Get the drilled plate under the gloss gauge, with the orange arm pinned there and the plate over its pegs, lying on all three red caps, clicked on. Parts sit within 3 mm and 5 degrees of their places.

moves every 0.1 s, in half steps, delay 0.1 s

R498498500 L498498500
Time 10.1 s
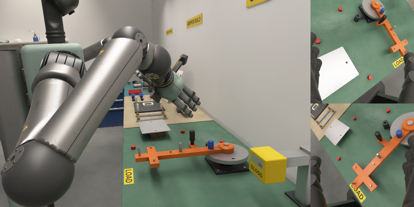C513 R514541434523554581578539452126t500425645i523574647m500574647r477574647e454546334 L489539545560560448457470415126t500576645i523426647m500426647r477426647e377512610

R498496500 L498496500
R498488500e500488500 L498486500e500488500
R498476500e500476500 L496476500e500474500
R496464498e500464500 L496464500e500464500
R496456498e502458500 L496456498e504464500
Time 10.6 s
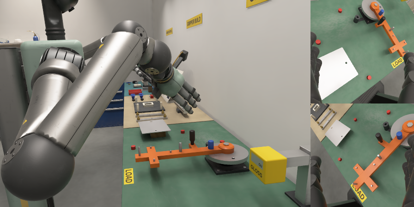C513 R514536434523554581578539452126t500425645i523574647m500574647r477574647e454541334 L489534545560560448457470415126t500576645i523426647m500426647r477426647e377507610

R498446500e506452498 L498448498e508464503
R498448500e504450498 L498448500e506462502
R498456500e500456500 L498456500e502460500
R498458500e500460500 L498458500e502460500
R496458500e500458500 L498458500e502460500
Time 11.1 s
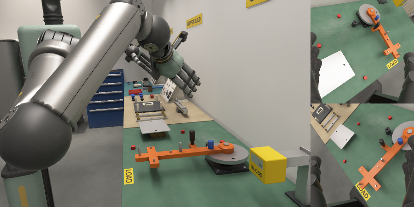C513 R514525434523554581578539452126t500425645i523574647m500574647r477574647e455531334 L489522545560561448457470415126t500576645i523426647m500426647r477426647e378499610

R496456500e500456500 L498456500e502460500
R498456500e500456500 L498456498e502460500
R498456500e500456500 L498456500e502458500
R498458498e500458500 L498458500e500458500
R498456498e500458500 L496458500e500458500
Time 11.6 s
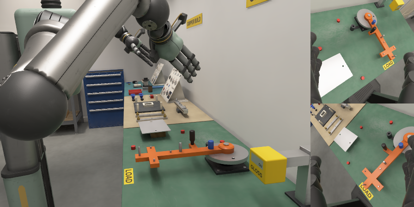C513 R514512434523554581578539452126t500425645i523574647m500574647r477574647e455517334 L489509545560560448457470415126t500576645i523426647m500426647r477426647e378485611

R498458500e500460500 L496460498e500460500
R496458500e500458500 L498456500e502460500
R496456500e500456500 L498456500e502460500
R498458500e500456500 L498458500e500458500
R498458500e500458500 L496458500e500458500
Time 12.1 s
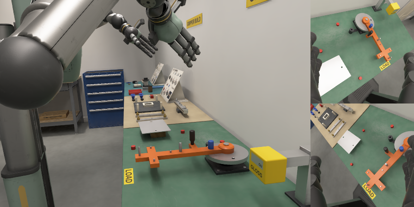C513 R514501434523554581578539452126t500425645i523574647m500574647r477574647e455508334 L489499545560560448457470415126t500576645i523426647m500426647r477426647e378476611

R498464500e498462500 L496464500e498458500
R496472500e494470502 L496474498e496462500
R496486498e496482502 L498486498e498478500
L498492500
R498498500
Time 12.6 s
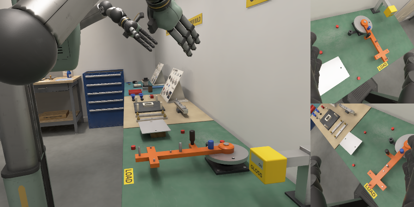C513 R513495434523554581578539452126t500425645i523574647m500574647r477574647e454499334 L489493545560561448457470415126t500576645i523426647m500426647r477426647e377465610

hold
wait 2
Li500498499r500498499
Li500491496r500491496
Li500483491r500483491
Li500481489r500481489
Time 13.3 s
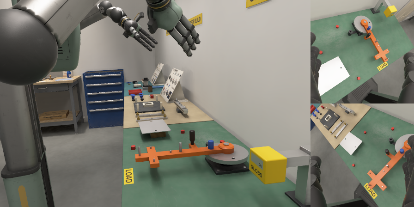C513 R513495434523554581578539452126t500425645i523574647m500574647r477574647e454499334 L489492545560560448457470415126t500576645i523421644m500426647r477421644e377465610

Li500481487r500481487
Li500486490r500486490
Li500492494r500492494
Li500496497r500496497
Li500499499r500499499
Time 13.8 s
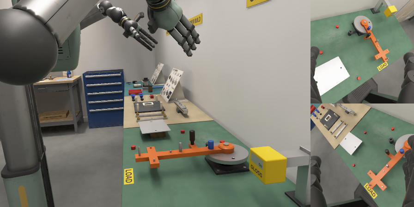C513 R513495434523554581578539452126t500425645i523574647m500574647r477574647e454499334 L489492545560560448457470415126t500576645i523398630m500426647r477398630e377465610

hold
L502498498498498500500
L509496493494496498500
L517492487490492497500
L525488484484488497500
L534486480480486497500
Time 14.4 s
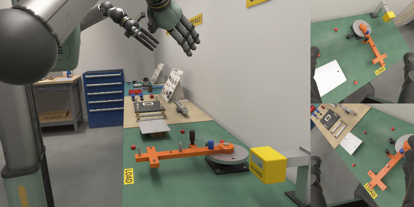C513 R513495434523554581578539452126t500425645i523574647m500574647r477574647e454499334 L493491542564556447461464415126t500576645i523397629m500426647r477397629e380468611

L542482477474482496500
L546478473466478496500e538538505
L550472472460476495500e540548503
L552466472454474497500
L554460472446472498500
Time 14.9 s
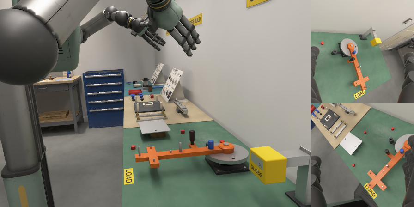C513 R514495434523554581578539452126t500425645i523574647m500574647r477574647e454499334 L506485536575539446475442423126t500576645i523397629m500426647r477397629e388476612

L554460476438470500500
L554456480428466501500
L551456488421466504500e554578480
L550456498411466506500
L545462511405466507500
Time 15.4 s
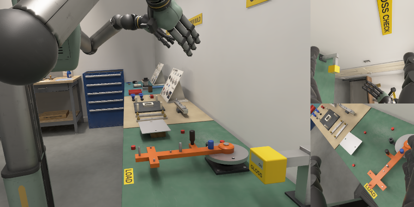C513 R514495434523554581578539452126t500425645i523574647m500574647r477574647e454499334 L523472532591505458495402479126t500576645i523397629m500426647r477397629e404498608

L540472523395464510500
L536484535387464514500
L531500544379464515500
L524520554372462517500
L518540559366462516500
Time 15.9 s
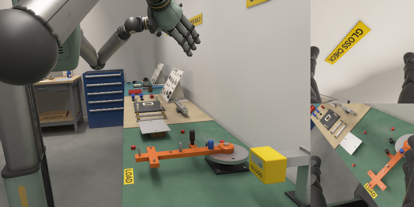C513 R514495434523554581578539452126t500425645i523574647m500574647r477574647e454499334 L533469541599492492500427569126t500576645i523397629m500426647r477397629e414516598

L510556559369462515500e530580422
L504570556369460513500e525566426
L498576550371458509500e521554429
L495582546375458507500e517542435
L493586540379456503500e514532447
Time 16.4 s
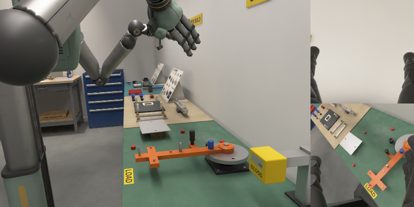C513 R514495434523554581578539452126t500425645i523574647m500574647r477574647e454499334 L535488556595517525470538587126t500576645i523397629m500426647r477397629e421536577

L489584535386452502500e513524455
L488584525392450500500e513518461
L487578519398448499500e510512471
L485578513404448499500
L484574505412450500500
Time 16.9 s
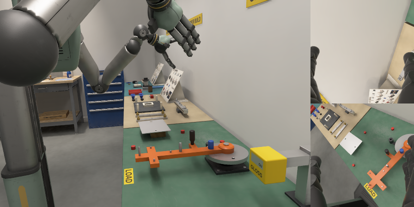C513 R514495434523554581578539452126t500425645i523574647m500574647r477574647e454499334 L532514563580552530450585484126t500576645i523397629m500426647r477397629e424546560

L484568499418450502500
L484564493422448502500
L485560489430452503500
L483554487436456503500
L483548483442458504500
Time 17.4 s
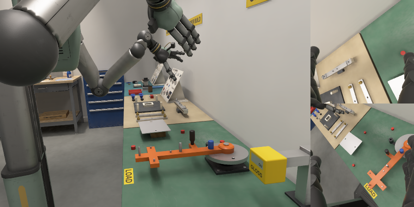C513 R514495434523554581578539452126t500425645i523574647m500574647r477574647e454499334 L528532561567572518474546415126t500576645i523397629m500426647r477397629e425548552

L485540481450462504500
L487534483458466505500
L489530485464472505500
L491524487469476506500
L491518487476482504500
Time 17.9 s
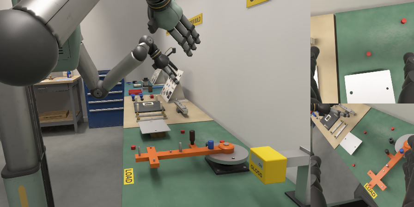C513 R514495434523554581578539452126t500425645i523574647m500574647r477574647e454499334 L526541556561579508499511401126t500576645i523397629m500426647r477397629e426549548

L493510491484488503500
L494506496490492501500
L496502500
hold
hold
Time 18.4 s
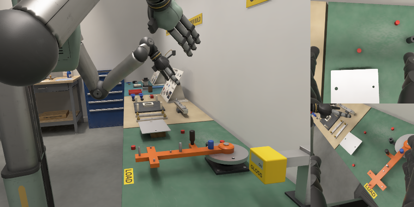C513 R514495434523554581578539452126t500425645i523574647m500574647r477574647e454499334 L525543554559581505508500400126t500576645i523397629m500426647r477397629e426550546

hold
hold
L496498502
L494496504
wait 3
Le501502490
Le498506470
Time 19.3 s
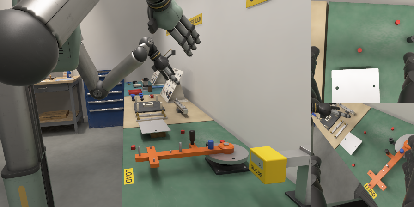C513 R514495434523554581578539452126t500425645i523574647m500574647r477574647e454499334 L525543554559581505508500400126t500576645i523397629m500426647r477397629e426550546

Le497510456
Le498510450
Le500508450
L498500500e499506452
Le501504452
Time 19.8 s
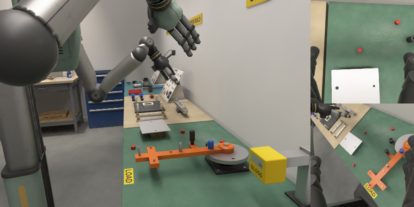C513 R514495434523554581578539452126t500425645i523574647m500574647r477574647e454499334 L525543554558581505508500400126t500576645i523397629m500426647r477397629e425552533

Le505500454
Le507498454
Le509496457
L498502504t500498500m500503500e508496469
L499510510504498500500t500494500m500506500e498500498
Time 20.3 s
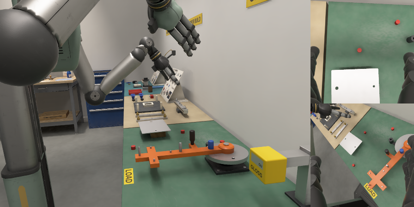C513 R514495434523554581578539452126t500425645i523574647m500574647r477574647e454499334 L525543554559581505508500400126t500576645i523397629m500426647r477397629e426552523

L501518516510498503500t500491500m500509500e488506527
L505524520514498503500t500490500m500510500e481506547
L506528525516500503500t500490500m500510500
L508534529520500503500t500492500m500510500
L510540529522500504500t500493500m500511500
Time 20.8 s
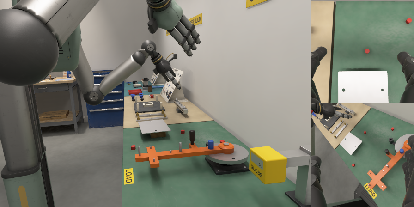C513 R514495434523554581578539452126t500425645i523574647m500574647r477574647e454499334 L527550559556581515509512401105t500563646i523397629m500440647r477397629e421553535

L512546531522504504500t500494500m500511500
L512550529520508503500t500494499m500511500
L512556525516514503500t500493499m500511500
L513560521512518503500t500492499m500511500
L509562513508520501500t500492500m500510500
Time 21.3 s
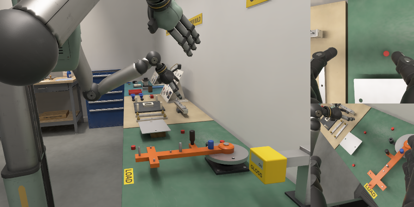C513 R514495434523554581578539452126t500425645i523574647m500574647r477574647e454499334 L530562566554580526503529404082t500555645i523397629m500455647r477397629e416552547

L507564509504520498500t500491500m500505500
L504562500498522498500t500491500m500504500
L500554494492522499500t500491500e509508434
L495552490488520499500t500491500
L493548487486520499500t500497500i500501501m500509499r500501501
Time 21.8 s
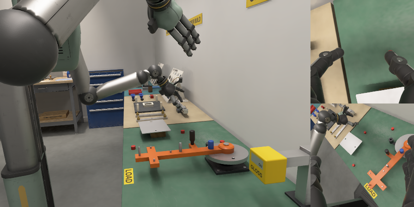C513 R514495434523554581578539452126t500425645i523574647m500574647r477574647e454499334 L533580567559580514482529406060t500542645i523397629m500465647r477397629e416555532

L491548485484518499500i500500501m500501500r500500501e530496450
L491544483482518499500t500498500m500499500e533492462
L489542483480516499500t500497500e536490471
L487540481480516499500e533490486
L487536481482514499500i500499499r500499499e526492506
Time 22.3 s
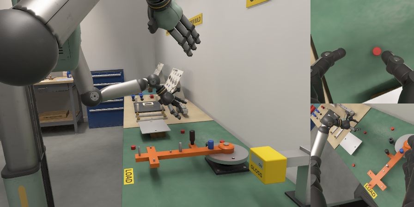C513 R514495434523554581578539452126t500425645i523574647m500574647r477574647e454499334 L531592562560580493468516407055t500539645i523398630m500466647r477398630e422553522

L489530483482512499500e523492510
L489528485484510499500
L493524489488508499500
L496522494494504502500
L498518498496502502500
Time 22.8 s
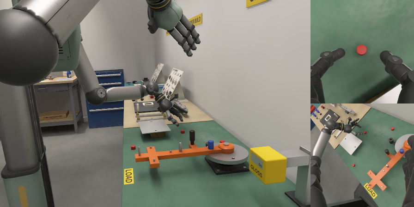C513 R514495434523554581578539452126t500425645i523574647m500574647r477574647e454499334 L529601557559577475458503409054t500537645i523399630m500466647r477399630e428551523

hold
hold
hold
L504514502t500497500m500503500
L510528503t500494500m500505500
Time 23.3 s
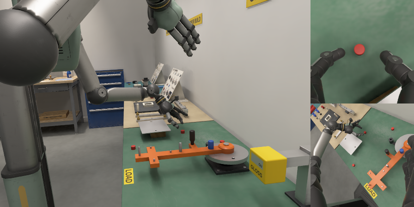C513 R514495434523554581578539452126t500425645i523574647m500574647r477574647e454499334 L530605557558577473457501410053t500537645i523399630m500466647r477399630e428551525

R498498502 L512532503t500495500m500505500
L512532499t500495500m500505500
L506526498t500494500m500505500
L502518498t500497500m500501500
Lt500492498i500500499m500512497r500500499
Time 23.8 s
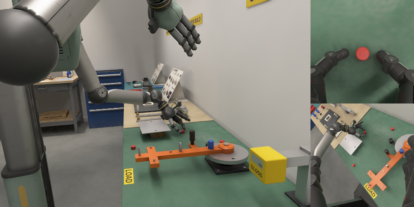C513 R514495434523554581578539452126t500425645i523574647m500574647r477574647e454499334 L533612557558577473457501410039t500529645i523399630m500473647r477399630e428551529

Lt500498500i500499499m500502500r500499499
Lt500494498i500499499m500508498r500499499
Lt500500501m500497501
Li500496496m500497501r500496496
Lt500502501
hold
L498498500
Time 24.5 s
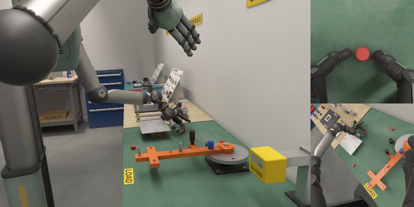C513 R514495434523554581578539452126t500425645i523574647m500574647r477574647e454499334 L533613556558577473457501410034t500527645i523400632m500475647r477400632e427552529

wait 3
Lt500496500i500497497m500504500r500497497
Lt500494500m500505500
Lm500505500
Lt500494500i500497497m500505500r500497497
Lt500494500m500505500
Lt500494500m500505500
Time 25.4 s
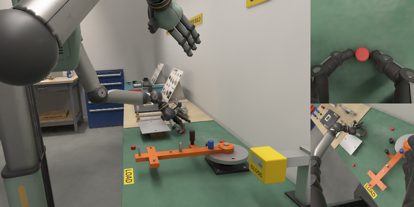C513 R514495434523554581578539452126t500425645i523574647m500574647r477574647e454499334 L533613556558577473457501410022t500520645i523401632m500481647r477401632e427552528

Lt500499500m500502500
Lt500491496i500498498m500515494r500498498
Lt500481491i500501500m500530485r500501500
Lt500473486i500503503m500539476r500504503
L496490502t500475487i500505503m500537477r500505504
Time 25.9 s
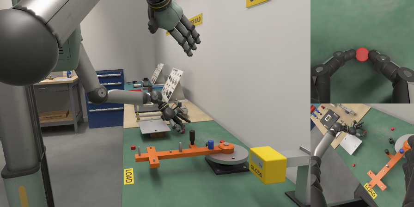C513 R514495434523554581578539452126t500425645i523574647m500574647r477574647e454499334 L533613556558577473457501410015t500517645i523404635m500484646r477404635e427552528

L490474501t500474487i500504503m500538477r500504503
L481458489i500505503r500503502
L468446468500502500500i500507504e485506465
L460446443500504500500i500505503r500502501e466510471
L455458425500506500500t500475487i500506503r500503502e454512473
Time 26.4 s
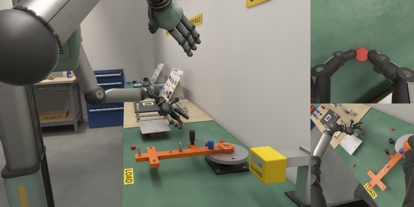C513 R514495434523554581578539452126t500425645i523574647m500574647r477574647e454499334 L528603551558577473457502410015t500516644i523413640m500484646r477410639e426552523

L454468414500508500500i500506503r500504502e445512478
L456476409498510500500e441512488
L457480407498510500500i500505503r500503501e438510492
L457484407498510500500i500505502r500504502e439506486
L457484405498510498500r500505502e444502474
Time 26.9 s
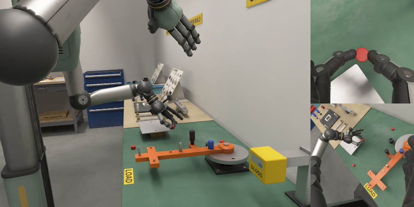C513 R514495434523554581578539452126t500425645i523574647m500574647r477574647e454499334 L516596527556577470450502413014t500516644i523420644m500484646r477415642e410555517

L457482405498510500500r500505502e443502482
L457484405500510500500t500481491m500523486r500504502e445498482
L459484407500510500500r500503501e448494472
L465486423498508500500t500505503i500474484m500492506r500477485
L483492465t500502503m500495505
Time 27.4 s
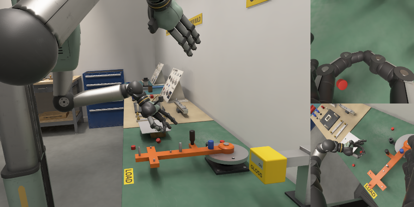C513 R514495434523554581578539452126t500425645i523574647m500574647r477574647e454499334 L505591501553577465443502418000t500509642i523422645m500497641r477421644e394555511

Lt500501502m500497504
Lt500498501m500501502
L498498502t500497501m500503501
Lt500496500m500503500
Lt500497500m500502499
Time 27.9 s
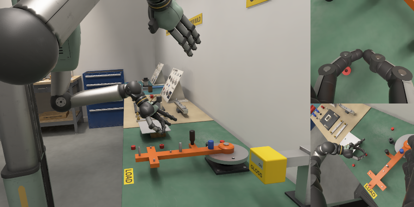C513 R514495434523554581578539452126t500425645i523574647m500574647r477574647e454499334 L504591498553577464442501418000t500509645i523398629m500494647r477398630e391555509

Lt500491496i500501501m500515493r500502502
L498500502504504498500t500496497m500510495r500502501
L498502506508508499500t500509500i500501500m500494499r500501500
L497502508514514497500t500521500i500500499m500479500r500499499
L497502508520520497500t500522501i500499499m500475501
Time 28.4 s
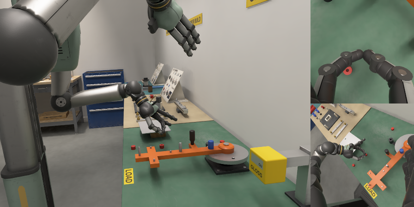C513 R514495434523554581578539452126t500425645i523574647m500574647r477574647e454499334 L504591499552578465439505421001t500512644i523399631m500493646r477402633e391555510

L497502508524522496500t500517500
L497502508524524496500r500496496
L496502506524526496500r500497497
L498504506527526494500
L498504506527526494500r500498498
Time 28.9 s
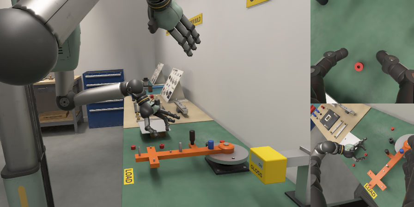C513 R514495434523554581578539452126t500425645i523574647m500574647r477574647e454499334 L504592500548583472424524440044t500531645i523397629m500470647r477400631e393556521

L497502508524526496500
L498500506524524496500
L498502504524524496500
L496502506524526496500
L498502506525526494500
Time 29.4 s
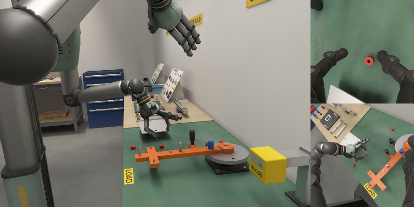C513 R514495434523554581578539452126t500425645i523574647m500574647r477574647e454499334 L504593502546587482414539468044t500532645i523398629m500470647r477401632e395556536

L498502506525526494500
L496502506524526496500
L498502504526524496500
L498502504527524494500
L498502504524526496500
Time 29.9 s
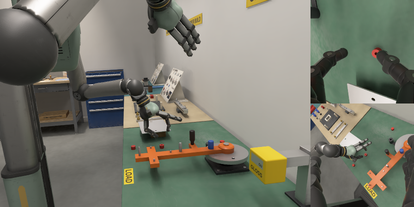C513 R514495434523554581578539452126t500425645i523574647m500574647r477574647e454499334 L503594503547588492412547500044t500532645i523398629m500470647r477401632e402552552

L496502504524526496500
L496504504524526496500
L498504506524526496500
L498502506524526496500
L498502506527526494500
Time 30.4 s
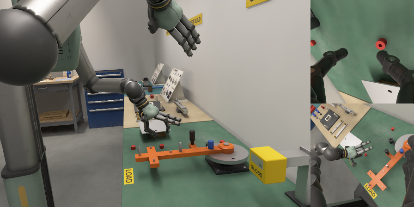C513 R514495434523554581578539452126t500425645i523574647m500574647r477574647e454499334 L503596504550587501418547532044t500532645i523398629m500470647r477401632e412545567

L496504504525524494500
L496504506524524496500
L496504504524526496500
L496504504526526496500
L498504506526524496500
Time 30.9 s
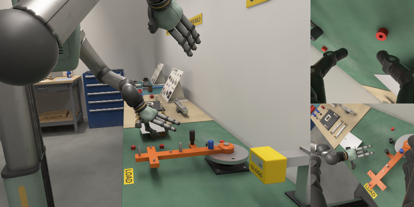C513 R514495434523554581578539452126t500425645i523574647m500574647r477574647e454499334 L503597506556582510433538564044t500532645i523398629m500470647r477401632e431531578

L496504504524524496500
L496504506524526496500
L496504506524526496500
L496504506526526496500
L496506506526526496500
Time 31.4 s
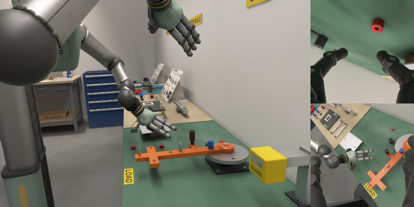C513 R514495434523554581578539452126t500425645i523574647m500574647r477574647e454499334 L503598507563576515452522585044t500532645i523398629m500470647r477401632e447519579

L496506504524524496500
L496504506522520498500
L495510508516516499500
L495516510508510499500
L497514508
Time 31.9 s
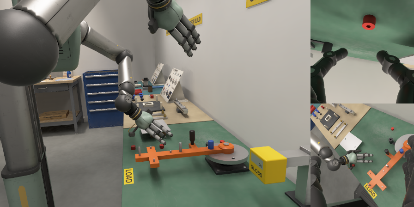C513 R514495434523554581578539452126t500425645i523574647m500574647r477574647e454499334 L502601509568572517469507595044t500532645i523398629m500470647r477401632e459510574

hold
hold
L494516500m500502499
L492534499t500496500m500504499
L494542500t500494499i500501501m500510498r500498498
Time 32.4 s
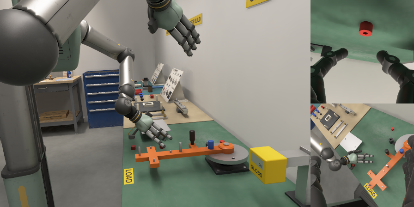C513 R514495434523554581578539452126t500425645i523574647m500574647r477574647e454499334 L502605509567572517469507595043t500532645i523398629m500471647r477401632e460510573

L496542500t500499500i500500499m500501500r500497497
L496534500t500498500i500500499m500502500
L496522502500500500500i500499499m500498501r500497498
L496510502
Lr500496496
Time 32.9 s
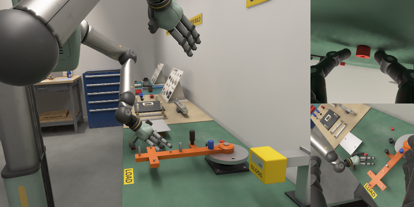C513 R514495434523554581578539452126t500425645i523574647m500574647r477574647e454499334 L501613509568572517468507595036t500528644i523397628m500474646r477400631e463512567

Lr500498498
Lt500500501
Lt500499501m500502500
L496502502t500496500m500505500
L496504504t500495500
Lt500495500m500505500
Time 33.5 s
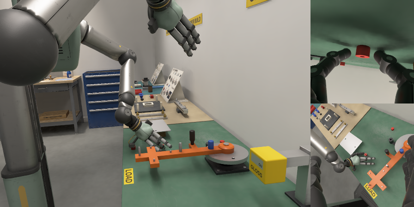C513 R514495434523554581578539452126t500425645i523574647m500574647r477574647e454499334 L501613509568572518468507595032t500526645i523397629m500477647r477398629e463512567

Lt500495500m500505500
Lt500495500m500505500
Lt500495500m500505500
Lt500495500m500505500
Lt500495500m500505500
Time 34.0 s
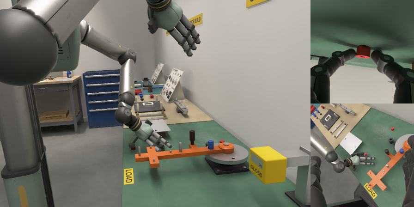C513 R514495434523554581578539452126t500425645i523574647m500574647r477574647e454499334 L501613510568571518468506595022t500523645i523397629m500483647r477398629e463512567

Lt500499500m500501500
Lt500491496i500503503m500513494r500502502
Lt500482493i500506505m500525487r500506505
Lt500476489i500506505m500532481
Li500506505m500531483r500506505
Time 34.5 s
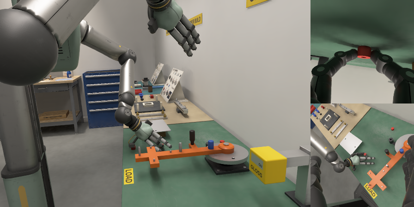C513 R514495434523554581578539452126t500425645i523574647m500574647r477574647e454499334 L501613510568572518468506595016t500520644i523401632m500487646r477401632e463512567

Li500506505r500506505
Lt500479491i500507505m500531483r500507505
Li500507505r500507505
L498498500i500506504
L500484500i500507504r500505503
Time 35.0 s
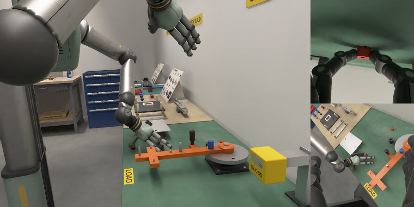C513 R514495434523554581578539452126t500425645i523574647m500574647r477574647e454499334 L501614509568572517468507595015t500519644i523409638m500487646r477410639e463512567

L502468500t500482493i500505503m500528485
L508464497494496506500t500488496i500505503m500520491r500504502
L514472495487490511500t500492498i500505503m500515494r500504502e451526541
L510484499483486515500i500504502e433544537
L508490501479484519500i500502501r500503502e422558528
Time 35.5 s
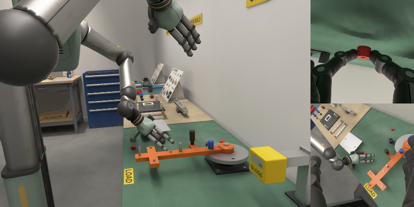C513 R514495434523554581578539452126t500425645i523574647m500574647r477574647e454499334 L503607508564576516465510593015t500519644i523416643m500486646r477416642e456514573

L506496502476484520500t500489496m500516493r500503501e423562514
L506496502476484520500t500490497i500501500m500515494r500502501
L506496502476484520500
L506496502477482518500r500502501
L506496502476482520500i500502501r500501500
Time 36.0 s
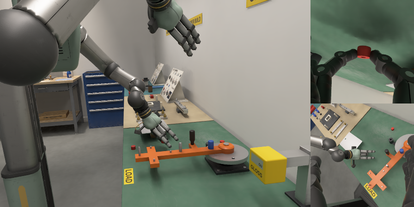C513 R514495434523554581578539452126t500425645i523574647m500574647r477574647e454499334 L505606508544589505447521582016t500520644i523420644m500486646r477419644e436531575

L506498502476484520500
L506498502476482520500t500491497i500502501r500501500
L504498500476482520500
L504498502476484522500
L504498500476484522500
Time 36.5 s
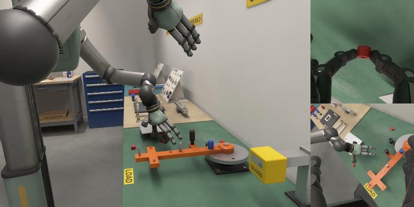C513 R514495434523554581578539452126t500425645i523574647m500574647r477574647e454499334 L507606508528596492431526568016t500520644i523422645m500486646r477421645e436534571

L504498500476482520500
L504498502476482520500
L504498502476484520500e520486501
L504498502476484520500e525478508
L504500502476482520500e523476510
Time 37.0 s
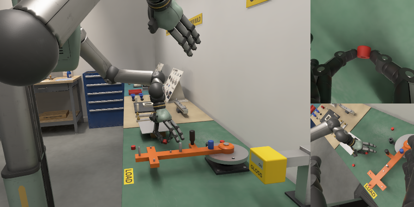C513 R514495434523554581578539452126t500425645i523574647m500574647r477574647e454499334 L508606508512596474417524550016t500520644i523422645m500486646r477422645e440533569

L502500502474482522500e524478508
L504500502474484522500e522480506
L504500502476484520500e522482502
L504500502476482520500
L504502502476482520500
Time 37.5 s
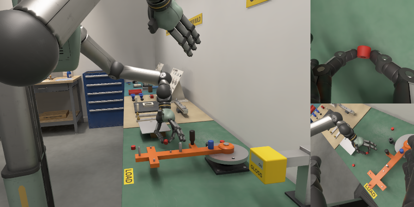C513 R514495434523554581578539452126t500425645i523574647m500574647r477574647e454499334 L509607507498589454406515532016t500520644i523422645m500486646r477422645e445527571

L502502500477486518500e519492487
L504504500481488517500e523482492
L506514500487492511500
L508520499496496504500e525488486
L506514498e517490493
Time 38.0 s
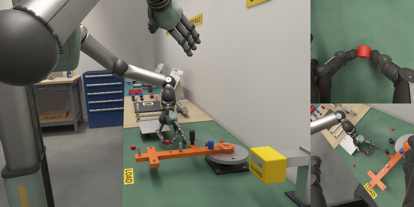C513 R514495434523554581578539452126t500425645i523574647m500574647r477574647e454499334 L511609507492578437402503517016t500520644i523422645m500486646r477422645e452524567

hold
L496500502
hold
hold
hold
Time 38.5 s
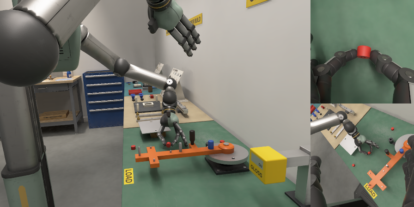C513 R514495434523554581578539452126t500425645i523574647m500574647r477574647e454499334 L512610507492578438401503517016t500520644i523422645m500486646r477422645e452524567

L498502500
L498506500
L496508502
L496508502
L498510502
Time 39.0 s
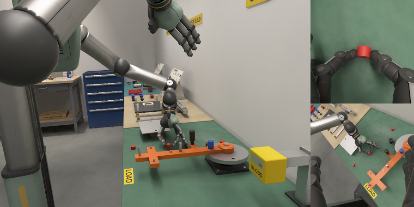C513 R514495434523554581578539452126t500425645i523574647m500574647r477574647e454499334 L512612507492578438401504517016t500520644i523422645m500486646r477421645e453524567

L496498502t500489496m500519491r500501501
L496496502t500487495m500520490
Lm500521490r500502501
hold
hold
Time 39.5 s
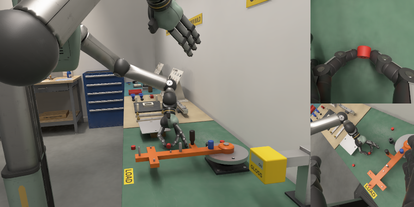C513 R514495434523554581578539452126t500425645i523574647m500574647r477574647e454499334 L512612507492578438401504517015t500519644i523422645m500487646r477422645e452524567

hold
Lt500490497m500516494
Lt500497499m500506498
Lt500501500m500499500
hold
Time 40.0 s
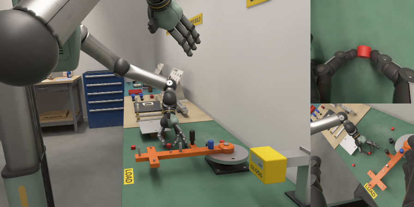C513 R514495434523554581578539452126t500425645i523574647m500574647r477574647e454499334 L512612507492578438401504517018t500520645i523422645m500485647r477421645e453524567

Lt500501500
Lt500501500m500500499
Lt500503500m500498500
Lt500508500i500492496m500491500r500495497
Lt500511500i500486492m500487500r500488494
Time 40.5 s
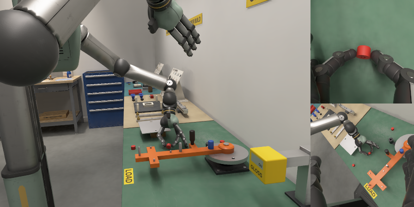C513 R514495434523554581578539452126t500425645i523574647m500574647r477574647e454499334 L512612507492578438401504517022t500523645i523422645m500483646r477421645e453524567

Lt500508500i500483489r500480488
Lt500504500i500485489m500494500r500485490
Li500489492r500490492
Li500493495r500493494
Li500496497
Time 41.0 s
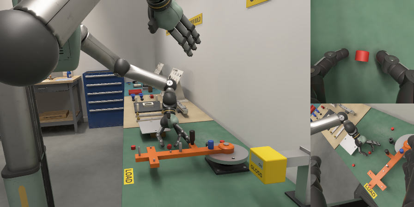C513 R514495434523554581578539452126t500425645i523574647m500574647r477574647e454499334 L512612507492578438401503517042t500531645i523400631m500472646r477402633e453524567

hold
hold
L498496500506500498500i500499499
L498492500512500497500i500498498
L496490500520502495500
L496490498529502494500
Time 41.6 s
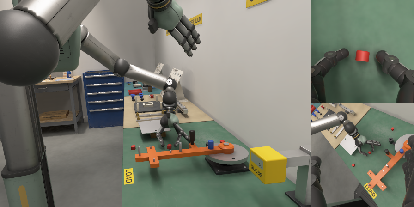C513 R514495434523554581578539452126t500425645i523574647m500574647r477574647e454499334 L512611507493582443402504517042t500531645i523399631m500472646r477398630e452524568

L496490496532502494500
L496492498536502495500
L498492498537502493500
L498492496537500493500
L496492496537500493500e536480475
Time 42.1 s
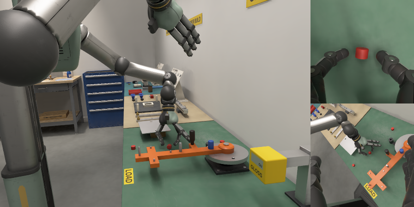C513 R514495434523554581578539452126t500425645i523574647m500574647r477574647e454499334 L512610507497595468402503520042t500531645i523399631m500472646r477398630e454523567

L496492496537502493500e544470471
L498494496534502494500e547468463
L496494496534502494500e550470451
L496494496536502495500e548468443
L496494494537502493500e547470431
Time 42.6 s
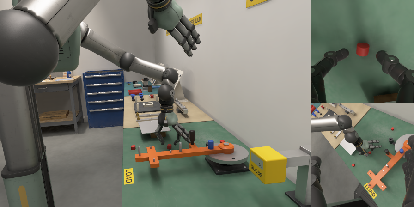C513 R514495434523554581578539452126t500425645i523574647m500574647r477574647e454499334 L512608506503600501402502521042t500531645i523399631m500472646r477398630e465516559

L496498494537502493500e542474421
L494502496536502495500e536478412
L496504496532502494500e533476408
L498504496531502494500e527472410
L496502500524500496500e518478423
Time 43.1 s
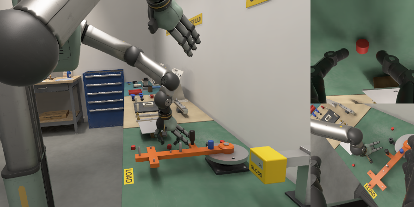C513 R514495434523554581578539452126t500425645i523574647m500574647r477574647e454499334 L511609505509594534403501524042t500531645i523399631m500472646r477398630e475509538

L496500500516500497500e510486445
L498498502
L498498502502500498500
hold
hold
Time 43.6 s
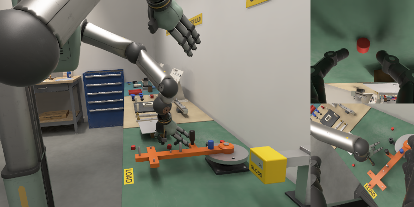C513 R514495434523554581578539452126t500425645i523574647m500574647r477574647e454499334 L512609505512588546403500524042t500531645i523399631m500472646r477398629e478505527

L496500500
hold
L496500500
hold
L496500502
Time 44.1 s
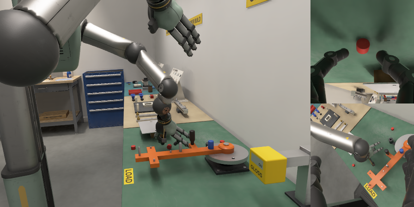C513 R514495434523554581578539452126t500425645i523574647m500574647r477574647e454499334 L511609505512588546403500524042t500531645i523399631m500472646r477398629e478506527

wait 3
L496506502t500497500i500498498m500502500
L496514504t500495499i500499499m500508498r500501501
L496516504t500499500i500498498m500501500r500500499
L498512502t500498500m500503500
L498508500i500496497m500498501r500499499
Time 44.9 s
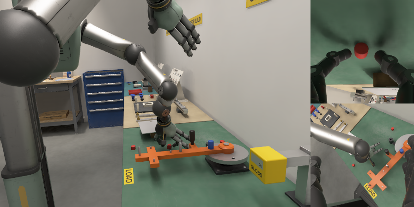C513 R514495434523554581578539452126t500425645i523574647m500574647r477574647e454499334 L511612506511588546403500524035t500528644i523400632m500476645r477398630e477507526

hold
Li500498498
hold
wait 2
L498498504
L498496504
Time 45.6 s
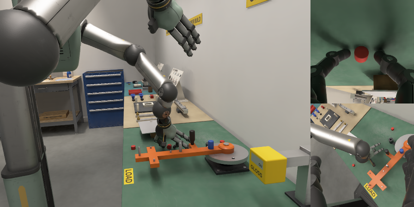C513 R514495434523554581578539452126t500425645i523574647m500574647r477574647e454499334 L511613506512588546403500524036t500527645i523398629m500474646r477397629e477508526

hold
L498498502
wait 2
Lt500497500m500503500
Lt500496500m500504500
Lt500496500m500504500
Lt500496500m500504500
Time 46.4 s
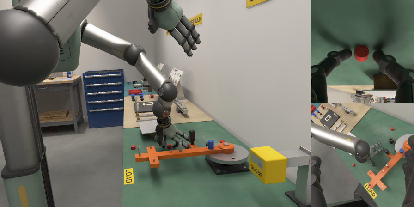C513 R514495434523554581578539452126t500425645i523574647m500574647r477574647e454499334 L511613506512588546403500524029t500524645i523398629m500478646r477397629e477508526

Lt500496500m500504500
Lt500496500m500504500
Lt500496500m500504500
Lt500496500m500504500
Lt500496500m500504500
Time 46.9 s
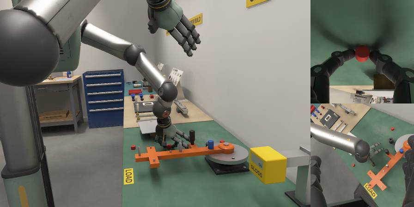C513 R514495434523554581578539452126t500425645i523574647m500574647r477574647e454499334 L511613506512588546403500524020t500520645i523398629m500482646r477397629e477508526

Lt500501500m500501500
Lt500493497i500503502m500512495r500503503
Lt500486494i500506505m500523489r500506505
Lt500480491i500506505m500529485r500506505
Li500506505r500506505
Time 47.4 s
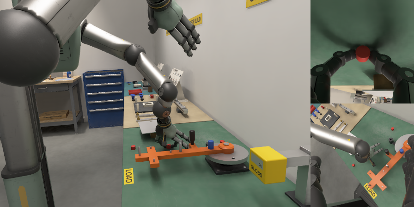C513 R514495434523554581578539452126t500425645i523574647m500574647r477574647e454499334 L511613506512588546403500524015t500518644i523402633m500485645r477402633e477508526

Li500506505m500528485r500506505
Lt500481492i500507505r500506505
Li500507504r500507505
Li500507504r500504503
Li500507504m500529485
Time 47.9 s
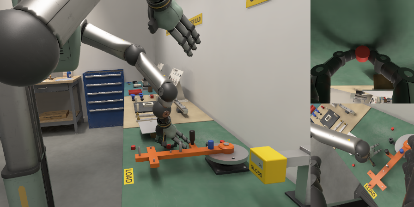C513 R514495434523554581578539452126t500425645i523574647m500574647r477574647e454499334 L511613506512588546403500524014t500517644i523411639m500485645r477410639e477508526

L500488500i500507504r500501501
L502472500
L506466498494498500500i500506503e513470509
L508476497486492497500e514464523
L508486499478486494500e509470543
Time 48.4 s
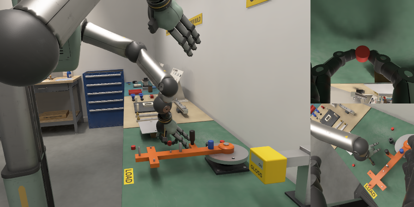C513 R514495434523554581578539452126t500425645i523574647m500574647r477574647e454499334 L513608505512589543403501523014t500517644i523420644m500485645r477411640e478504528

L504492500472482494500
L504494502471480492500t500480491i500502501m500530484
L502496504469480492500m500531484
L502496502469480492500
L502496502469480492500
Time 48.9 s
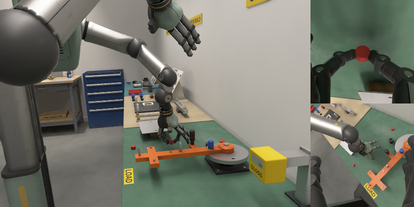C513 R514495434523554581578539452126t500425645i523574647m500574647r477574647e454499334 L514607505512597521401512504014t500517644i523422645m500485646r477411640e478500544

L502498502469480492500
L502500502467480492500
L500500502467480492500
L500498504469482492500
L500500504471482492500
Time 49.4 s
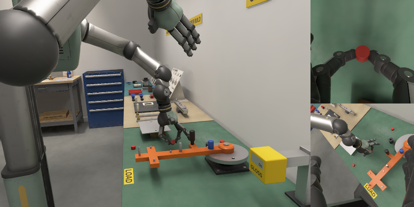C513 R514495434523554581578539452126t500425645i523574647m500574647r477574647e454499334 L515607504519598492404517479014t500517644i523422645m500485646r477411640e467504568

L500500502469480492500
L500500500469480492500
L500500502469480492500
L500500502469482492500
L500502504469480492500
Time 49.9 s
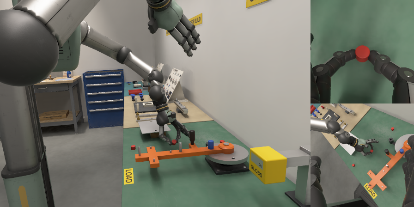C513 R514495434523554581578539452126t500425645i523574647m500574647r477574647e454499334 L516607504528592472410515459014t500517644i523422645m500485646r477411640e456508578

L502500502469480490500
L500502500469480490500
L500502500469480492500
L500502500471482492500
L502508500478486492500e476518504
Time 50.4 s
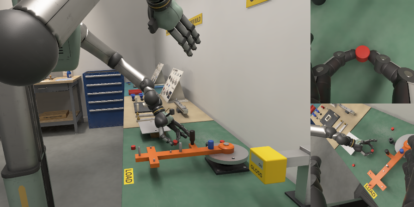C513 R514495434523554581578539452126t500425645i523574647m500574647r477574647e454499334 L517607503541578454420506440014t500517644i523422645m500485646r477411640e442515586

L504516498488492497500e492514495
L506514496494498498500e501512490
hold
hold
hold
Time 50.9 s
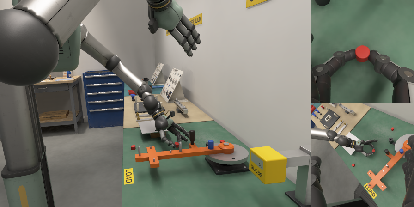C513 R514495434523554581578539452126t500425645i523574647m500574647r477574647e454499334 L519610502546573449424503435014t500517644i523422645m500485646r477411640e439518586

hold
L498502502
L498506500
L498510500
L498510502
L498510502
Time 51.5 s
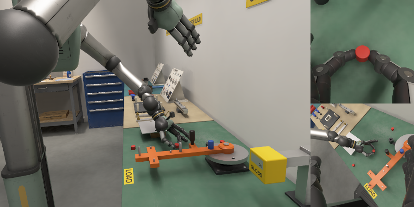C513 R514495434523554581578539452126t500425645i523574647m500574647r477574647e454499334 L519611502546573449424503435014t500517644i523422645m500485646r477411640e439519585

L498510500
L496510500
L498498502
L498496502
hold
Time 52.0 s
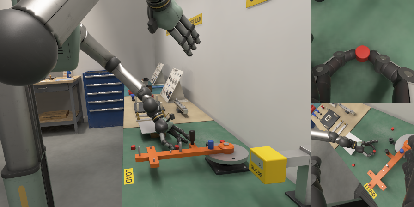C513 R513495434523554581578539452126t500425645i523574647m500574647r477574647e454499334 L519613502546573450424504435014t500517644i523422645m500485646r477410639e439520584

hold
hold
hold
Lt500483492m500527486r500501500
Lt500493497m500512495
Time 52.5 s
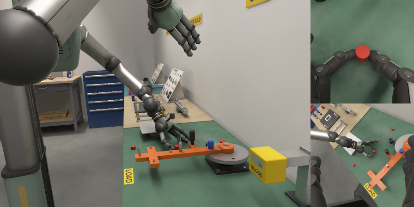C513 R514495434523554581578539452126t500425645i523574647m500574647r477574647e454499334 L519613502546573450424504435014t500517644i523422645m500485646r477410640e439520584

Lt500501500m500500501r500500501
Lm500499500
hold
Lt500501500m500500499
Lt500502500m500499499r500499500
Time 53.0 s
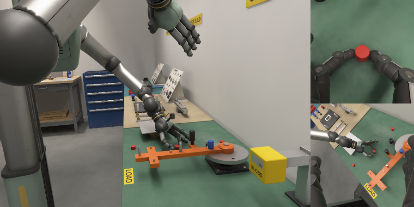C513 R514495434523554581578539452126t500425645i523574647m500574647r477574647e454499334 L519613502546573450424504435018t500519644i523422645m500483646r477410639e439520584

Lt500507500i500494497m500494500r500498499
Lt500512500i500486492m500488500r500493494
Lt500510501i500483490r500494495
Li500487491r500489491
Li500488491
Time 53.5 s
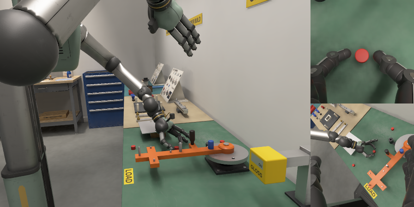C513 R514495434523554581578539452126t500425645i523574647m500574647r477574647e454499334 L519613502546573450424504435037t500528644i523411639m500473646r477406636e439520584

Li500491493
hold
Lm500500501
Li500499499
hold
Lt500499500m500501500
L498498504t500495500m500505500
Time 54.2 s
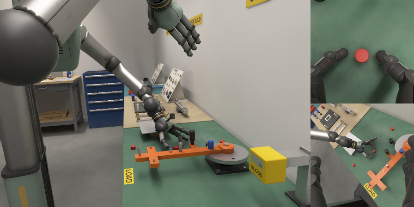C513 R514495434523554581578539452126t500425645i523574647m500574647r477574647e454499334 L519613502546573449424503435042t500530645i523398629m500470647r477398629e439520584

L498498506m500506500
Lt500495500m500506500
Lt500495500m500506500
Lt500495500m500506500
Lt500495500m500506500
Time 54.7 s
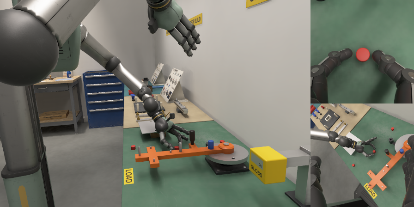C513 R514495434523554581578539452126t500425645i523574647m500574647r477574647e454499334 L519613503546573449424503435029t500524645i523398629m500478647r477398629e439520584

Lt500495500m500506500
Lt500495500m500506500
Lt500495500m500506500
Lt500497499m500506498
Lt500487495i500504504m500521490r500504503
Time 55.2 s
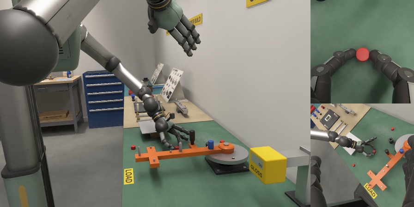C513 R514495434523554581578539452126t500425645i523574647m500574647r477574647e454499334 L519613503546573449424503435018t500519645i523398629m500484648r477398629e439520584

Lt500478489i500506505m500534480r500506505
Lt500474486i500506505m500538476r500506505
Lt500473486i500506505r500506505
L496486500t500474487i500506505m500538477r500506505
L494468500i500507505r500507505
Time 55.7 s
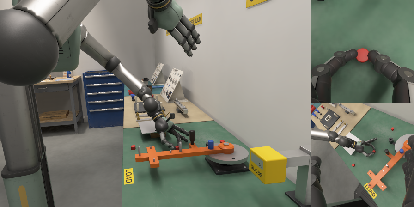C513 R514495434523554581578539452126t500425645i523574647m500574647r477574647e454499334 L519612503546573449424503435014t500517644i523405636m500485646r477405636e438520585

L487450489500498500500r500507504
L474440472500496500500
L459440453500494500500i500504503r500506503e495490512
L448444440500490500500i500505503r500507504e496498504
L443454432500488500500e494512494
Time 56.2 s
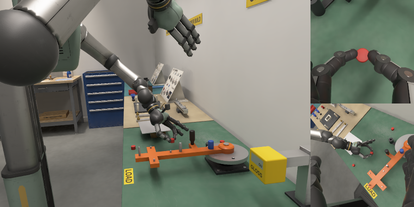C513 R514495434523554581578539452126t500425645i523574647m500574647r477574647e454499334 L511597494548573452427503432014t500517644i523413641m500486646r477415642e436517588

L439464427500488500500i500501500r500506503e495524484
L435468425500488500500i500501500e498530476
L439472429500490500500i500502501r500503501e500532472
L443478436500492500500i500504502e500534470
L452484446500492500500e502530470
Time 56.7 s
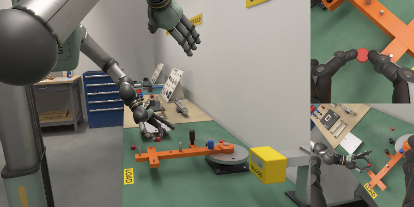C513 R514495434523554581578539452126t500425645i523574647m500574647r477574647e454499334 L495589474553573457434503425014t500517644i523417643m500486646r477422645e436525582

L467494463
L478504476i500503501
L487506489
hold
Li500502501
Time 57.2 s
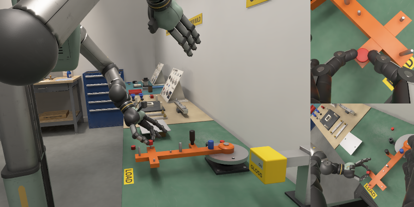C513 R514495434523554581578539452126t500425645i523574647m500574647r477574647e454499334 L490589468553574458436503423014t500517644i523421645m500486646r477422645e436528578

L498498502
hold
L500500498
L502504496
L500506496
L498510500
L496510502
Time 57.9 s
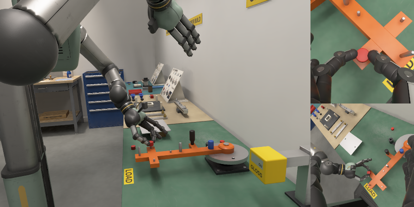C513 R514495434523554581578539452126t500425645i523574647m500574647r477574647e454499334 L491590467554573458436503423014t500517644i523423645m500486646r477422645e436529577

L496510502
L498510502
L498510502
L498510502
L498512502
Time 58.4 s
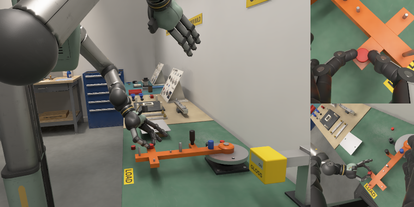C513 R514495434523554581578539452126t500425645i523574647m500574647r477574647e454499334 L491593467554573458436503423014t500517644i523423645m500485646r477422645e435530576

L498516502500500500500
L498518502
L500500502500500500500
L500498504
hold
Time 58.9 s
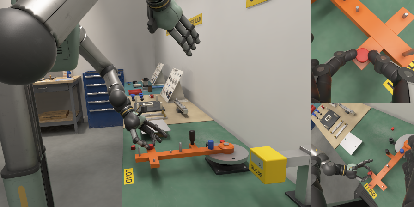C513 R513495434523554581578539452126t500425645i523574647m500574647r477574647e454499334 L491593467554573458436503423014t500517644i523423645m500485646r477422645e435530576

hold
hold
hold
L498500504502500500500t500478490m500534481
Lt500491497m500515494
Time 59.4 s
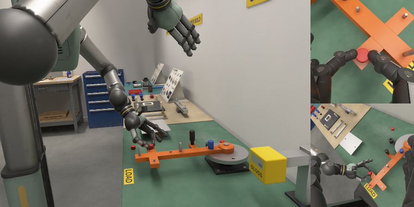C513 R514495434523554581578539452126t500425645i523574647m500574647r477574647e454499334 L491593467554573458436503423014t500517644i523423645m500486646r477422645e435530576

L498498502t500501500m500501500
L498496502m500499500
L493488510
L487480519500498500500t500500499
L475486536500490500500t500502500m500498500
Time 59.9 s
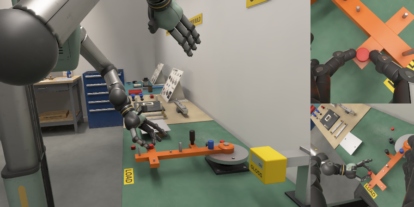C513 R514495434523554581578539452126t500425645i523574647m500574647r477574647e454499334 L490592469554573458436503423018t500519644i523423645m500484647r477422645e433529578

L464498552500482500500t500506500i500494497m500493500r500494497e464494529
L458506557498474502500t500510501i500486492m500489500r500485492e458498525
L456510559498466502500t500510501i500486492m500489500r500483490e455506515
L458512559500464502500i500487492r500485490e460516501
L460514557502464502500t500504500i500489492r500489492e467522492
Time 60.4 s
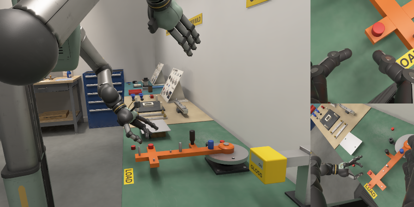C513 R514495434523554581578539452126t500425645i523574647m500574647r477574647e454499334 L480592483560574470454501411037t500528645i523410639m500473647r477408637e422530584

L462516555502464502500i500490492r500492494e469528482
L464516554502464500500i500492494e472532474
L462518555502464500500
L460518557500464502500r500499499e448534472
L460520559500466502500e425530479
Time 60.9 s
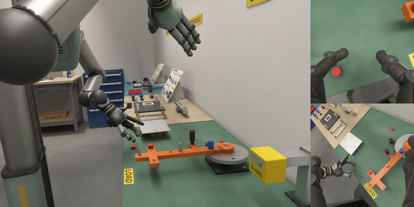C513 R514495434523554581578539452126t500425645i523574647m500574647r477574647e454499334 L472596497565576489482501402042t500531645i523397629m500471647r477398630e415536580

L464522558502470500500e417522482
L473522544502480500500e432510491
L484520529502490500500e454500501
L495512516e476498502
hold
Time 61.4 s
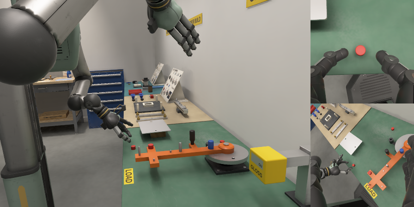C513 R513495434523554581578539452126t500425645i523574647m500574647r477574647e454499334 L464602510564577504504502400042t500531645i523397629m500471647r477399630e396539578

hold
hold
hold
hold
L504514502t500497500m500504500
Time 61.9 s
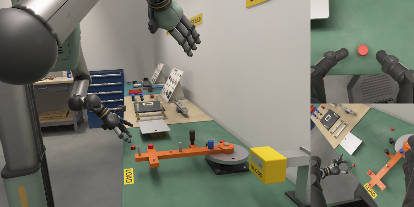C513 R514495434523554581578539452126t500425645i523574647m500574647r477574647e454499334 L464602510564577504504502400042t500531645i523397629m500471647r477399630e396539578

L510530501m500506499r500499499
L512538501t500488497i500503502m500519495r500501501
L510538501t500498500i500500499m500501500r500499499
L508530501t500493498i500501500m500508498r500499499
L504520502t500503501i500498498m500492502r500498498e510500501
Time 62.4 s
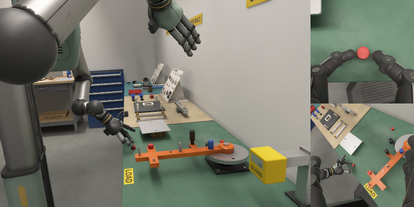C513 R514495434523554581578539452126t500425645i523574647m500574647r477574647e454499334 L467611510564577505505502400026t500524644i523399630m500481645r477399631e398540577

L500510502i500499500
Lr500497497
Li500499500m500497501
hold
Lt500499500m500501500r500498498
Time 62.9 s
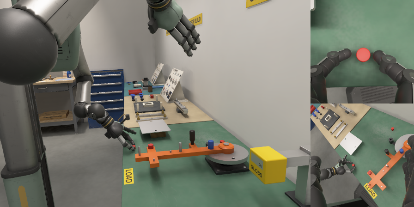C513 R514495434523554581578539452126t500425645i523574647m500574647r477574647e454499334 L467613510564577504504502400034t500526645i523398630m500475647r477400631e399539578

Lt500496500m500505500
Li500499499
Lt500496500m500505500r500497497
Lt500496500m500505500
Lt500496500m500505500
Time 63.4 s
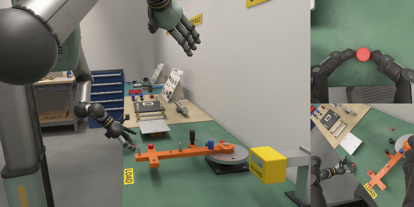C513 R514495434523554581578539452126t500425645i523574647m500574647r477574647e454499334 L467613510564577504504502400024t500522645i523399631m500481647r477401632e399539578

Lt500496500m500505500
Lt500496500m500505500
Lt500497499m500507498r500497497
Lt500487495i500501501m500522490r500499499
Lt500477489i500504504m500534480r500502502
Lt500475487i500507506m500536477r500505504
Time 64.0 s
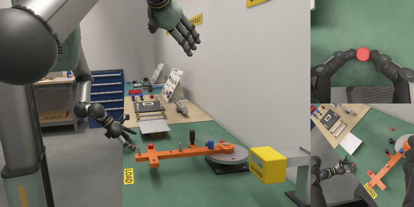C513 R514495434523554581578539452126t500425645i523574647m500574647r477574647e454499334 L467613510564577504504502400017t500519645i523399631m500485646r477402633e399539578

L498496500t500474487i500508506m500536478r500506504
L496482496i500506505r500506504
L495466490i500506504r500506504
L502454474500510500500i500506504r500507504
L509446461500520500500r500507504e520496505
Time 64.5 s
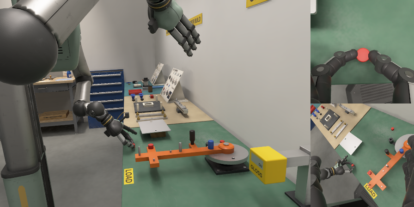C513 R514495434523554581578539452126t500425645i523574647m500574647r477574647e454499334 L467609509564577504504502400014t500518644i523408638m500486646r477410639e399540577

L515446455500528500500i500504503e529488514
L519450453500534498500i500503502r500505503e530482522
L519454453500536498500i500501501r500505502
L517456453498538500500i500498499
L515460455498536502500
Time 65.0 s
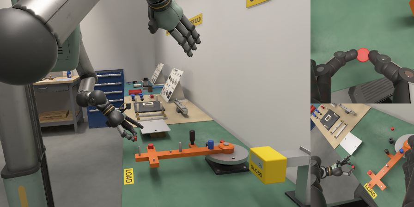C513 R514495434523554581578539452126t500425645i523574647m500574647r477574647e454499334 L472596496563576487478502403014t500518644i523414642m500486646r477418644e405537581

L517460455498536500500r500502501
L517466455498538500500e538468525
L517470455500538500500e547472517
L517472455500538502500e554480504
L517474453498536502500e559486494
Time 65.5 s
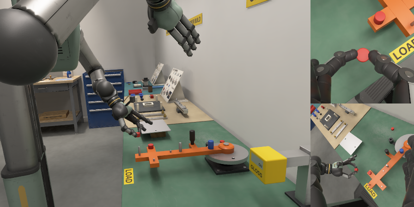C513 R514495434523554581578539452126t500425645i523574647m500574647r477574647e454499334 L478585482554576465443503418014t500518644i523412641m500486646r477422645e418528587

L519478453498536502500
L520480451500538502500
L519484453500538502500
L522486451500536502500
L524488448500536502500e575484461
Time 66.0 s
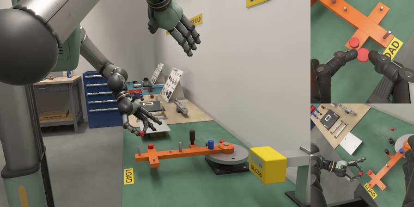C513 R514495434523554581578539452126t500425645i523574647m500574647r477574647e454499334 L483580470541576450421502439014t500518644i523412641m500486646r477422645e432527582

L522494443500538500500e573484457
L522498443500536500500
L524502442500536500500
L527506438500536500500
L527512438500536500500
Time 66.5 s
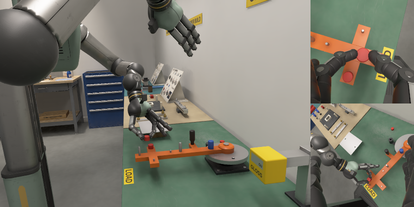C513 R514495434523554581578539452126t500425645i523574647m500574647r477574647e454499334 L489580454521577439405502469014t500518644i523412641m500486646r477422645e450524570

L522524445500532500500
L517532457500526500500e536492444
L508534478500514500500e518498467
L503528492
L496516500
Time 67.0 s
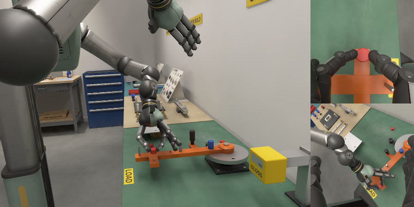C513 R514495433523554581578539452126t500425645i523574647m500574647r477574647e454499334 L495587441505577436400502494014t500518644i523412641m500486646r477422645e461522555

hold
hold
hold
hold
L500502502
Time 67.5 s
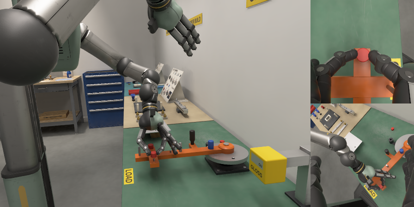C513 R514495434523554581578539452126t500425645i523574647m500574647r477574647e454499334 L495589441505577436400502494014t500518644i523412641m500486646r477422645e461523555

L500504504
L498508504
L496510502
L498510502
L498508502
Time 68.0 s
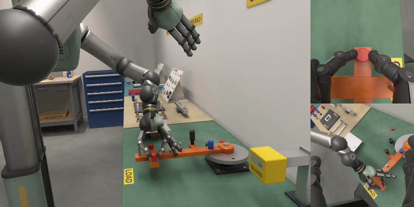C513 R514495434523554581578539452126t500425645i523574647m500574647r477574647e454499334 L495591441505577436400502494014t500518644i523412641m500486646r477422645e460524554

L498510502
L498512502
L498510502
L498510502
L498514502
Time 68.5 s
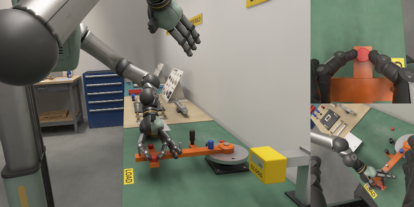C513 R514495434523554581578539452126t500425645i523574647m500574647r477574647e454499334 L495593441505576436400502494015t500518644i523412641m500486646r477422645e459525554

L498518504
L498520504
L498498502500500500500
L498498504502500500500
hold
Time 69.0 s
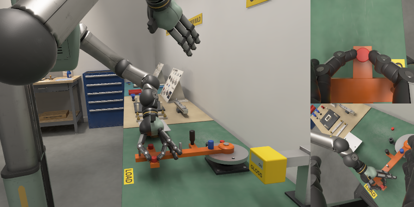C513 R513495434523554581578539452126t500425645i523574647m500574647r477574647e454499334 L495594441505576435400502494014t500518644i523412641m500486646r477422645e459525554

hold
hold
hold
L498500506t500482492m500527486
L498498506t500495498m500509497
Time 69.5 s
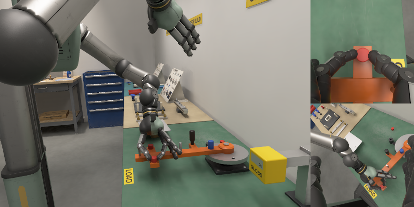C513 R514495434523554581578539452126t500425645i523574647m500574647r477574647e454499334 L495594441505576436400502494014t500518644i523412641m500486646r477422645e459525554

Lt500501500m500500501
L498494504m500499500
L497480508
L501466512t500500499m500500499
L515448515498494498500t500503500m500497500
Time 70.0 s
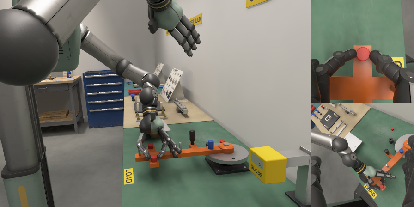C513 R514495434523554581578539452126t500425645i523574647m500574647r477574647e454499334 L495591442505577436400502494018t500520644i523412641m500484646r477422645e460524556

L531440518496488498500t500508500i500493495m500491500r500488494
L557442518494482494500t500511501i500491493m500488501r500484491e511476517
L579448516495476492500i500493495r500481488
L591458517493472491500t500505501i500490492m500494500
L595470519493470491500m500497500r500491493
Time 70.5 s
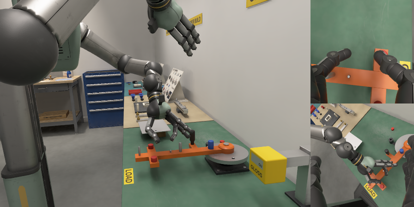C513 R514495434523554581578539452126t500425645i523574647m500574647r477574647e454499334 L510577446519573435403506479038t500529644i523407637m500473647r477405635e461519560

L596478525493466491500i500493494r500495495e502500498
L592484529493464491500i500496496e502500496
L588490534494464494500r500498498
L583494540494464494500i500497497
L577498546496464496500
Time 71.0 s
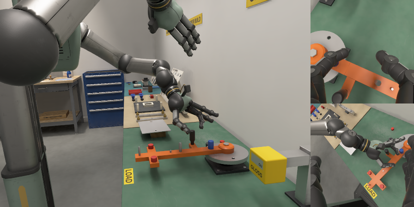C513 R514495434523554581578539452126t500425645i523574647m500574647r477574647e454499334 L537572454544568441415510448042t500530645i523401632m500471647r477398629e461520559

L570502553496464496500e498504498
L564506559496462498500e496504500
L559510566496462498500e494508500
L553514570498462500500i500496496e492510499
L545518573498464502500e494508500
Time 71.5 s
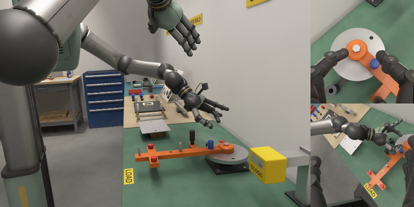C513 R514495434523554581578539452126t500425645i523574647m500574647r477574647e454499334 L556574470563565457438509422042t500530645i523400632m500471647r477398629e460522559

L538524581498462504500e490512499
L532530585500464504500e480526493
L526536586500464506500
L522544590500464506500e479526486
L516548587500466506500e481526485
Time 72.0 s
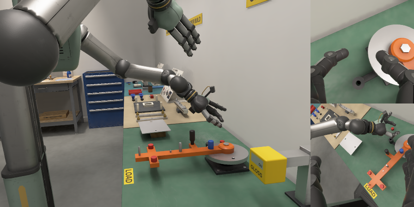C513 R514495434523554581578539452126t500425645i523574647m500574647r477574647e454499334 L567583492570568479467505406042t500530645i523400632m500471647r477398629e455527558

L510554587499468508500
L506558577499472508500
L503558562499476508500
L505550536500484504500e500514470
L507536517e502510470
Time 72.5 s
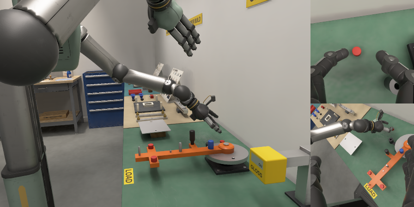C513 R514495434523554581578539452126t500425645i523574647m500574647r477574647e454499334 L570598513568573496492503400042t500530645i523400632m500471647r477398629e453532553

L502520504e505504480
Le505500492
hold
hold
hold
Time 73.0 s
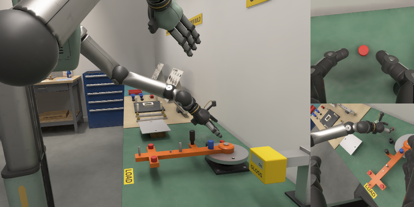C513 R514495434523554581578539452126t500425645i523574647m500574647r477574647e454499334 L571602514568573498493503400042t500530645i523400632m500471647r477398629e453533551

L506514500t500498500i500497497m500502500
L512528499m500504499
L512536497t500489497i500499499m500517495r500503503
L510536499t500497500i500497497m500502500r500499500
L506530500t500492498i500498498m500509498r500502501
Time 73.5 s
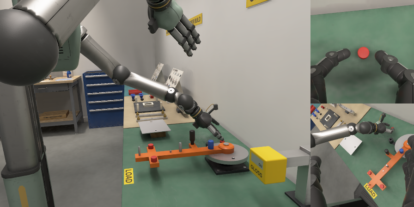C513 R514495434523554581578539452126t500425645i523574647m500574647r477574647e454499334 L573608513568573497493503400033t500528645i523401632m500477645r477398630e455532546

L502518500t500502501i500496496m500494502r500499499
Li500496496m500495502r500498498
L498500504i500496496
Lm500497501
hold
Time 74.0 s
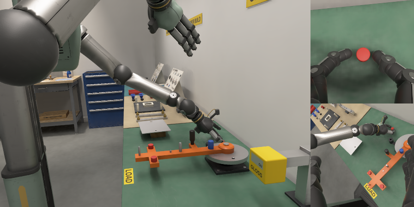C513 R514495434523554581578539452126t500425645i523574647m500574647r477574647e454499334 L575613513568573498493503400032t500525644i523402633m500476647r477400631e457531542

hold
Li500496496
Lt500497500i500495496m500504500r500498498
Lt500496500m500505500
Lt500496500m500505500
Lt500496500m500505500
Lt500496500m500505500
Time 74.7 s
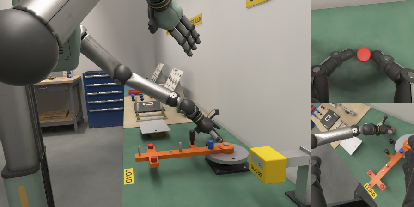C513 R514495434523554581578539452126t500425645i523574647m500574647r477574647e454499334 L575613513568573498493503400025t500523645i523399631m500480647r477400632e457531542

Lt500496500m500505500
Lt500496500m500505500
Lt500500501m500502499
Lt500491496i500501500m500516493r500499499
Lt500481491i500503503m500530484r500502501
Lt500473486i500506505m500537477r500505504
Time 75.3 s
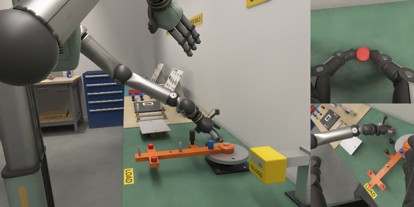C513 R514495434523554581578539452126t500425645i523574647m500574647r477574647e454499334 L575613513568573498493503400016t500519645i523400632m500486646r477401632e457531542

Lt500475487i500507505m500536478r500506504
L494488500t500475488i500507505m500536478r500504503
L488472499i500507505r500503502
L470456496500502500500i500507504e477508546
L447444488500504500500e459514563
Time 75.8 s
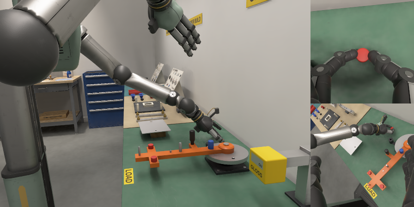C513 R514495434523554581578539452126t500425645i523574647m500574647r477574647e454499334 L574610513568573498493503400014t500518644i523409638m500486646r477411640e456532544

L425444481500508500500i500505503r500499499e447518562
L410454471500510500500i500506503e442520556
L404466463500512500500e443518546
L401476457500514500500e445516540
L405480451500514500500i500504501e452510531
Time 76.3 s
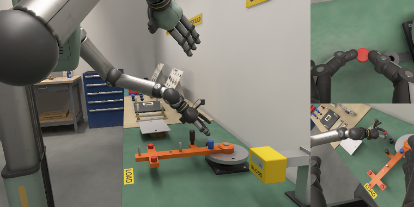C513 R514495434523554581578539452126t500425645i523574647m500574647r477574647e454499334 L551597505568573492485503401014t500518644i523419644m500486646r477416643e438538562

L406482445500514500500e458510523
L412480437498516500500e467508514
L419482430500516500500e478508504
L425482422500514500500e490508493
L434482415500514500500e501510484
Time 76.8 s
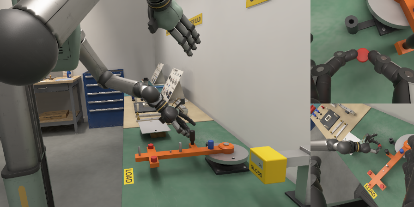C513 R514495434523554581578539452126t500425645i523574647m500574647r477574647e454499334 L528592488566573483471504404014t500518644i523422644m500486646r477416643e430540566

L440482409500514500500e508510475
L445482406500514500500e515510465
L450486414500512500500e519508463
L457490425500508500500e521506465
L466496441498506500500e520504471
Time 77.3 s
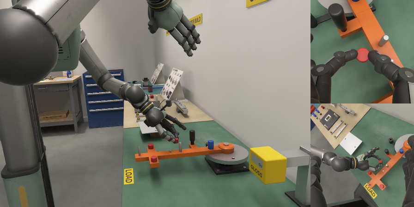C513 R514495434523554581578539452126t500425645i523574647m500574647r477574647e454499334 L514588466564573476461504408014t500518644i523422644m500486646r477416643e433542559

L479506464
L487508483
hold
L496500500
hold
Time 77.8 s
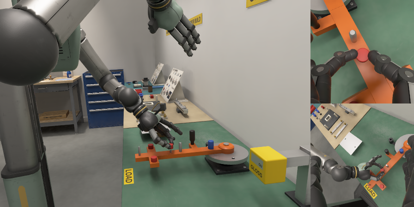C513 R514495434523554581578539452126t500425645i523574647m500574647r477574647e454499334 L509589456563573474459503409014t500518644i523422644m500486646r477416643e437542555

hold
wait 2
L498502502
L500504500
L500508500
L498508500
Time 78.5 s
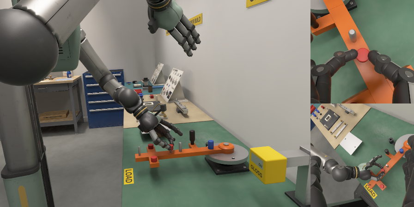C513 R514495434523554581578539452126t500425645i523574647m500574647r477574647e454499334 L510590456563573474459503409014t500518644i523422644m500486646r477416643e437542554

L496510500
L496510502
L498510502
L498508502
L498508500
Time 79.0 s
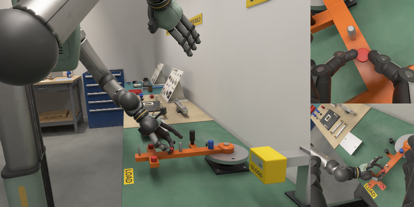C513 R514495434523554581578539452126t500425645i523574647m500574647r477574647e454499334 L510593456563573474459503409014t500518644i523422644m500486646r477416643e437543554

L498512502
L498516502
L498520504
L498498502500500500500
L498498504502500502500
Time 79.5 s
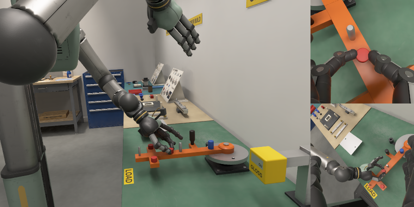C513 R513495434523554581578539452126t500425645i523574647m500574647r477574647e454499334 L510593456564572473459502409014t500518644i523422644m500486646r477416643e436543554

hold
hold
hold
hold
L498500504t500480491m500531483
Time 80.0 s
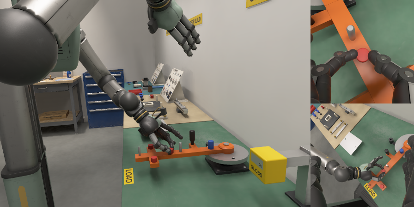C513 R514495434523554581578539452126t500425645i523574647m500574647r477574647e454499334 L510593456563573473458503409014t500518644i523422644m500486646r477416643e436543554

L498498504t500492497m500513495r500498499
Lt500501500m500500501r500499500
L498494502m500499500
L498484502
L498470500t500500499m500500499r500501500
L496458502t500502500i500495498m500496500r500497498
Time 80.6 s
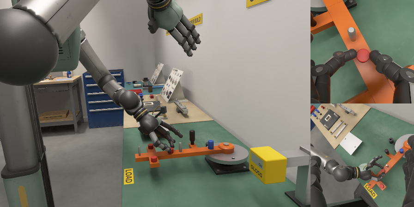C513 R514495434523554581578539452126t500425645i523574647m500574647r477574647e454499334 L510591456563573473458503409018t500520644i523422644m500485646r477416643e436543554

L498450502t500507501i500488494m500491501r500490493e502498500
L498456502t500511501i500482490m500488501r500487491e502500496
L498464500i500484490r500488492
L496482500i500488491m500494500r500490492
Li500492494
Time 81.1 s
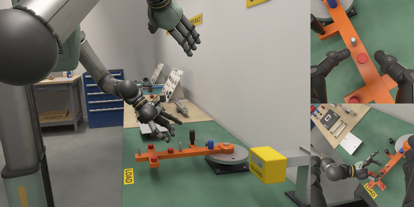C513 R514495434523554581578539452126t500425645i523574647m500574647r477574647e454499334 L509581456563573473458503409039t500529645i523403634m500473647r477401633e435543554

L498498502r500496496
Li500497498m500499500
hold
Lt500507503i500504503m500493502r500501500
Lt500521505i500511509m500482503r500507505
Lt500536502i500520513m500467502r500516510
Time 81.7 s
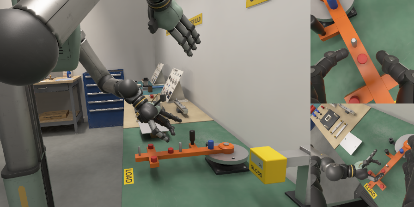C513 R514495434523554581578539452126t500425645i523574647m500574647r477574647e454499334 L509580456563573473459503409048t500534646i523401633m500468648r477404634e435543554

Lt500535499i500517510m500466499r500520510
Lt500528496i500513507r500514506
Lt500517496i500510504m500484497
hold
hold
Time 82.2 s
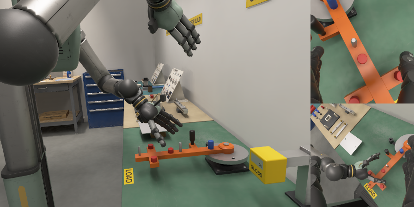C513 R514495434523554581578539452126t500425645i523574647m500574647r477574647e454499334 L510580456563573473458503409124t500572647i523422645m500431648r477426647e435543554

Lt500499499i500502500m500499498r500500499
Lt500500499i500505501m500507502r500507502
Lt500497501i500517505m500517505r500517505
Lt500495501i500517504m500517504r500517504
Li500517504m500517504r500517504
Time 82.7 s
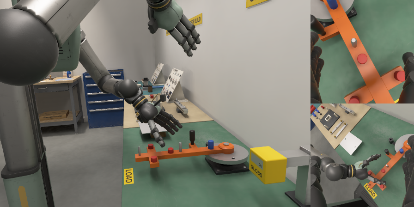C513 R514495434523554581578539452126t500425645i523574647m500574647r477574647e454499334 L509580456563573473458503409124t500574645i523432648m500432649r477432648e435543554

Lt500495501i500517502m500517502r500517502
Lt500495501i500517501m500517501r500517501
Lt500494501i500517501m500517501r500517501
Lt500493501i500517500m500517500r500517500
Lt500493501i500517499m500517499r500517499
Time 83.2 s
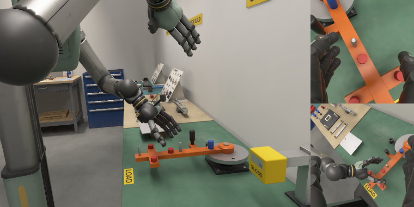C513 R514495434523554581578539452126t500425645i523574647m500574647r477574647e454499334 L510580456563573473459503409087t500565647i523461652m500461653r477461652e435543554

Lt500492500i500516498m500517498r500517498
Lt500491500i500516497m500516497r500516497
Lt500490499i500516496m500516496r500516496
Lt500490499i500516495m500516495r500516495e479516484
Lt500490498i500515494m500515494r500515494e454530469
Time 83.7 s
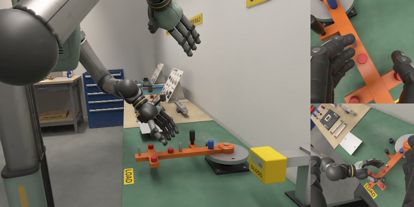C513 R514495434523554581578539452126t500425645i523574647m500574647r477574647e454499334 L510580456563573473458503409050t500553647i523485649m500486649r477486649e433545553

Lt500489498i500513495m500512495r500512495e445534460
L496498500t500492498i500510495m500508495r500509495e447530456
Li500507495m500506495r500506495e447528452
Lm500504496r500504496e450524448
L498500502i500504496m500504496r500504496e448522442
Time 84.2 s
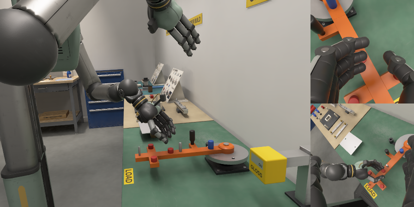C513 R514495434523554581578539452126t500425645i523574647m500574647r477574647e454499334 L509580456563573473458502409022t500541645i523502641m500502641r477502641e417553540

Li500503496m500504496r500504496e448516438
Li500503496m500504496r500503496e447512430
Li500502497m500503497r500502497e449508426
L496500500m500501498e450502420
Le450496414
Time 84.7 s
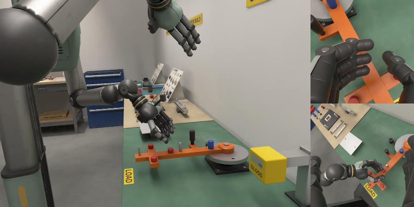C513 R514495434523554581578539452126t500425645i523574647m500574647r477574647e454499334 L510580456563573473458502409017t500541645i523506635m500506636r477506635e405556525

Lm500500499e452488412
L493490510502500500500e468490440
L488476521
L479472545508502497500
L469474568517504491500
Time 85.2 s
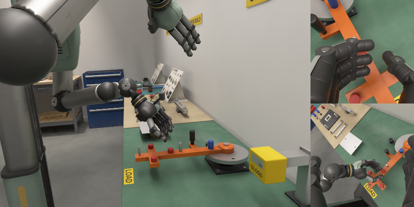C513 R514495433523554581578539452126t500425645i523574647m500574647r477574647e454499334 L508577459563573474458504409016t500541645i523507635m500507634r477507635e394555512

L462482579525506488500
L458486583529506486500
L458490583531506484500
L460494581531508484500
L462500577531508486500
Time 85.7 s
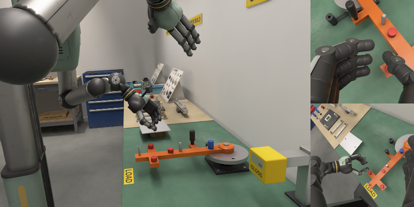C513 R514495434523554581578539452126t500425645i523574647m500574647r477574647e454499334 L498573481571570488455531416016t500541645i523507635m500507634r477507635e391556535

L460504577533506484500
L463506573531506484500
L465510572531506484500
L467514572531506484500
L465518570531508486500
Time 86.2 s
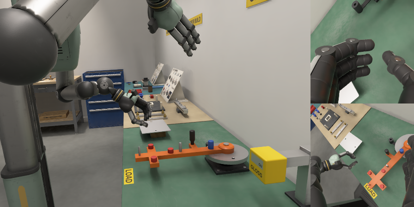C513 R514495434523554581578539452126t500425645i523574647m500574647r477574647e454499334 L489575501580560502457560433016t500541645i523507635m500507634r477507635e379550553

L465520570531508484500e469460574
L465522568529506484500
L465528572531506484500
L465532570531508484500
L465536568531508484500
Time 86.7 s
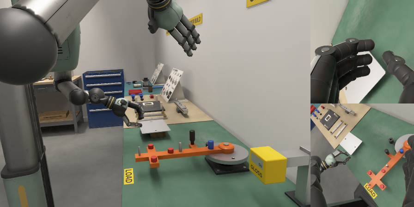C513 R514495434523554581578539452126t500425645i523574647m500574647r477574647e454499334 L481580519587548512462580454016t500541645i523507635m500507634r477507635e372541568

L465540570531506486500
L464542576531506486500e492470533
L464542580531508484500e496474530
L466544578529506486500e495482520
L471544572523504488500
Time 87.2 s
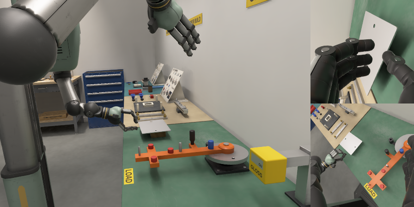C513 R514495434523554581578539452126t500425645i523574647m500574647r477574647e454499334 L471592541594529517473595486016t500541645i523507635m500507634r477507635e368531579

L482536557517504491500
L493526536508502497500
L501514520
hold
hold
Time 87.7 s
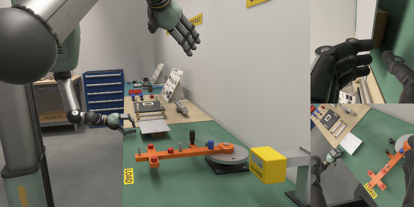C513 R514495434523554581578539452126t500425645i523574647m500574647r477574647e454499334 L468599552596522517478598496016t500541645i523507635m500507634r477507635e368531580

hold
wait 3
L498500498
hold
hold
hold
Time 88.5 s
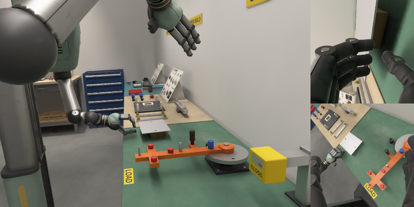C513 R514495434523554581578539452126t500425645i523574647m500574647r477574647e454499334 L468600551596523517478597496016t500541645i523507635m500507634r477507635e368531579

L512498503
L528498506
L535498509
L537500509
L538498507
L536498507
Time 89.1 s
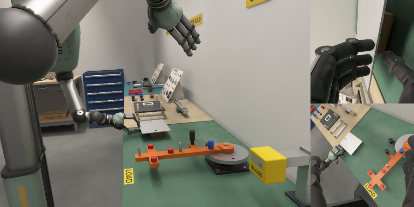C513 R514495434523554581578539452126t500425645i523574647m500574647r477574647e454499334 L477600553596522517478597496016t500541645i523507635m500507634r477507635e372533579

L528498506
L520498503
hold
hold
hold
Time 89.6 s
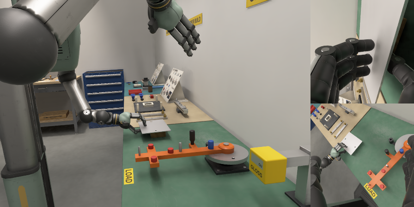C513 R514495434523554581578539452126t500425645i523574647m500574647r477574647e454499334 L482599554596523517478597496016t500541645i523507635m500507634r477507635e374534579

Lt500486500i500506494m500506494r500506494
Lt500487501
Lt500488501i500506494m500506494r500506494
Lt500488500i500504495m500504495r500504495
Lt500488500i500503496m500503496r500503496
Lt500488500i500502496m500502496r500502496
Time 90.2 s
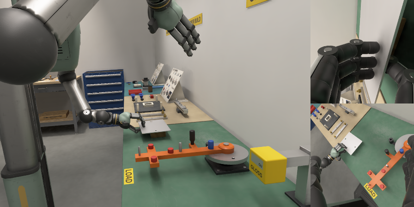C513 R514495434523554581578539452126t500425645i523574647m500574647r477574647e454499334 L482599554596523517478597496000t500529646i523513628m500513627r477513628e374534579

Lt500486499i500502496m500502496r500502496
Lt500484497i500503495m500503495r500503495
Lt500485497i500504494m500505494r500504494
Li500506493m500507493r500506493
Li500507492m500507492r500507492
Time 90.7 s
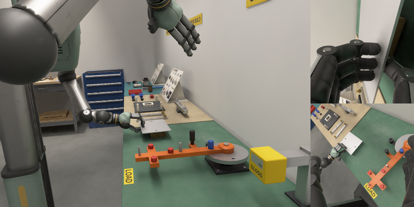C513 R514495434523554581578539452126t500425645i523574647m500574647r477574647e454499334 L482600554596523517478597496000t500527648i523514624m500514624r477513624e374534580

Li500507492m500507492r500507492
L498496502
L498484502
L500468500
L501452492500504500500e500474528
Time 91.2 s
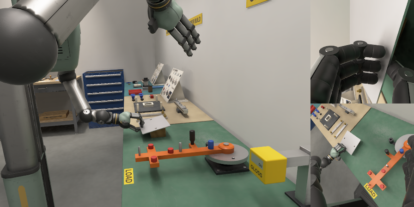C513 R514495434523554581578539452126t500425645i523574647m500574647r477574647e454499334 L482597554596523517478597496000t500525648i523518618m500518619r477518619e374532581

L501438484500512500500e501464540
L504434470500522502500e503452548
L507432456500530502500
L510440447500534502500
L510450439500536502500
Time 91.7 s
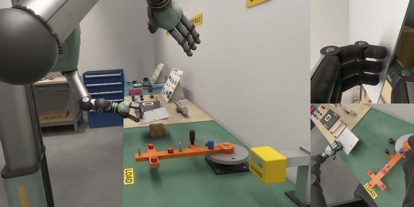C513 R514495434523554581578539452126t500425645i523574647m500574647r477574647e454499334 L484581546597525500475597500000t500525648i523519617m500518618r477518618e375520593

L511460437500538502500
L512466439500538502500
L512472439500538502500
L513474437500538502500
L512480439500538502500
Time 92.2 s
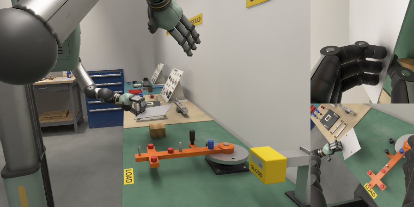C513 R514495434523554581578539452126t500425645i523574647m500574647r477574647e454499334 L488572528591528468474596509000t500525648i523519617m500518618r477518618e380512599

L514482439500538500500
L514486439500538500500
L514490439500538500500
L515494437500538500500
L515496437500538500500e556516496
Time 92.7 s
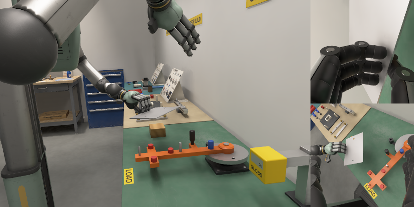C513 R514495434523554581578539452126t500425645i523574647m500574647r477574647e454499334 L491569512576529442477596518000t500525648i523519617m500518618r477518618e387512601

L515500437498538500500e563520493
L515504437498536500500e567524485
L515508435500536500500
L517510431500538500500
L515516429500538500500
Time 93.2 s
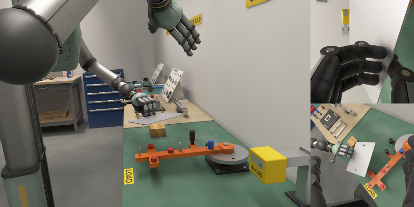C513 R514495434523554581578539452126t500425645i523574647m500574647r477574647e454499334 L495570494552528419485596524000t500525648i523519617m500518618r477518618e403518598

L517518429500536500500
L517520427500536500500
L515522429500534500500
L513522435500528500500
L510520447500522500500
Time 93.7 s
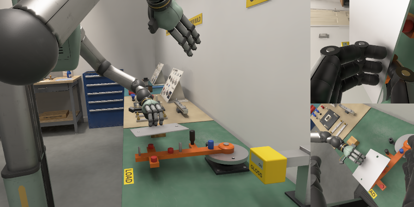C513 R514495434523554581578539452126t500425645i523574647m500574647r477574647e454499334 L499576474522528407494596527000t500525648i523519617m500518618r477518618e427525586

L505518464500512500500
L501516480
L498510494
hold
hold
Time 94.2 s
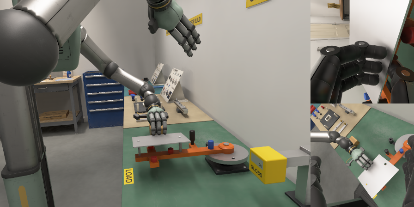C513 R514495434523554581578539452126t500425645i523574647m500574647r477574647e454499334 L501581465512528405496596528000t500525648i523519617m500518618r477518618e437528578

hold
hold
hold
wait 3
L498496500504502500500
L498496498512502501500
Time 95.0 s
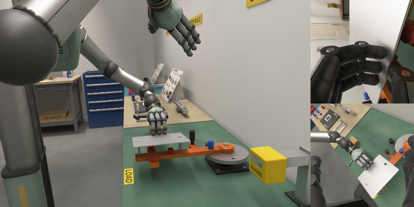C513 R514495434523554581578539452126t500425645i523574647m500574647r477574647e454499334 L501581465512529405496596529000t500525648i523519617m500518618r477518618e437528578

L500496496518500503500
L498496494520500503500
L498498496514502503500
L498504500
L498508502502500500500
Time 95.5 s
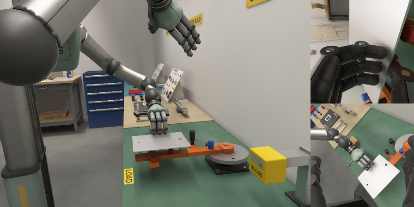C513 R514495434523554581578539452126t500425645i523574647m500574647r477574647e454499334 L501582464510542410494591542000t500525648i523519617m500518618r477518618e441525578

L498508502
L498508502
L498508502
L496508500
L496508500
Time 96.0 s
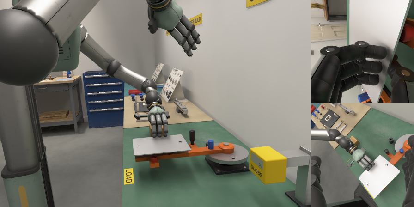C513 R514495434523554581578539452126t500425645i523574647m500574647r477574647e454499334 L502584464510543410494590542000t500525648i523519617m500518618r477518618e441526577

L496510502
L498510502
L498508502
L496508502
L496510502e506498496
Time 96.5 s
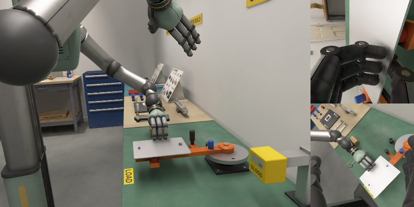C513 R514495434523554581578539452126t500425645i523574647m500574647r477574647e454499334 L502587464510543410494590542000t500525648i523519617m500518618r477518618e441527576

L498510502
hold
L496500502
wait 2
L498500502t500493499i500499502m500499502r500499502
Lt500501500i500501500m500501500r500501500
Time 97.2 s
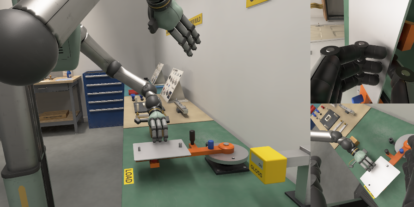C513 R514495434523554581578539452126t500425645i523574647m500574647r477574647e454499334 L502589464510543410494590542000t500525648i523518618m500518618r477518618e442526575

Li500499500m500499500r500499500
L498500504
Lt500499500
Lt500502501i500498502m500499502r500499502
L496498506t500525501i500484515m500485514r500485514
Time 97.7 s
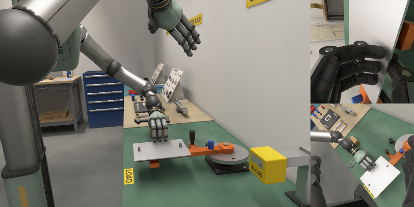C513 R514495434523554581578539452126t500425645i523574647m500574647r477574647e454499334 L502589464510543410494590542000t500527648i523518618m500517619r477517618e442526575

L495498510t500524501i500485514m500483516r500483516
L495498516t500523499i500481516m500477517r500477517
L497498520t500519497i500478514m500476514r500477514
L496498526t500517496i500474512m500475511r500475511
L494498532t500513497i500474509m500477507r500477508
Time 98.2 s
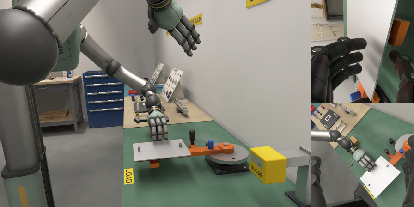C513 R514495434523554581578539452126t500425645i523574647m500574647r477574647e454499334 L501589468510543410494590542048t500555649i523492640m500490641r477490641e440526577

L494498534t500508497i500478505m500480504r500480504
L494498534i500482503m500483502r500483502
L496498534i500485501m500485501r500485501
L496496532t500499499i500489500m500489500r500489500
L497486520
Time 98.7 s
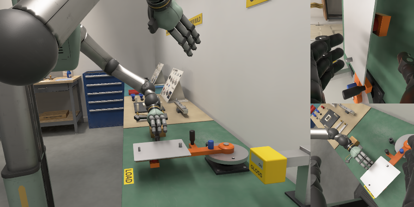C513 R514495434523554581578539452126t500425645i523574647m500574647r477574647e454499334 L500589478510542410494591542088t500566646i523461647m500460647r477460647e437523583

L497472508t500498500
L498458502t500497500
L496450500t500497500
L496456500t500497499
L498466500t500497499
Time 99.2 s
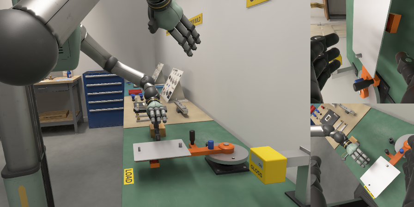C513 R514495434523554581578539452126t500425645i523574647m500574647r477574647e454499334 L500579478510543410494590542087t500562645i523458646m500457646r477457646e436520586

L498480502t500497500
Lt500497500
Lt500497500
Lt500497500
Lt500497500
Lt500497500
Lt500497500i500499500r500499500
Lt500501501i500492501m500495501r500490501
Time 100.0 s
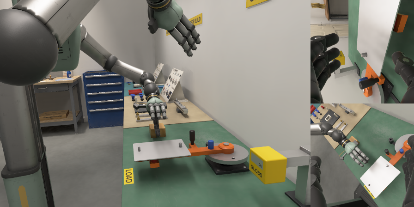C513 R514495434523554581578539452126t500425645i523574647m500574647r477574647e454499334 L500577478510543410494590542081t500556645i523458646m500457646r477457646e435519587

Lt500508502i500474500m500485502r500472499
Lt500517501i500452490m500476501r500458494
Lt500517500i500452484m500475499r500460488
Lt500511499i500472488m500483498r500470486
Lt500507498i500487491r500482488
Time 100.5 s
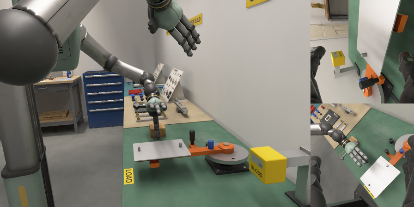C513 R514495434523554581578539452126t500425645i523574647m500574647r477574647e454499334 L500577478510543410494590542126t500572646i523405635m500429647r477409638e435519587

Lt500503499i500493494r500488492
hold
L500498502t500499500m500501500
L510488503t500494500m500505500r500499499
L522480504500498502500t500491500i500499499m500508500
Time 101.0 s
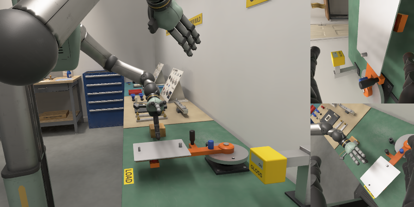C513 R514495434523554581578539452126t500425645i523574647m500574647r477574647e454499334 L501576479510543410494591542126t500573645i523398630m500429647r477398629e436519587

L528484500497488510500t500490500m500510500
L529494494493480516500t500490499m500510499
L525498492493474520500t500492500m500511500
L525498492492472522500t500493500m500511500e491518491
L523500492490472521500t500494500m500511500e491518491
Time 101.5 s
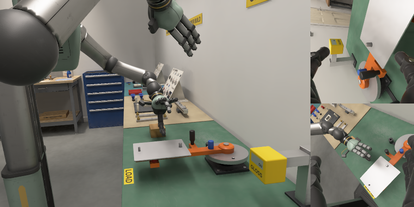C513 R514495434523554581578539452126t500425645i523574647m500574647r477574647e454499334 L509574477519541411476590536099t500560645i523398629m500443647r477398629e436521585

L523500492490472521500t500494500m500511500
L521500491492472522500t500493500m500511500
L521498491492470522500t500492500m500511500
L521500491492470522500t500491500m500512500
L519500491492472522500t500491500m500512500
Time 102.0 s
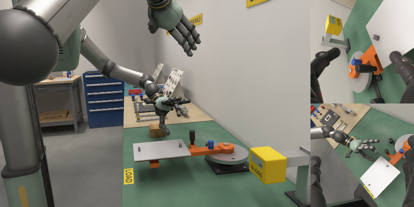C513 R514495434523554581578539452126t500425645i523574647m500574647r477574647e454499334 L516575474536540415448583517071t500550646i523398629m500462647r477398629e432527581

L519498493492472522500t500491500m500505500
L517500493492472522500t500491500m500505500
L519500491493472520500t500492500m500504500
L519500491492472522500t500491499
L519500491492470522500t500490499
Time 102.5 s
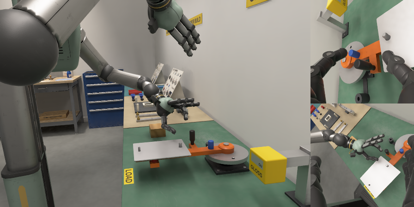C513 R514495434523554581578539452126t500425645i523574647m500574647r477574647e454499334 L522575472547542422431573498052t500540646i523398629m500470647r477398629e431532578

L517500491492472522500t500495499i500501501m500508498r500501501
L517500491490472521500t500499500i500499500m500500499r500499500
L517500491493472520500t500498500m500499500
L519500493492472522500t500497500e508512475
L519498491492472522500e512510475
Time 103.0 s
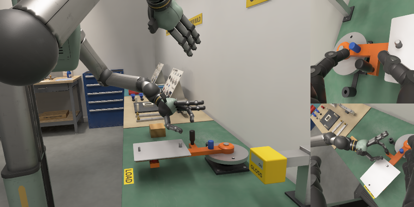C513 R514495434523554581578539452126t500425645i523574647m500574647r477574647e454499334 L528575470558548434421554470043t500533645i523398630m500472646r477398629e431537570

L521500491492470522500m500499500
L519500489492472522500
L519500491492472522500
L519500491492472522500
L519500491492472522500
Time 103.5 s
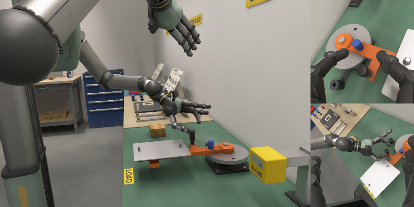C513 R514495434523554581578539452126t500425645i523574647m500574647r477574647e454499334 L534576467563555445422536448042t500531645i523399630m500471646r477398630e433540563

L521500489492472522500
L521500489492472522500
L525500490492472522500e527504454
L525500490492472522500e530500450
L525500490492472522500e528500446
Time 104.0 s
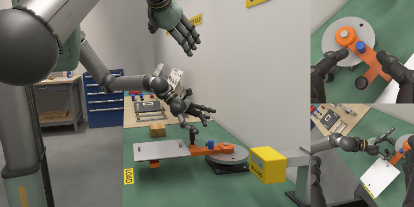C513 R514495434523554581578539452126t500425645i523574647m500574647r477574647e454499334 L541577465563565457434516427042t500531645i523399630m500471646r477398630e438543551

L525502488492474522500
L523504490495478518500
L521508491497484512500
L517510493500492506500
L508506499500496502500
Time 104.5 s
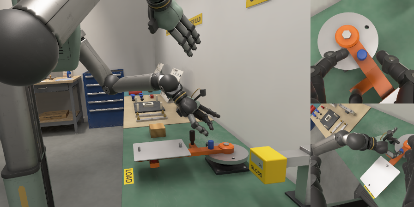C513 R514495434523554581578539452126t500425645i523574647m500574647r477574647e454499334 L548579461559573466448502414042t500531645i523399630m500471646r477398630e445542537

hold
hold
hold
Rt500501500i500499500m500499500r500499500 L498514500t500498500i500499499m500501500r500499499
Rt500505500i500495500m500495500r500495500 L500532498t500499500
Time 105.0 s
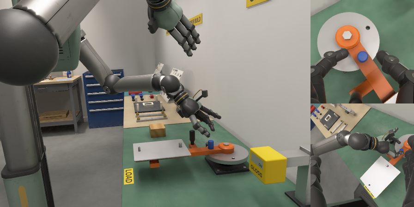C513 R514495434523554581578539452126t500425645i523573647m500573647r477573647e454499334 L549581461559573467449502414042t500531645i523399630m500471646r477398630e445542537

Rt500508500i500492500m500492500r500492500 L498540498t500494499i500500499m500509498r500500499
Rt500507500i500496500m500496500r500496500 L498538498t500499500i500498498m500501500r500499499
Rt500507502i500497501m500497501r500497501 L498530500t500499500i500498498m500501500r500498498
Rt500498500i500500499m500500499r500500499 L496520502t500491498i500499499m500511497r500499499
Rt500500499i500496499m500496499r500496499 L496510502t500499500i500497497m500500501r500497497
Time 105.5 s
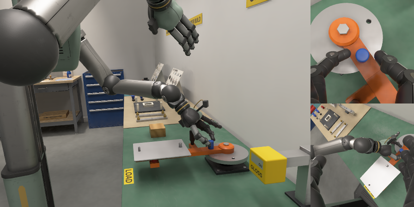C513 R514495434523554581578539452115t500433646i523566647m500566647r477566647e454499334 L549590461559573467449502414033t500527644i523401632m500477645r477401632e444543536

Rt500501498i500497499m500497499r500497499 Lt500496499i500497497m500505499r500497498
Rt500503499i500498500m500498500r500498500 Lt500503501m500495502r500496496
Rt500509502i500495501m500495501r500495501 Lt500502501i500497498m500496501
Rt500520503i500489502m500489502r500489502 Lr500498498
Rt500499500i500499500m500499500r500499500 Li500496496
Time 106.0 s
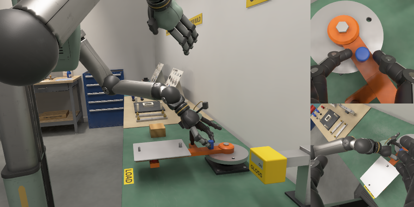C513 R514495434523554581578539452101t500440647i523559647m500559647r477559647e454499334 L549591461559573467449502414033t500526645i523400631m500476646r477398629e444543536

R494498504t500495498i500504499m500504499r500504499
R492496503 Li500498498
hold
hold
hold
Rt500506500i500496500m500496500r500496500 Lt500497500m500503500
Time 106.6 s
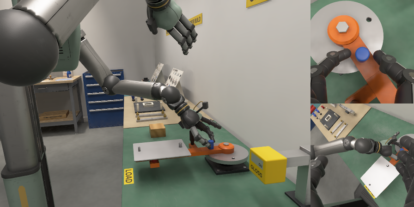C513 R513495434523554581578539452109t500436645i523563646m500563646r477563646e454499334 L549591461559573467449502414034t500526645i523397629m500475647r477397629e444543536

R498496502t500510500i500493500m500493500r500493500 L496498500t500495500m500505500
Rt500512500i500490500m500490500r500490500 Le506496502
Rt500509500i500489500m500489500r500489500 Lt500495500m500505500
Rt500506500i500489500m500489500r500489500 Lt500495500m500505500
Rt500504500i500489500m500489500r500489500 Lt500495500m500505500
Rt500505500i500488500m500488500r500488500 Lt500495500m500505500
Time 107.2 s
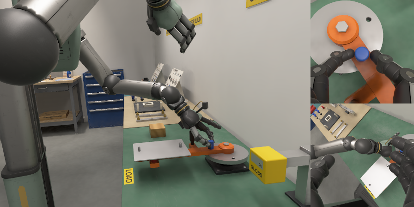C513 R513494434523554581578539452082t500448645i523548646m500548646r477548646e454499334 L549591461559573467449502414020t500520645i523397629m500482647r477397629e444543537

Rt500507500i500488500m500488500r500488500 Lt500497499i500501501m500506498
R496498502t500508500i500495500m500495500r500495500 Lt500489495i500504504m500519492r500505504
Rt500509500i500495500m500495500r500495500 L498496502t500481491i500506505m500530484r500506505
Rt500509500i500496500m500496500r500496500 L498490502t500478489i500506505m500533482r500506505
Rt500506500 L498482502t500478490i500506505m500533482r500506505
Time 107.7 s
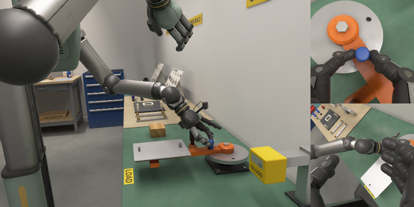C513 R513494434523554581578539452063t500456645i523537646m500537646r477537646e454499334 L549591461559573467449502414016t500518644i523400632m500484646r477401632e445543537

Rt500505500i500496500m500496500r500496500 L498472502i500506505r500506505
Rt500501500i500499500m500499500r500499500 L498464502i500507505r500507505
Rt500503500 L498456500r500507504
R498500504t500506499i500497500m500497500r500497500 L496454502r500507504
R503514514504502500500t500514497i500493499m500493499r500493499 L499460514i500505503r500507504e506496504
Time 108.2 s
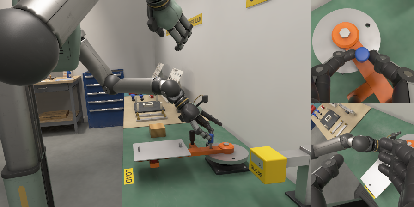C513 R513494434523554581578539452053t500462645i523533646m500533646r477533646e454499334 L549583461559573467449502414015t500517644i523410639m500484646r477410639e445543536

R512532527508504503500t500502500i500501500m500501500r500501500 L500470528500496500500i500505503r500507504e503496512
R523548546514504507500i500503500m500503500r500503500 L504472552498490500500i500505503r500507504
R528558560515506509500 L505470569498484500500
R527566570515508509500 L506472585498476498500i500503501r500504501
R525568574513508511500 L506472589498472498500e481502535
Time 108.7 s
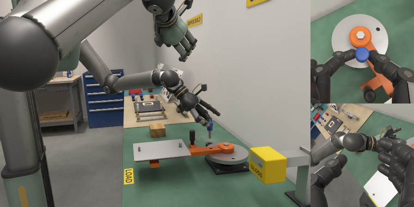C513 R519506445523547585574548453049t500466645i523533646m500533646r477533646e455501335 L550574473563573472457502410015t500517644i523416643m500484646r477420645e442543542

R517562567507508511500 L504476581498476498500i500502501r500501500e488500531
R510554559503508508500 L505478571498478498500i500504502e490500525
R506554553499508508500 L505482565498480498500
R503556548493508508500e548520526 L504482560500482498500
R501560548490508505500e543558543 L502484556500484500500
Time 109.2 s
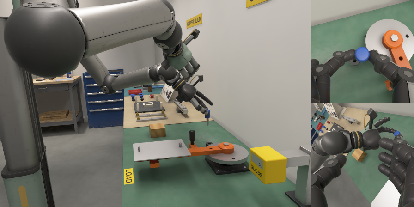C513 R523521461524545586567556452049t500466645i523533646m500533646r477533646e465497337 L552568492568571483476500403015t500517644i523420645m500484646r477422645e438544548

R496568550486510505500e540576555 L503486548500488500500
R495582548478510502500e541578565 L503490540500490498500
R495588540470512500500 L500494528
R496588528466512496500
R497582512465514491500 L498498504
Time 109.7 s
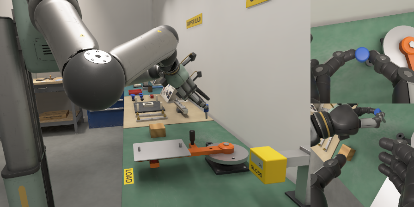C513 R523542474529560575561549437050t500466645i523533646m500533646r477533646e476515351 L553566504570571491486500401015t500517644i523421645m500484646r477422645e437543551

R502578498465514487500
R507572490467514486500
R511568485469514486500
R513562481469512484500
R516554479471512484500e515498509
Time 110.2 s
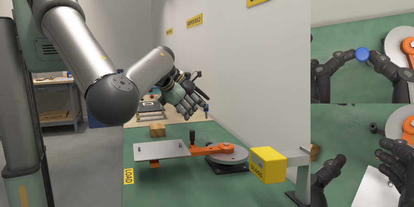C513 R526565472546575547556517419050t500466645i523533646m500533646r477533646e478527364 L553566504570571491486501401015t500517644i523421645m500484646r477422645e437543552

R513546483479510486500e542460497
R513538491487506491500e557444494
R508528497494504496500e546454499
R502512498e522478500 L496498502498500500500
hold
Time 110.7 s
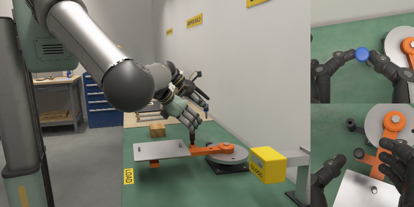C513 R530575470555577533551500414050t500466645i523533646m500533646r477533646e488517364 L554566504570571491486501401015t500517644i523421645m500484646r477422645e437543552

L496496500
hold
hold
hold
R500500502
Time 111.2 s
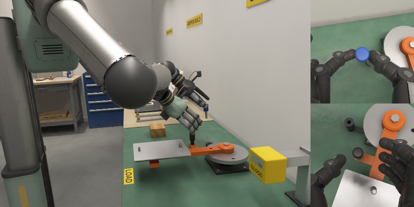C513 R530575469555577533551500414050t500466645i523533646m500533646r477533646e488517363 L553566504570571490486500401015t500517644i523421645m500484646r477422645e436544551

hold
hold
R496498500
hold
R498500502t500501500i500499500m500499500r500499500
R499512508t500505500i500496500m500496500r500496500e521484510
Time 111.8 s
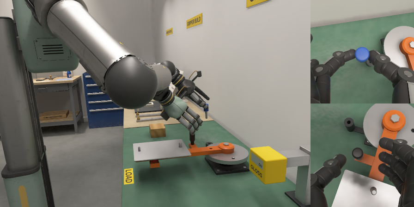C513 R530576469555577533551500414050t500466645i523533646m500533646r477533646e488517363 L553566504570571490486500401015t500517644i523421645m500484646r477422645e436544551

R501526514e539470517
R505534514t500505500i500495500m500495500r500495500e545468521
R505538512i500499500m500499500r500499500e540472525
R503532508t500509497i500495499m500495499r500495499e529480520
R502520504t500501500i500498500m500498500r500498500e517488515
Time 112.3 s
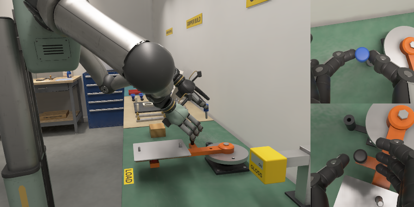C513 R532584473555577533551500414040t500471645i523529646m500529646r477529646e497511367 L554566504570571490486500401015t500517644i523421645m500484646r477422645e436544551

R498510502t500505499i500497500m500497500r500497500e509494509
Rt500497501i500500501m500500501r500500501
hold
hold
Rt500502501i500497500m500497500r500497500
Rt500504501i500495500m500495500r500495500
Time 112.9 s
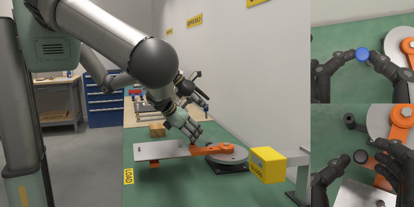C513 R532586473555577533551500414037t500472645i523527647m500527647r477527647e499509369 L553566504570571490486500401015t500517644i523421645m500484646r477422645e436543551

R498498500t500505500i500495500m500495500r500495500
Rt500505500i500495500m500495500r500495500
Rt500506500i500495500m500495500r500495500
Ri500495500m500495500r500495500
Rt500505500i500495500m500495500r500495500
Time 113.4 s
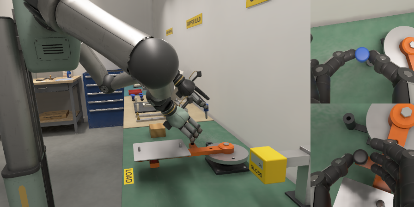C513 R532586473555577533551500414023t500479645i523519647m500519647r477519647e499509369 L553566504570571490486500401015t500517644i523421645m500484646r477422645e436543551

Rt500500499i500495500m500495500r500495500
Ri500495500m500495500r500495500
Ri500495500m500499500r500495500
Ri500494500r500494500
Ri500494500r500494500
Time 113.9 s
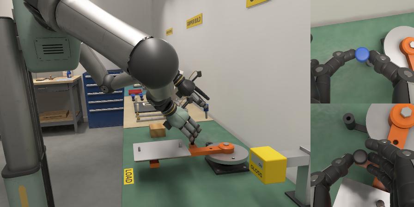C513 R532586473555577533551500414020t500478645i523512647m500516647r477512647e499509369 L553566504570571490486500401015t500517644i523421645m500484646r477422645e436543551

Rt500500501i500494500r500494500
Rt500500501i500497499m500498499r500497499
Rt500505499m500496499
Rt500510497i500497498m500493498r500497498
Rt500513495i500496498m500492497r500496498
Rm500492497r500495498
R496498494500504500500t500512496i500496499m500490497r500494498
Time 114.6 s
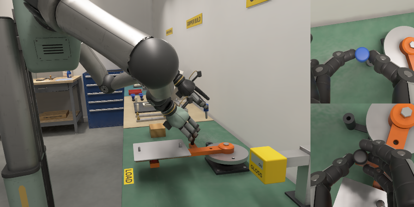C513 R532586473555577533551500414017t500480645i523504645m500515647r477507646e499509369 L553566504570571490486500401015t500517644i523421645m500484646r477422645e436543551

R491498481500510500500e504490496
R489498463500516500500e509478493
R490498449500524498500e509474489
R495498437500530498500e507474488
R501498432500532500500t500512495r500499499e497482482
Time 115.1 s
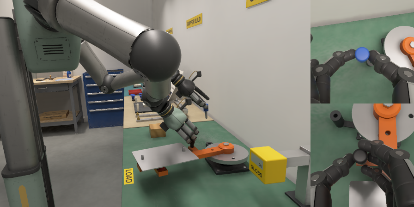C513 R530586464559577525539500408016t500481645i523503646m500515647r477503645e500505368 L553566504570571490486500401015t500517644i523421645m500484646r477422645e436544551

R511500429500534500500
R519500431500534498500
R529500434500534498500t500510496m500489495r500498499
R536500440500534500500i500499499r500495499
R542500445500536500500
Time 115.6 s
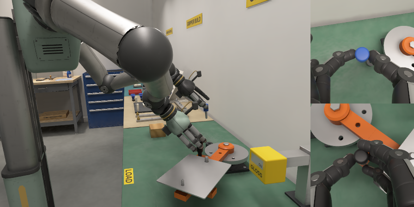C513 R537586445564577504507500400016t500482644i523501645m500515647r477506645e494506361 L553566504570571490486500401015t500517644i523421645m500484646r477422645e436544551

R550500451500536498500t500510497i500501500m500488496r500493498e469554508
R549500459500532498500
R546500469500526498500i500502501r500492496
R536500481498520500500
R525500488498516500500m500488495r500497498
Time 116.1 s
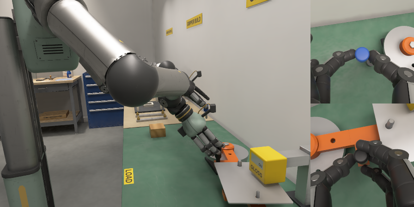C513 R549586435563577489482500402016t500482644i523500644m500516648r477501644e489516363 L553566504570571490486500401015t500517644i523421645m500484646r477422645e436544551

R513502491500512500500m500487495r500501501
hold
R498500496
hold
hold
R500500496t500509497m500490496r500501500
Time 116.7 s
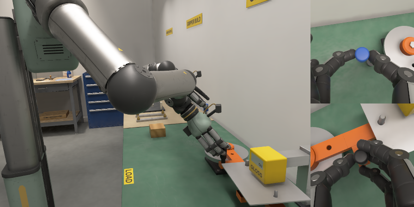C513 R552586434562577485475500403016t500481644i523502645m500515648r477500644e488521367 L553566504570571490486500401015t500517644i523421645m500484646r477422645e436544551

R502500496t500507498i500503501m500491496r500502501
R504500494t500505499r500503501
R504500494t500504499i500504501m500492497
R504500494t500503499
R502502496i500501500r500503501
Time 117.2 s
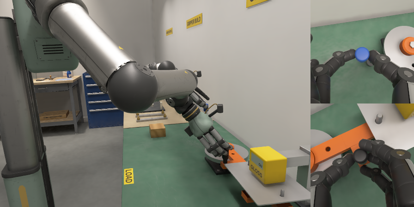C513 R553586433562577484475500403017t500480645i523505646m500514647r477502644e488520367 L553566504570571490486500401015t500517644i523421645m500484646r477422645e436544551

R500502498t500504499i500499500m500494498
R498500500m500495498
Ri500499500
hold
Rt500504499
hold
Rm500496499
hold
R496500502
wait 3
R494500502
hold
hold
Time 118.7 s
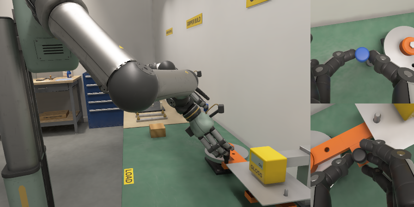C513 R553586433562577484475500403017t500479645i523506646m500514647r477504645e489519366 L553566504570571490486500401015t500517644i523421645m500484646r477422645e436544551

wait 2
Rt500502499m500498499
R496498502t500499500i500499500m500499500
Ri500501500m500501500
Rr500501500 L498498498
Rt500499500i500502500m500502500r500502500 L501502482500504500500
R498494502i500502500m500502500r500503500 L505506462502510500500
R498480502t500495500i500506500m500505500r500506500 L512510439502516500500
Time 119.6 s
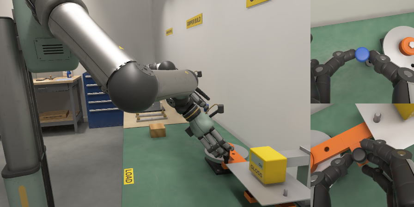C513 R553586433562577484475500403020t500477645i523507647m500515647r477505645e488520367 L554566502570571489485500401015t500517644i523421645m500484646r477422645e437543551

R498464502t500492500i500513500m500509500r500514501 L515512425500520500500e536488469
R498458498500498498500t500489500i500518500m500511500r500519501 L513510433500520502500e534488472
R498456498t500488500i500519500m500512500r500520501e466552530 L510508447502520500500
R496456498498498498500t500489500i500516500m500511500r500516501e434586549 L509508453500518500500
R493458485t500493500e412592554 L508508448500518500500
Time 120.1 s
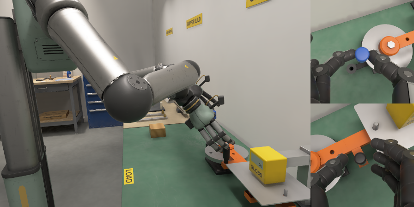C513 R554576432563576486477501403045t500466645i523527647m500528647r477526646e479533374 L558570484566572478467502406015t500517644i523421645m500484646r477422645e446540543

R493444459498496496500t500497500r500506500e409574542 L513510431500524500500
R493432433496494494500t500500499e416550524 L518514411502530502500
R494438417497492492500t500502500e446506472 L519518407502530502500
R494452413497492492500e482446394 L518516411502528500500
R496458414497492492500t500503500e487404351 L518518421500524500500
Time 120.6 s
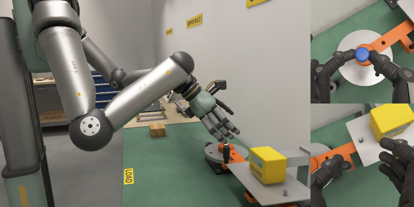C513 R552563416567574488482501402054t500462645i523534647m500534647r477534646e460540369 L563574462558573463445502417015t500517644i523421645m500484646r477422645e457534531

R496464419498492494500t500502500 L513518433500518500500
R494472441500494496500e473408400 L505516456500510500500
R495476464500496496500e485424433 L502514476500504500500
R495486486e495454464 L500508494
hold
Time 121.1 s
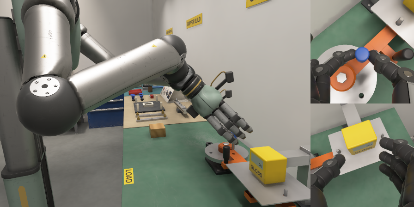C513 R552556399570571491486500401052t500464645i523534647m500534647r477534646e456520346 L566579448553573457436502424015t500517644i523421645m500484646r477422645e462529523

hold
R498498500
L496498500
hold
R496496502 L494498500
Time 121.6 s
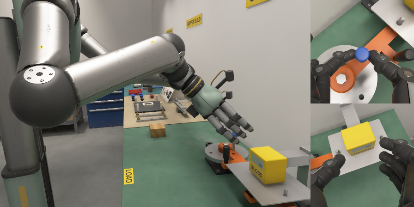C513 R552556399570571491487500401052t500464645i523534647m500534647r477534646e455518344 L567579448553573457436502423015t500517644i523421645m500484646r477422645e463528522

R496494502
L496498502
hold
hold
L498498500498500502500
L498502498494500506500
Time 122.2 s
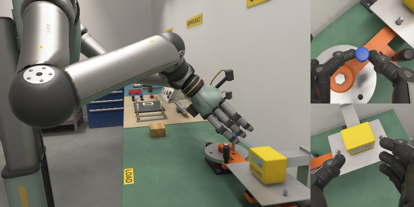C513 R552556399570571491487500401052t500464645i523534647m500534647r477534646e455518344 L566580448553573457436502423015t500517644i523421645m500484646r477422645e462529522

L496504498492500505500
L496506500
L496508500
L496508500
L496508502
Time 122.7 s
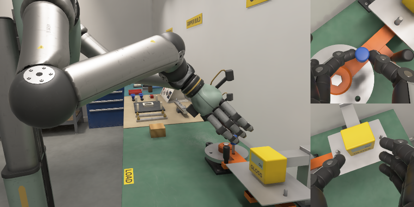C513 R552556399570571491487500401052t500464645i523534647m500534647r477534646e455518344 L566582447551573454436497423015t500517644i523421645m500484646r477422645e463528521

L498508502
L496512504
L496498502
hold
hold
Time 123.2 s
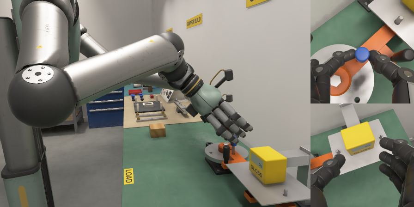C513 R552556399570571491487500401052t500464645i523534647m500534647r477534646e455518344 L566582447551573454436497423015t500517644i523421645m500484646r477422645e463528520

L498498502
hold
hold
L496492504
L496486504
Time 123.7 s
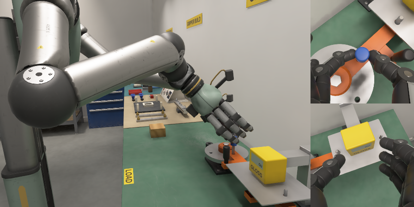C513 R552556399570571491487500401052t500464645i523534647m500534647r477534646e455518344 L566582447551573454436497423015t500517644i523421645m500484646r477422645e462528521

L498486502
hold
hold
hold
hold
hold
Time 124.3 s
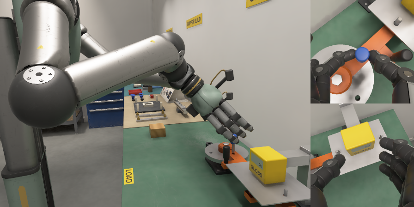C513 R552556399570571491487500401052t500464645i523534647m500534647r477534646e455518344 L566580447551573454436497423015t500517644i523421645m500484646r477422645e462528521

L498496502
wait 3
L496500502
L496502502
L498506504500500502500
L498506502
L498506502
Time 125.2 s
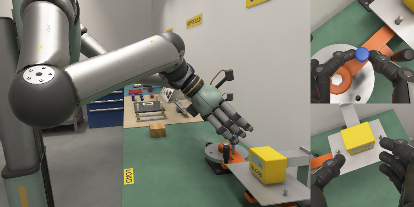C513 R552556399570571491487500401052t500464645i523534647m500534647r477534646e455518344 L566582447550573454436496423015t500517644i523421645m500484646r477422645e463528520

L496508502
L496510502
L496514502
L496498502500500500500
L496496504
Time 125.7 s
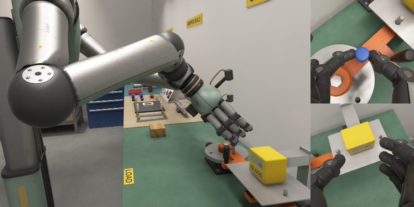C513 R552555399570571491487500401052t500464645i523534647m500534647r477534646e455518344 L566582447551573454436496424015t500517644i523421645m500484646r477422645e463528520

hold
L498498502
hold
hold
L496490502
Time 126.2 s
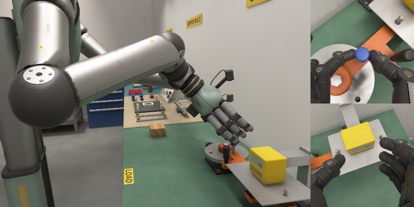C513 R552556399570571491487500401052t500464645i523534647m500534647r477534646e455518344 L566582447550573454436496424015t500517644i523421645m500484646r477422645e463528520

L498484502
hold
hold
hold
L496498502498500502500
L496500502494500506500
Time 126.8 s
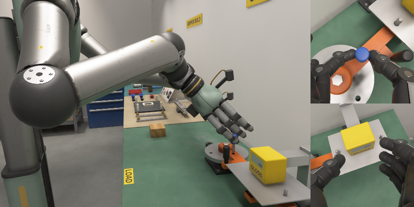C513 R552556399570571491487500401052t500464645i523534647m500534647r477534646e455518344 L567581447550573454436496424015t500517644i523421645m500484646r477422645e463528520

L498502502493500508500
L498504500
L496508500
L496510502
L496508502
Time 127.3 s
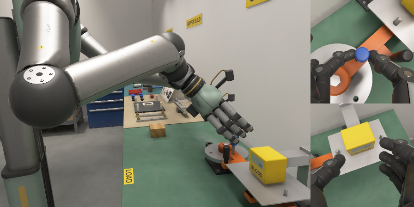C513 R552556399570571491487500401052t500464645i523534647m500534647r477534646e455518344 L567582447548573452436491424015t500517644i523421645m500484646r477422645e464527519

L496498502500500500500
hold
hold
hold
hold
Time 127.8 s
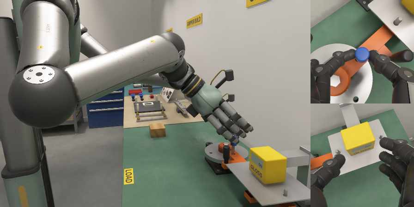C513 R552556399570571491487500401052t500464645i523534647m500534647r477534646e455518344 L567582447548573451436491424015t500517644i523421645m500484646r477422645e464527519

hold
L496496502
L496490502
L496484502
L496486502
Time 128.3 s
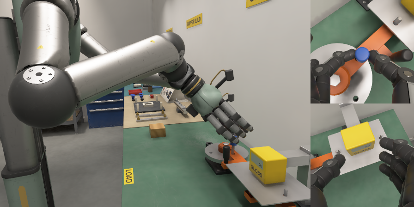C513 R552556399570571491487500401052t500464645i523534647m500534647r477534646e455518344 L566581447548573451436491424015t500517644i523421645m500484646r477422645e463527520

hold
hold
hold
L498498502
L498502502
L498504502
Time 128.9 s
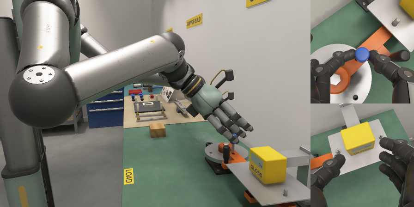C513 R552556399570571491487500401052t500464645i523534647m500534647r477534646e455518344 L566580447548573451436491424015t500517644i523421645m500484646r477422645e463527520

L498506502
L496508500
L496510500
L496510502
L498498502500500500500
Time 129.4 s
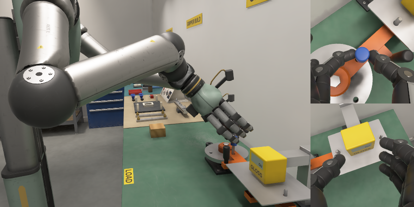C513 R552555399570571491487500401052t500464645i523534647m500534647r477534646e455518344 L567582447548573451436491424015t500517644i523421645m500484646r477422645e463527519

L496496502
hold
hold
hold
hold
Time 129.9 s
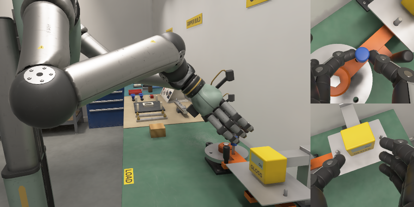C513 R552556399570571491487500401052t500464645i523534647m500534647r477534646e455518344 L567582447548573451436491424015t500517644i523421645m500484646r477422645e463527519

hold
L496492502
L496486502
L498488502
L498492502
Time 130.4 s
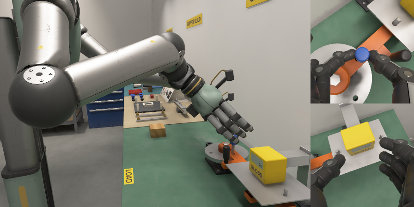C513 R552556399570571491487500401052t500464645i523534647m500534647r477534646e455518344 L566581447548573451436491424015t500517644i523421645m500484646r477422645e463528520

hold
hold
L496498502502500500500
L496498502504500496500
L498498502509500493500
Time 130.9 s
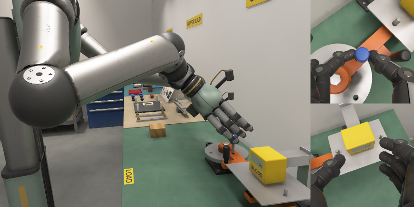C513 R552556399570571491487500401052t500464645i523534647m500534647r477534646e455518344 L566580447549573452436493424015t500517644i523421645m500484646r477422645e463528520

L496500502511500491500
L496498502511500491500
L496502502
L498506502502500498500
L498508502
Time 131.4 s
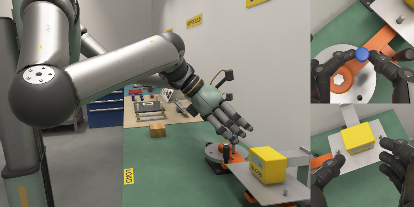C513 R552556399570571491487500401052t500464645i523534647m500534647r477534646e455518344 L566581448552574457436501423015t500517644i523421645m500484646r477422645e462529520

L498508500
L496508500
L496508502
L496508504
L496508502
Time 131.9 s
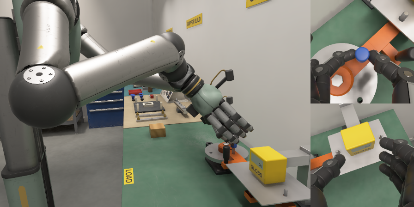C513 R552556399570571491487500401052t500464645i523534647m500534647r477534646e455518344 L566584447552574458436502423015t500517644i523421645m500484646r477422645e462529520

L498510502
L498510502
L496508502
L496508500
L496508502
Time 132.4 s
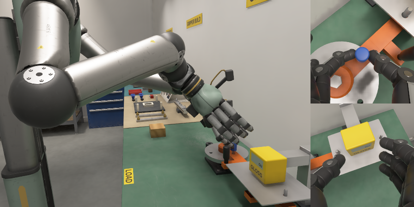C513 R552556399570571491487500401052t500464645i523534647m500534647r477534646e455518344 L566587447552574457436502423015t500517644i523421645m500484646r477422645e462529519

L496508502
L496508502
L498508500
L496508502
L496508502
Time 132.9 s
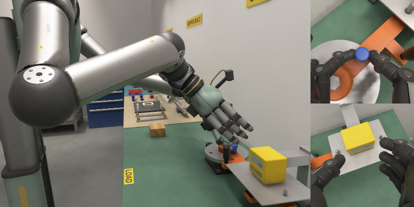C513 R552556399570571491487500401052t500464645i523534647m500534647r477534646e455518344 L567591447553574457436502423015t500517644i523421645m500484646r477422645e462529518

L496510502
L496512502
L498498502
hold
L498498502
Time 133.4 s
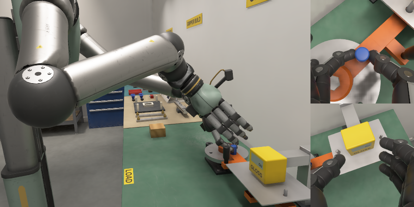C513 R552556399570571491487500401052t500464645i523534647m500534647r477534646e455518344 L567591447553574457436502423015t500517644i523421645m500484646r477422645e462529518

L496498502
hold
hold
Rt500498500i500502500m500502500r500502500 Lt500484493i500501500m500525488
Rt500495500i500505500m500505500r500505500 L496496502t500494498m500509497
Rt500492500i500509500m500509500r500508500 Lt500501500i500499500m500500501
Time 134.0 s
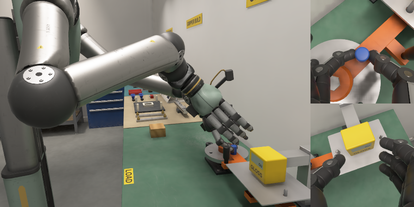C513 R552556399570571491487500401053t500464645i523535647m500535647r477535646e455518344 L566591447553574458436502423016t500517644i523422645m500484646r477422645e461529518

Rt500489500i500511500m500511500r500510500 Li500499500m500499500
Rt500488500i500512500m500512500r500511500 Lt500501500
Rt500487500i500512500m500512500r500512500 L496494502m500500499
Rt500487500i500511500m500512500r500512500 L491482507t500503499m500498499
Rt500487500i500511500m500511500r500512500 L485470515t500507500i500492496m500493500r500492496
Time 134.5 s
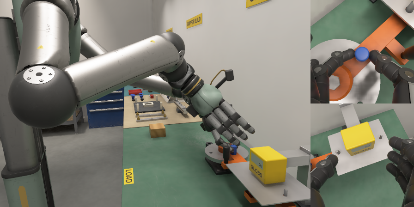C513 R552556399570571491487500401080t500451645i523549647m500549647r477548647e455518344 L566591448553574458436502423020t500519645i523421645m500481646r477422645e461529518

Rt500487500i500511500m500511500r500512500 L470464528500496500500t500512500i500487492m500489500r500486493
Rt500488500i500512500m500511499r500512500 L455460545498490500500t500513501i500483489m500488501r500486492
Rt500489500i500511500m500511500r500511500 L440460558498486498500t500513500i500485489m500488500r500487491
Rt500492500m500508500 L433460563498482498500t500512500i500489492m500489500r500488491e438544558
Rm500504500 L429460569498480498500t500513500i500493495m500489500
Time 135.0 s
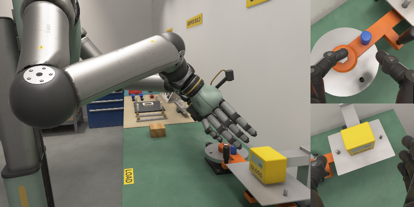C513 R552556399570571491487500401119t500431645i523568647m500568647r477569647e455518344 L555581458556573461442502418049t500534645i523403634m500467647r477405635e447542532

L429462569498480498500t500513500i500496497m500488500
L429466569498478500500t500513500m500488500r500498498
L429466567498476500500t500513500m500488500e433522541
L429466567498478498500e437516544
L429466567498480498500m500495500e435514541
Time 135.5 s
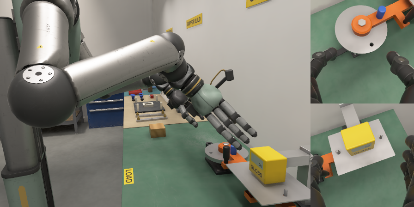C513 R552556399570571491487500401124t500428645i523570647m500570647r477570647e455518344 L538572475563572471459501409080t500549645i523398630m500452647r477398630e431548543

L433468565500482498500
L442470560500484500500
L455480545500488500500
L470488528500492500500
L485494515
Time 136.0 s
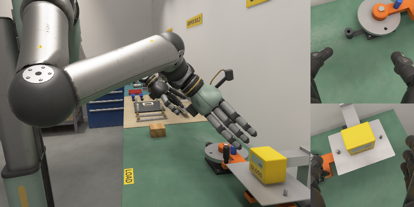C513 R552555399570571491487500401125t500428645i523570647m500570647r477570647e455518344 L521564492568571482474500404090t500555645i523398630m500447647r477397629e413551551

hold
L498498502
hold
hold
hold
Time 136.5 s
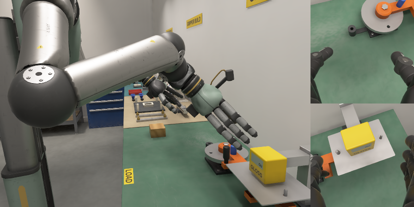C513 R552556399570571491487500401125t500428645i523570647m500570647r477570647e455518344 L520563493568571482474500403090t500555645i523398630m500447647r477397629e412552551

hold
hold
hold
hold
hold
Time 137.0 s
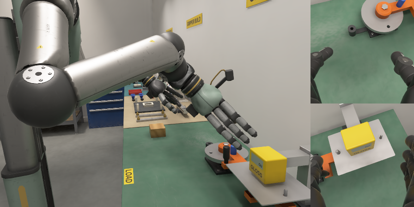C513 R552556399570571491487500401125t500428645i523570647m500570647r477570647e455518344 L520563493568571482474500403090t500555645i523398630m500447647r477397629e412552551

hold
hold
hold
hold
hold
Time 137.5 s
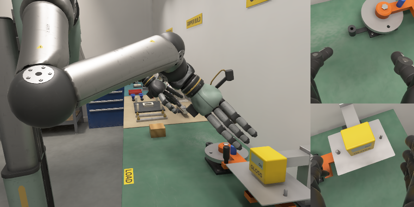C513 R552556399570571491487500401125t500428645i523570647m500570647r477570647e455518344 L520563493568571482474500403090t500555645i523398630m500447647r477397629e412552551

done
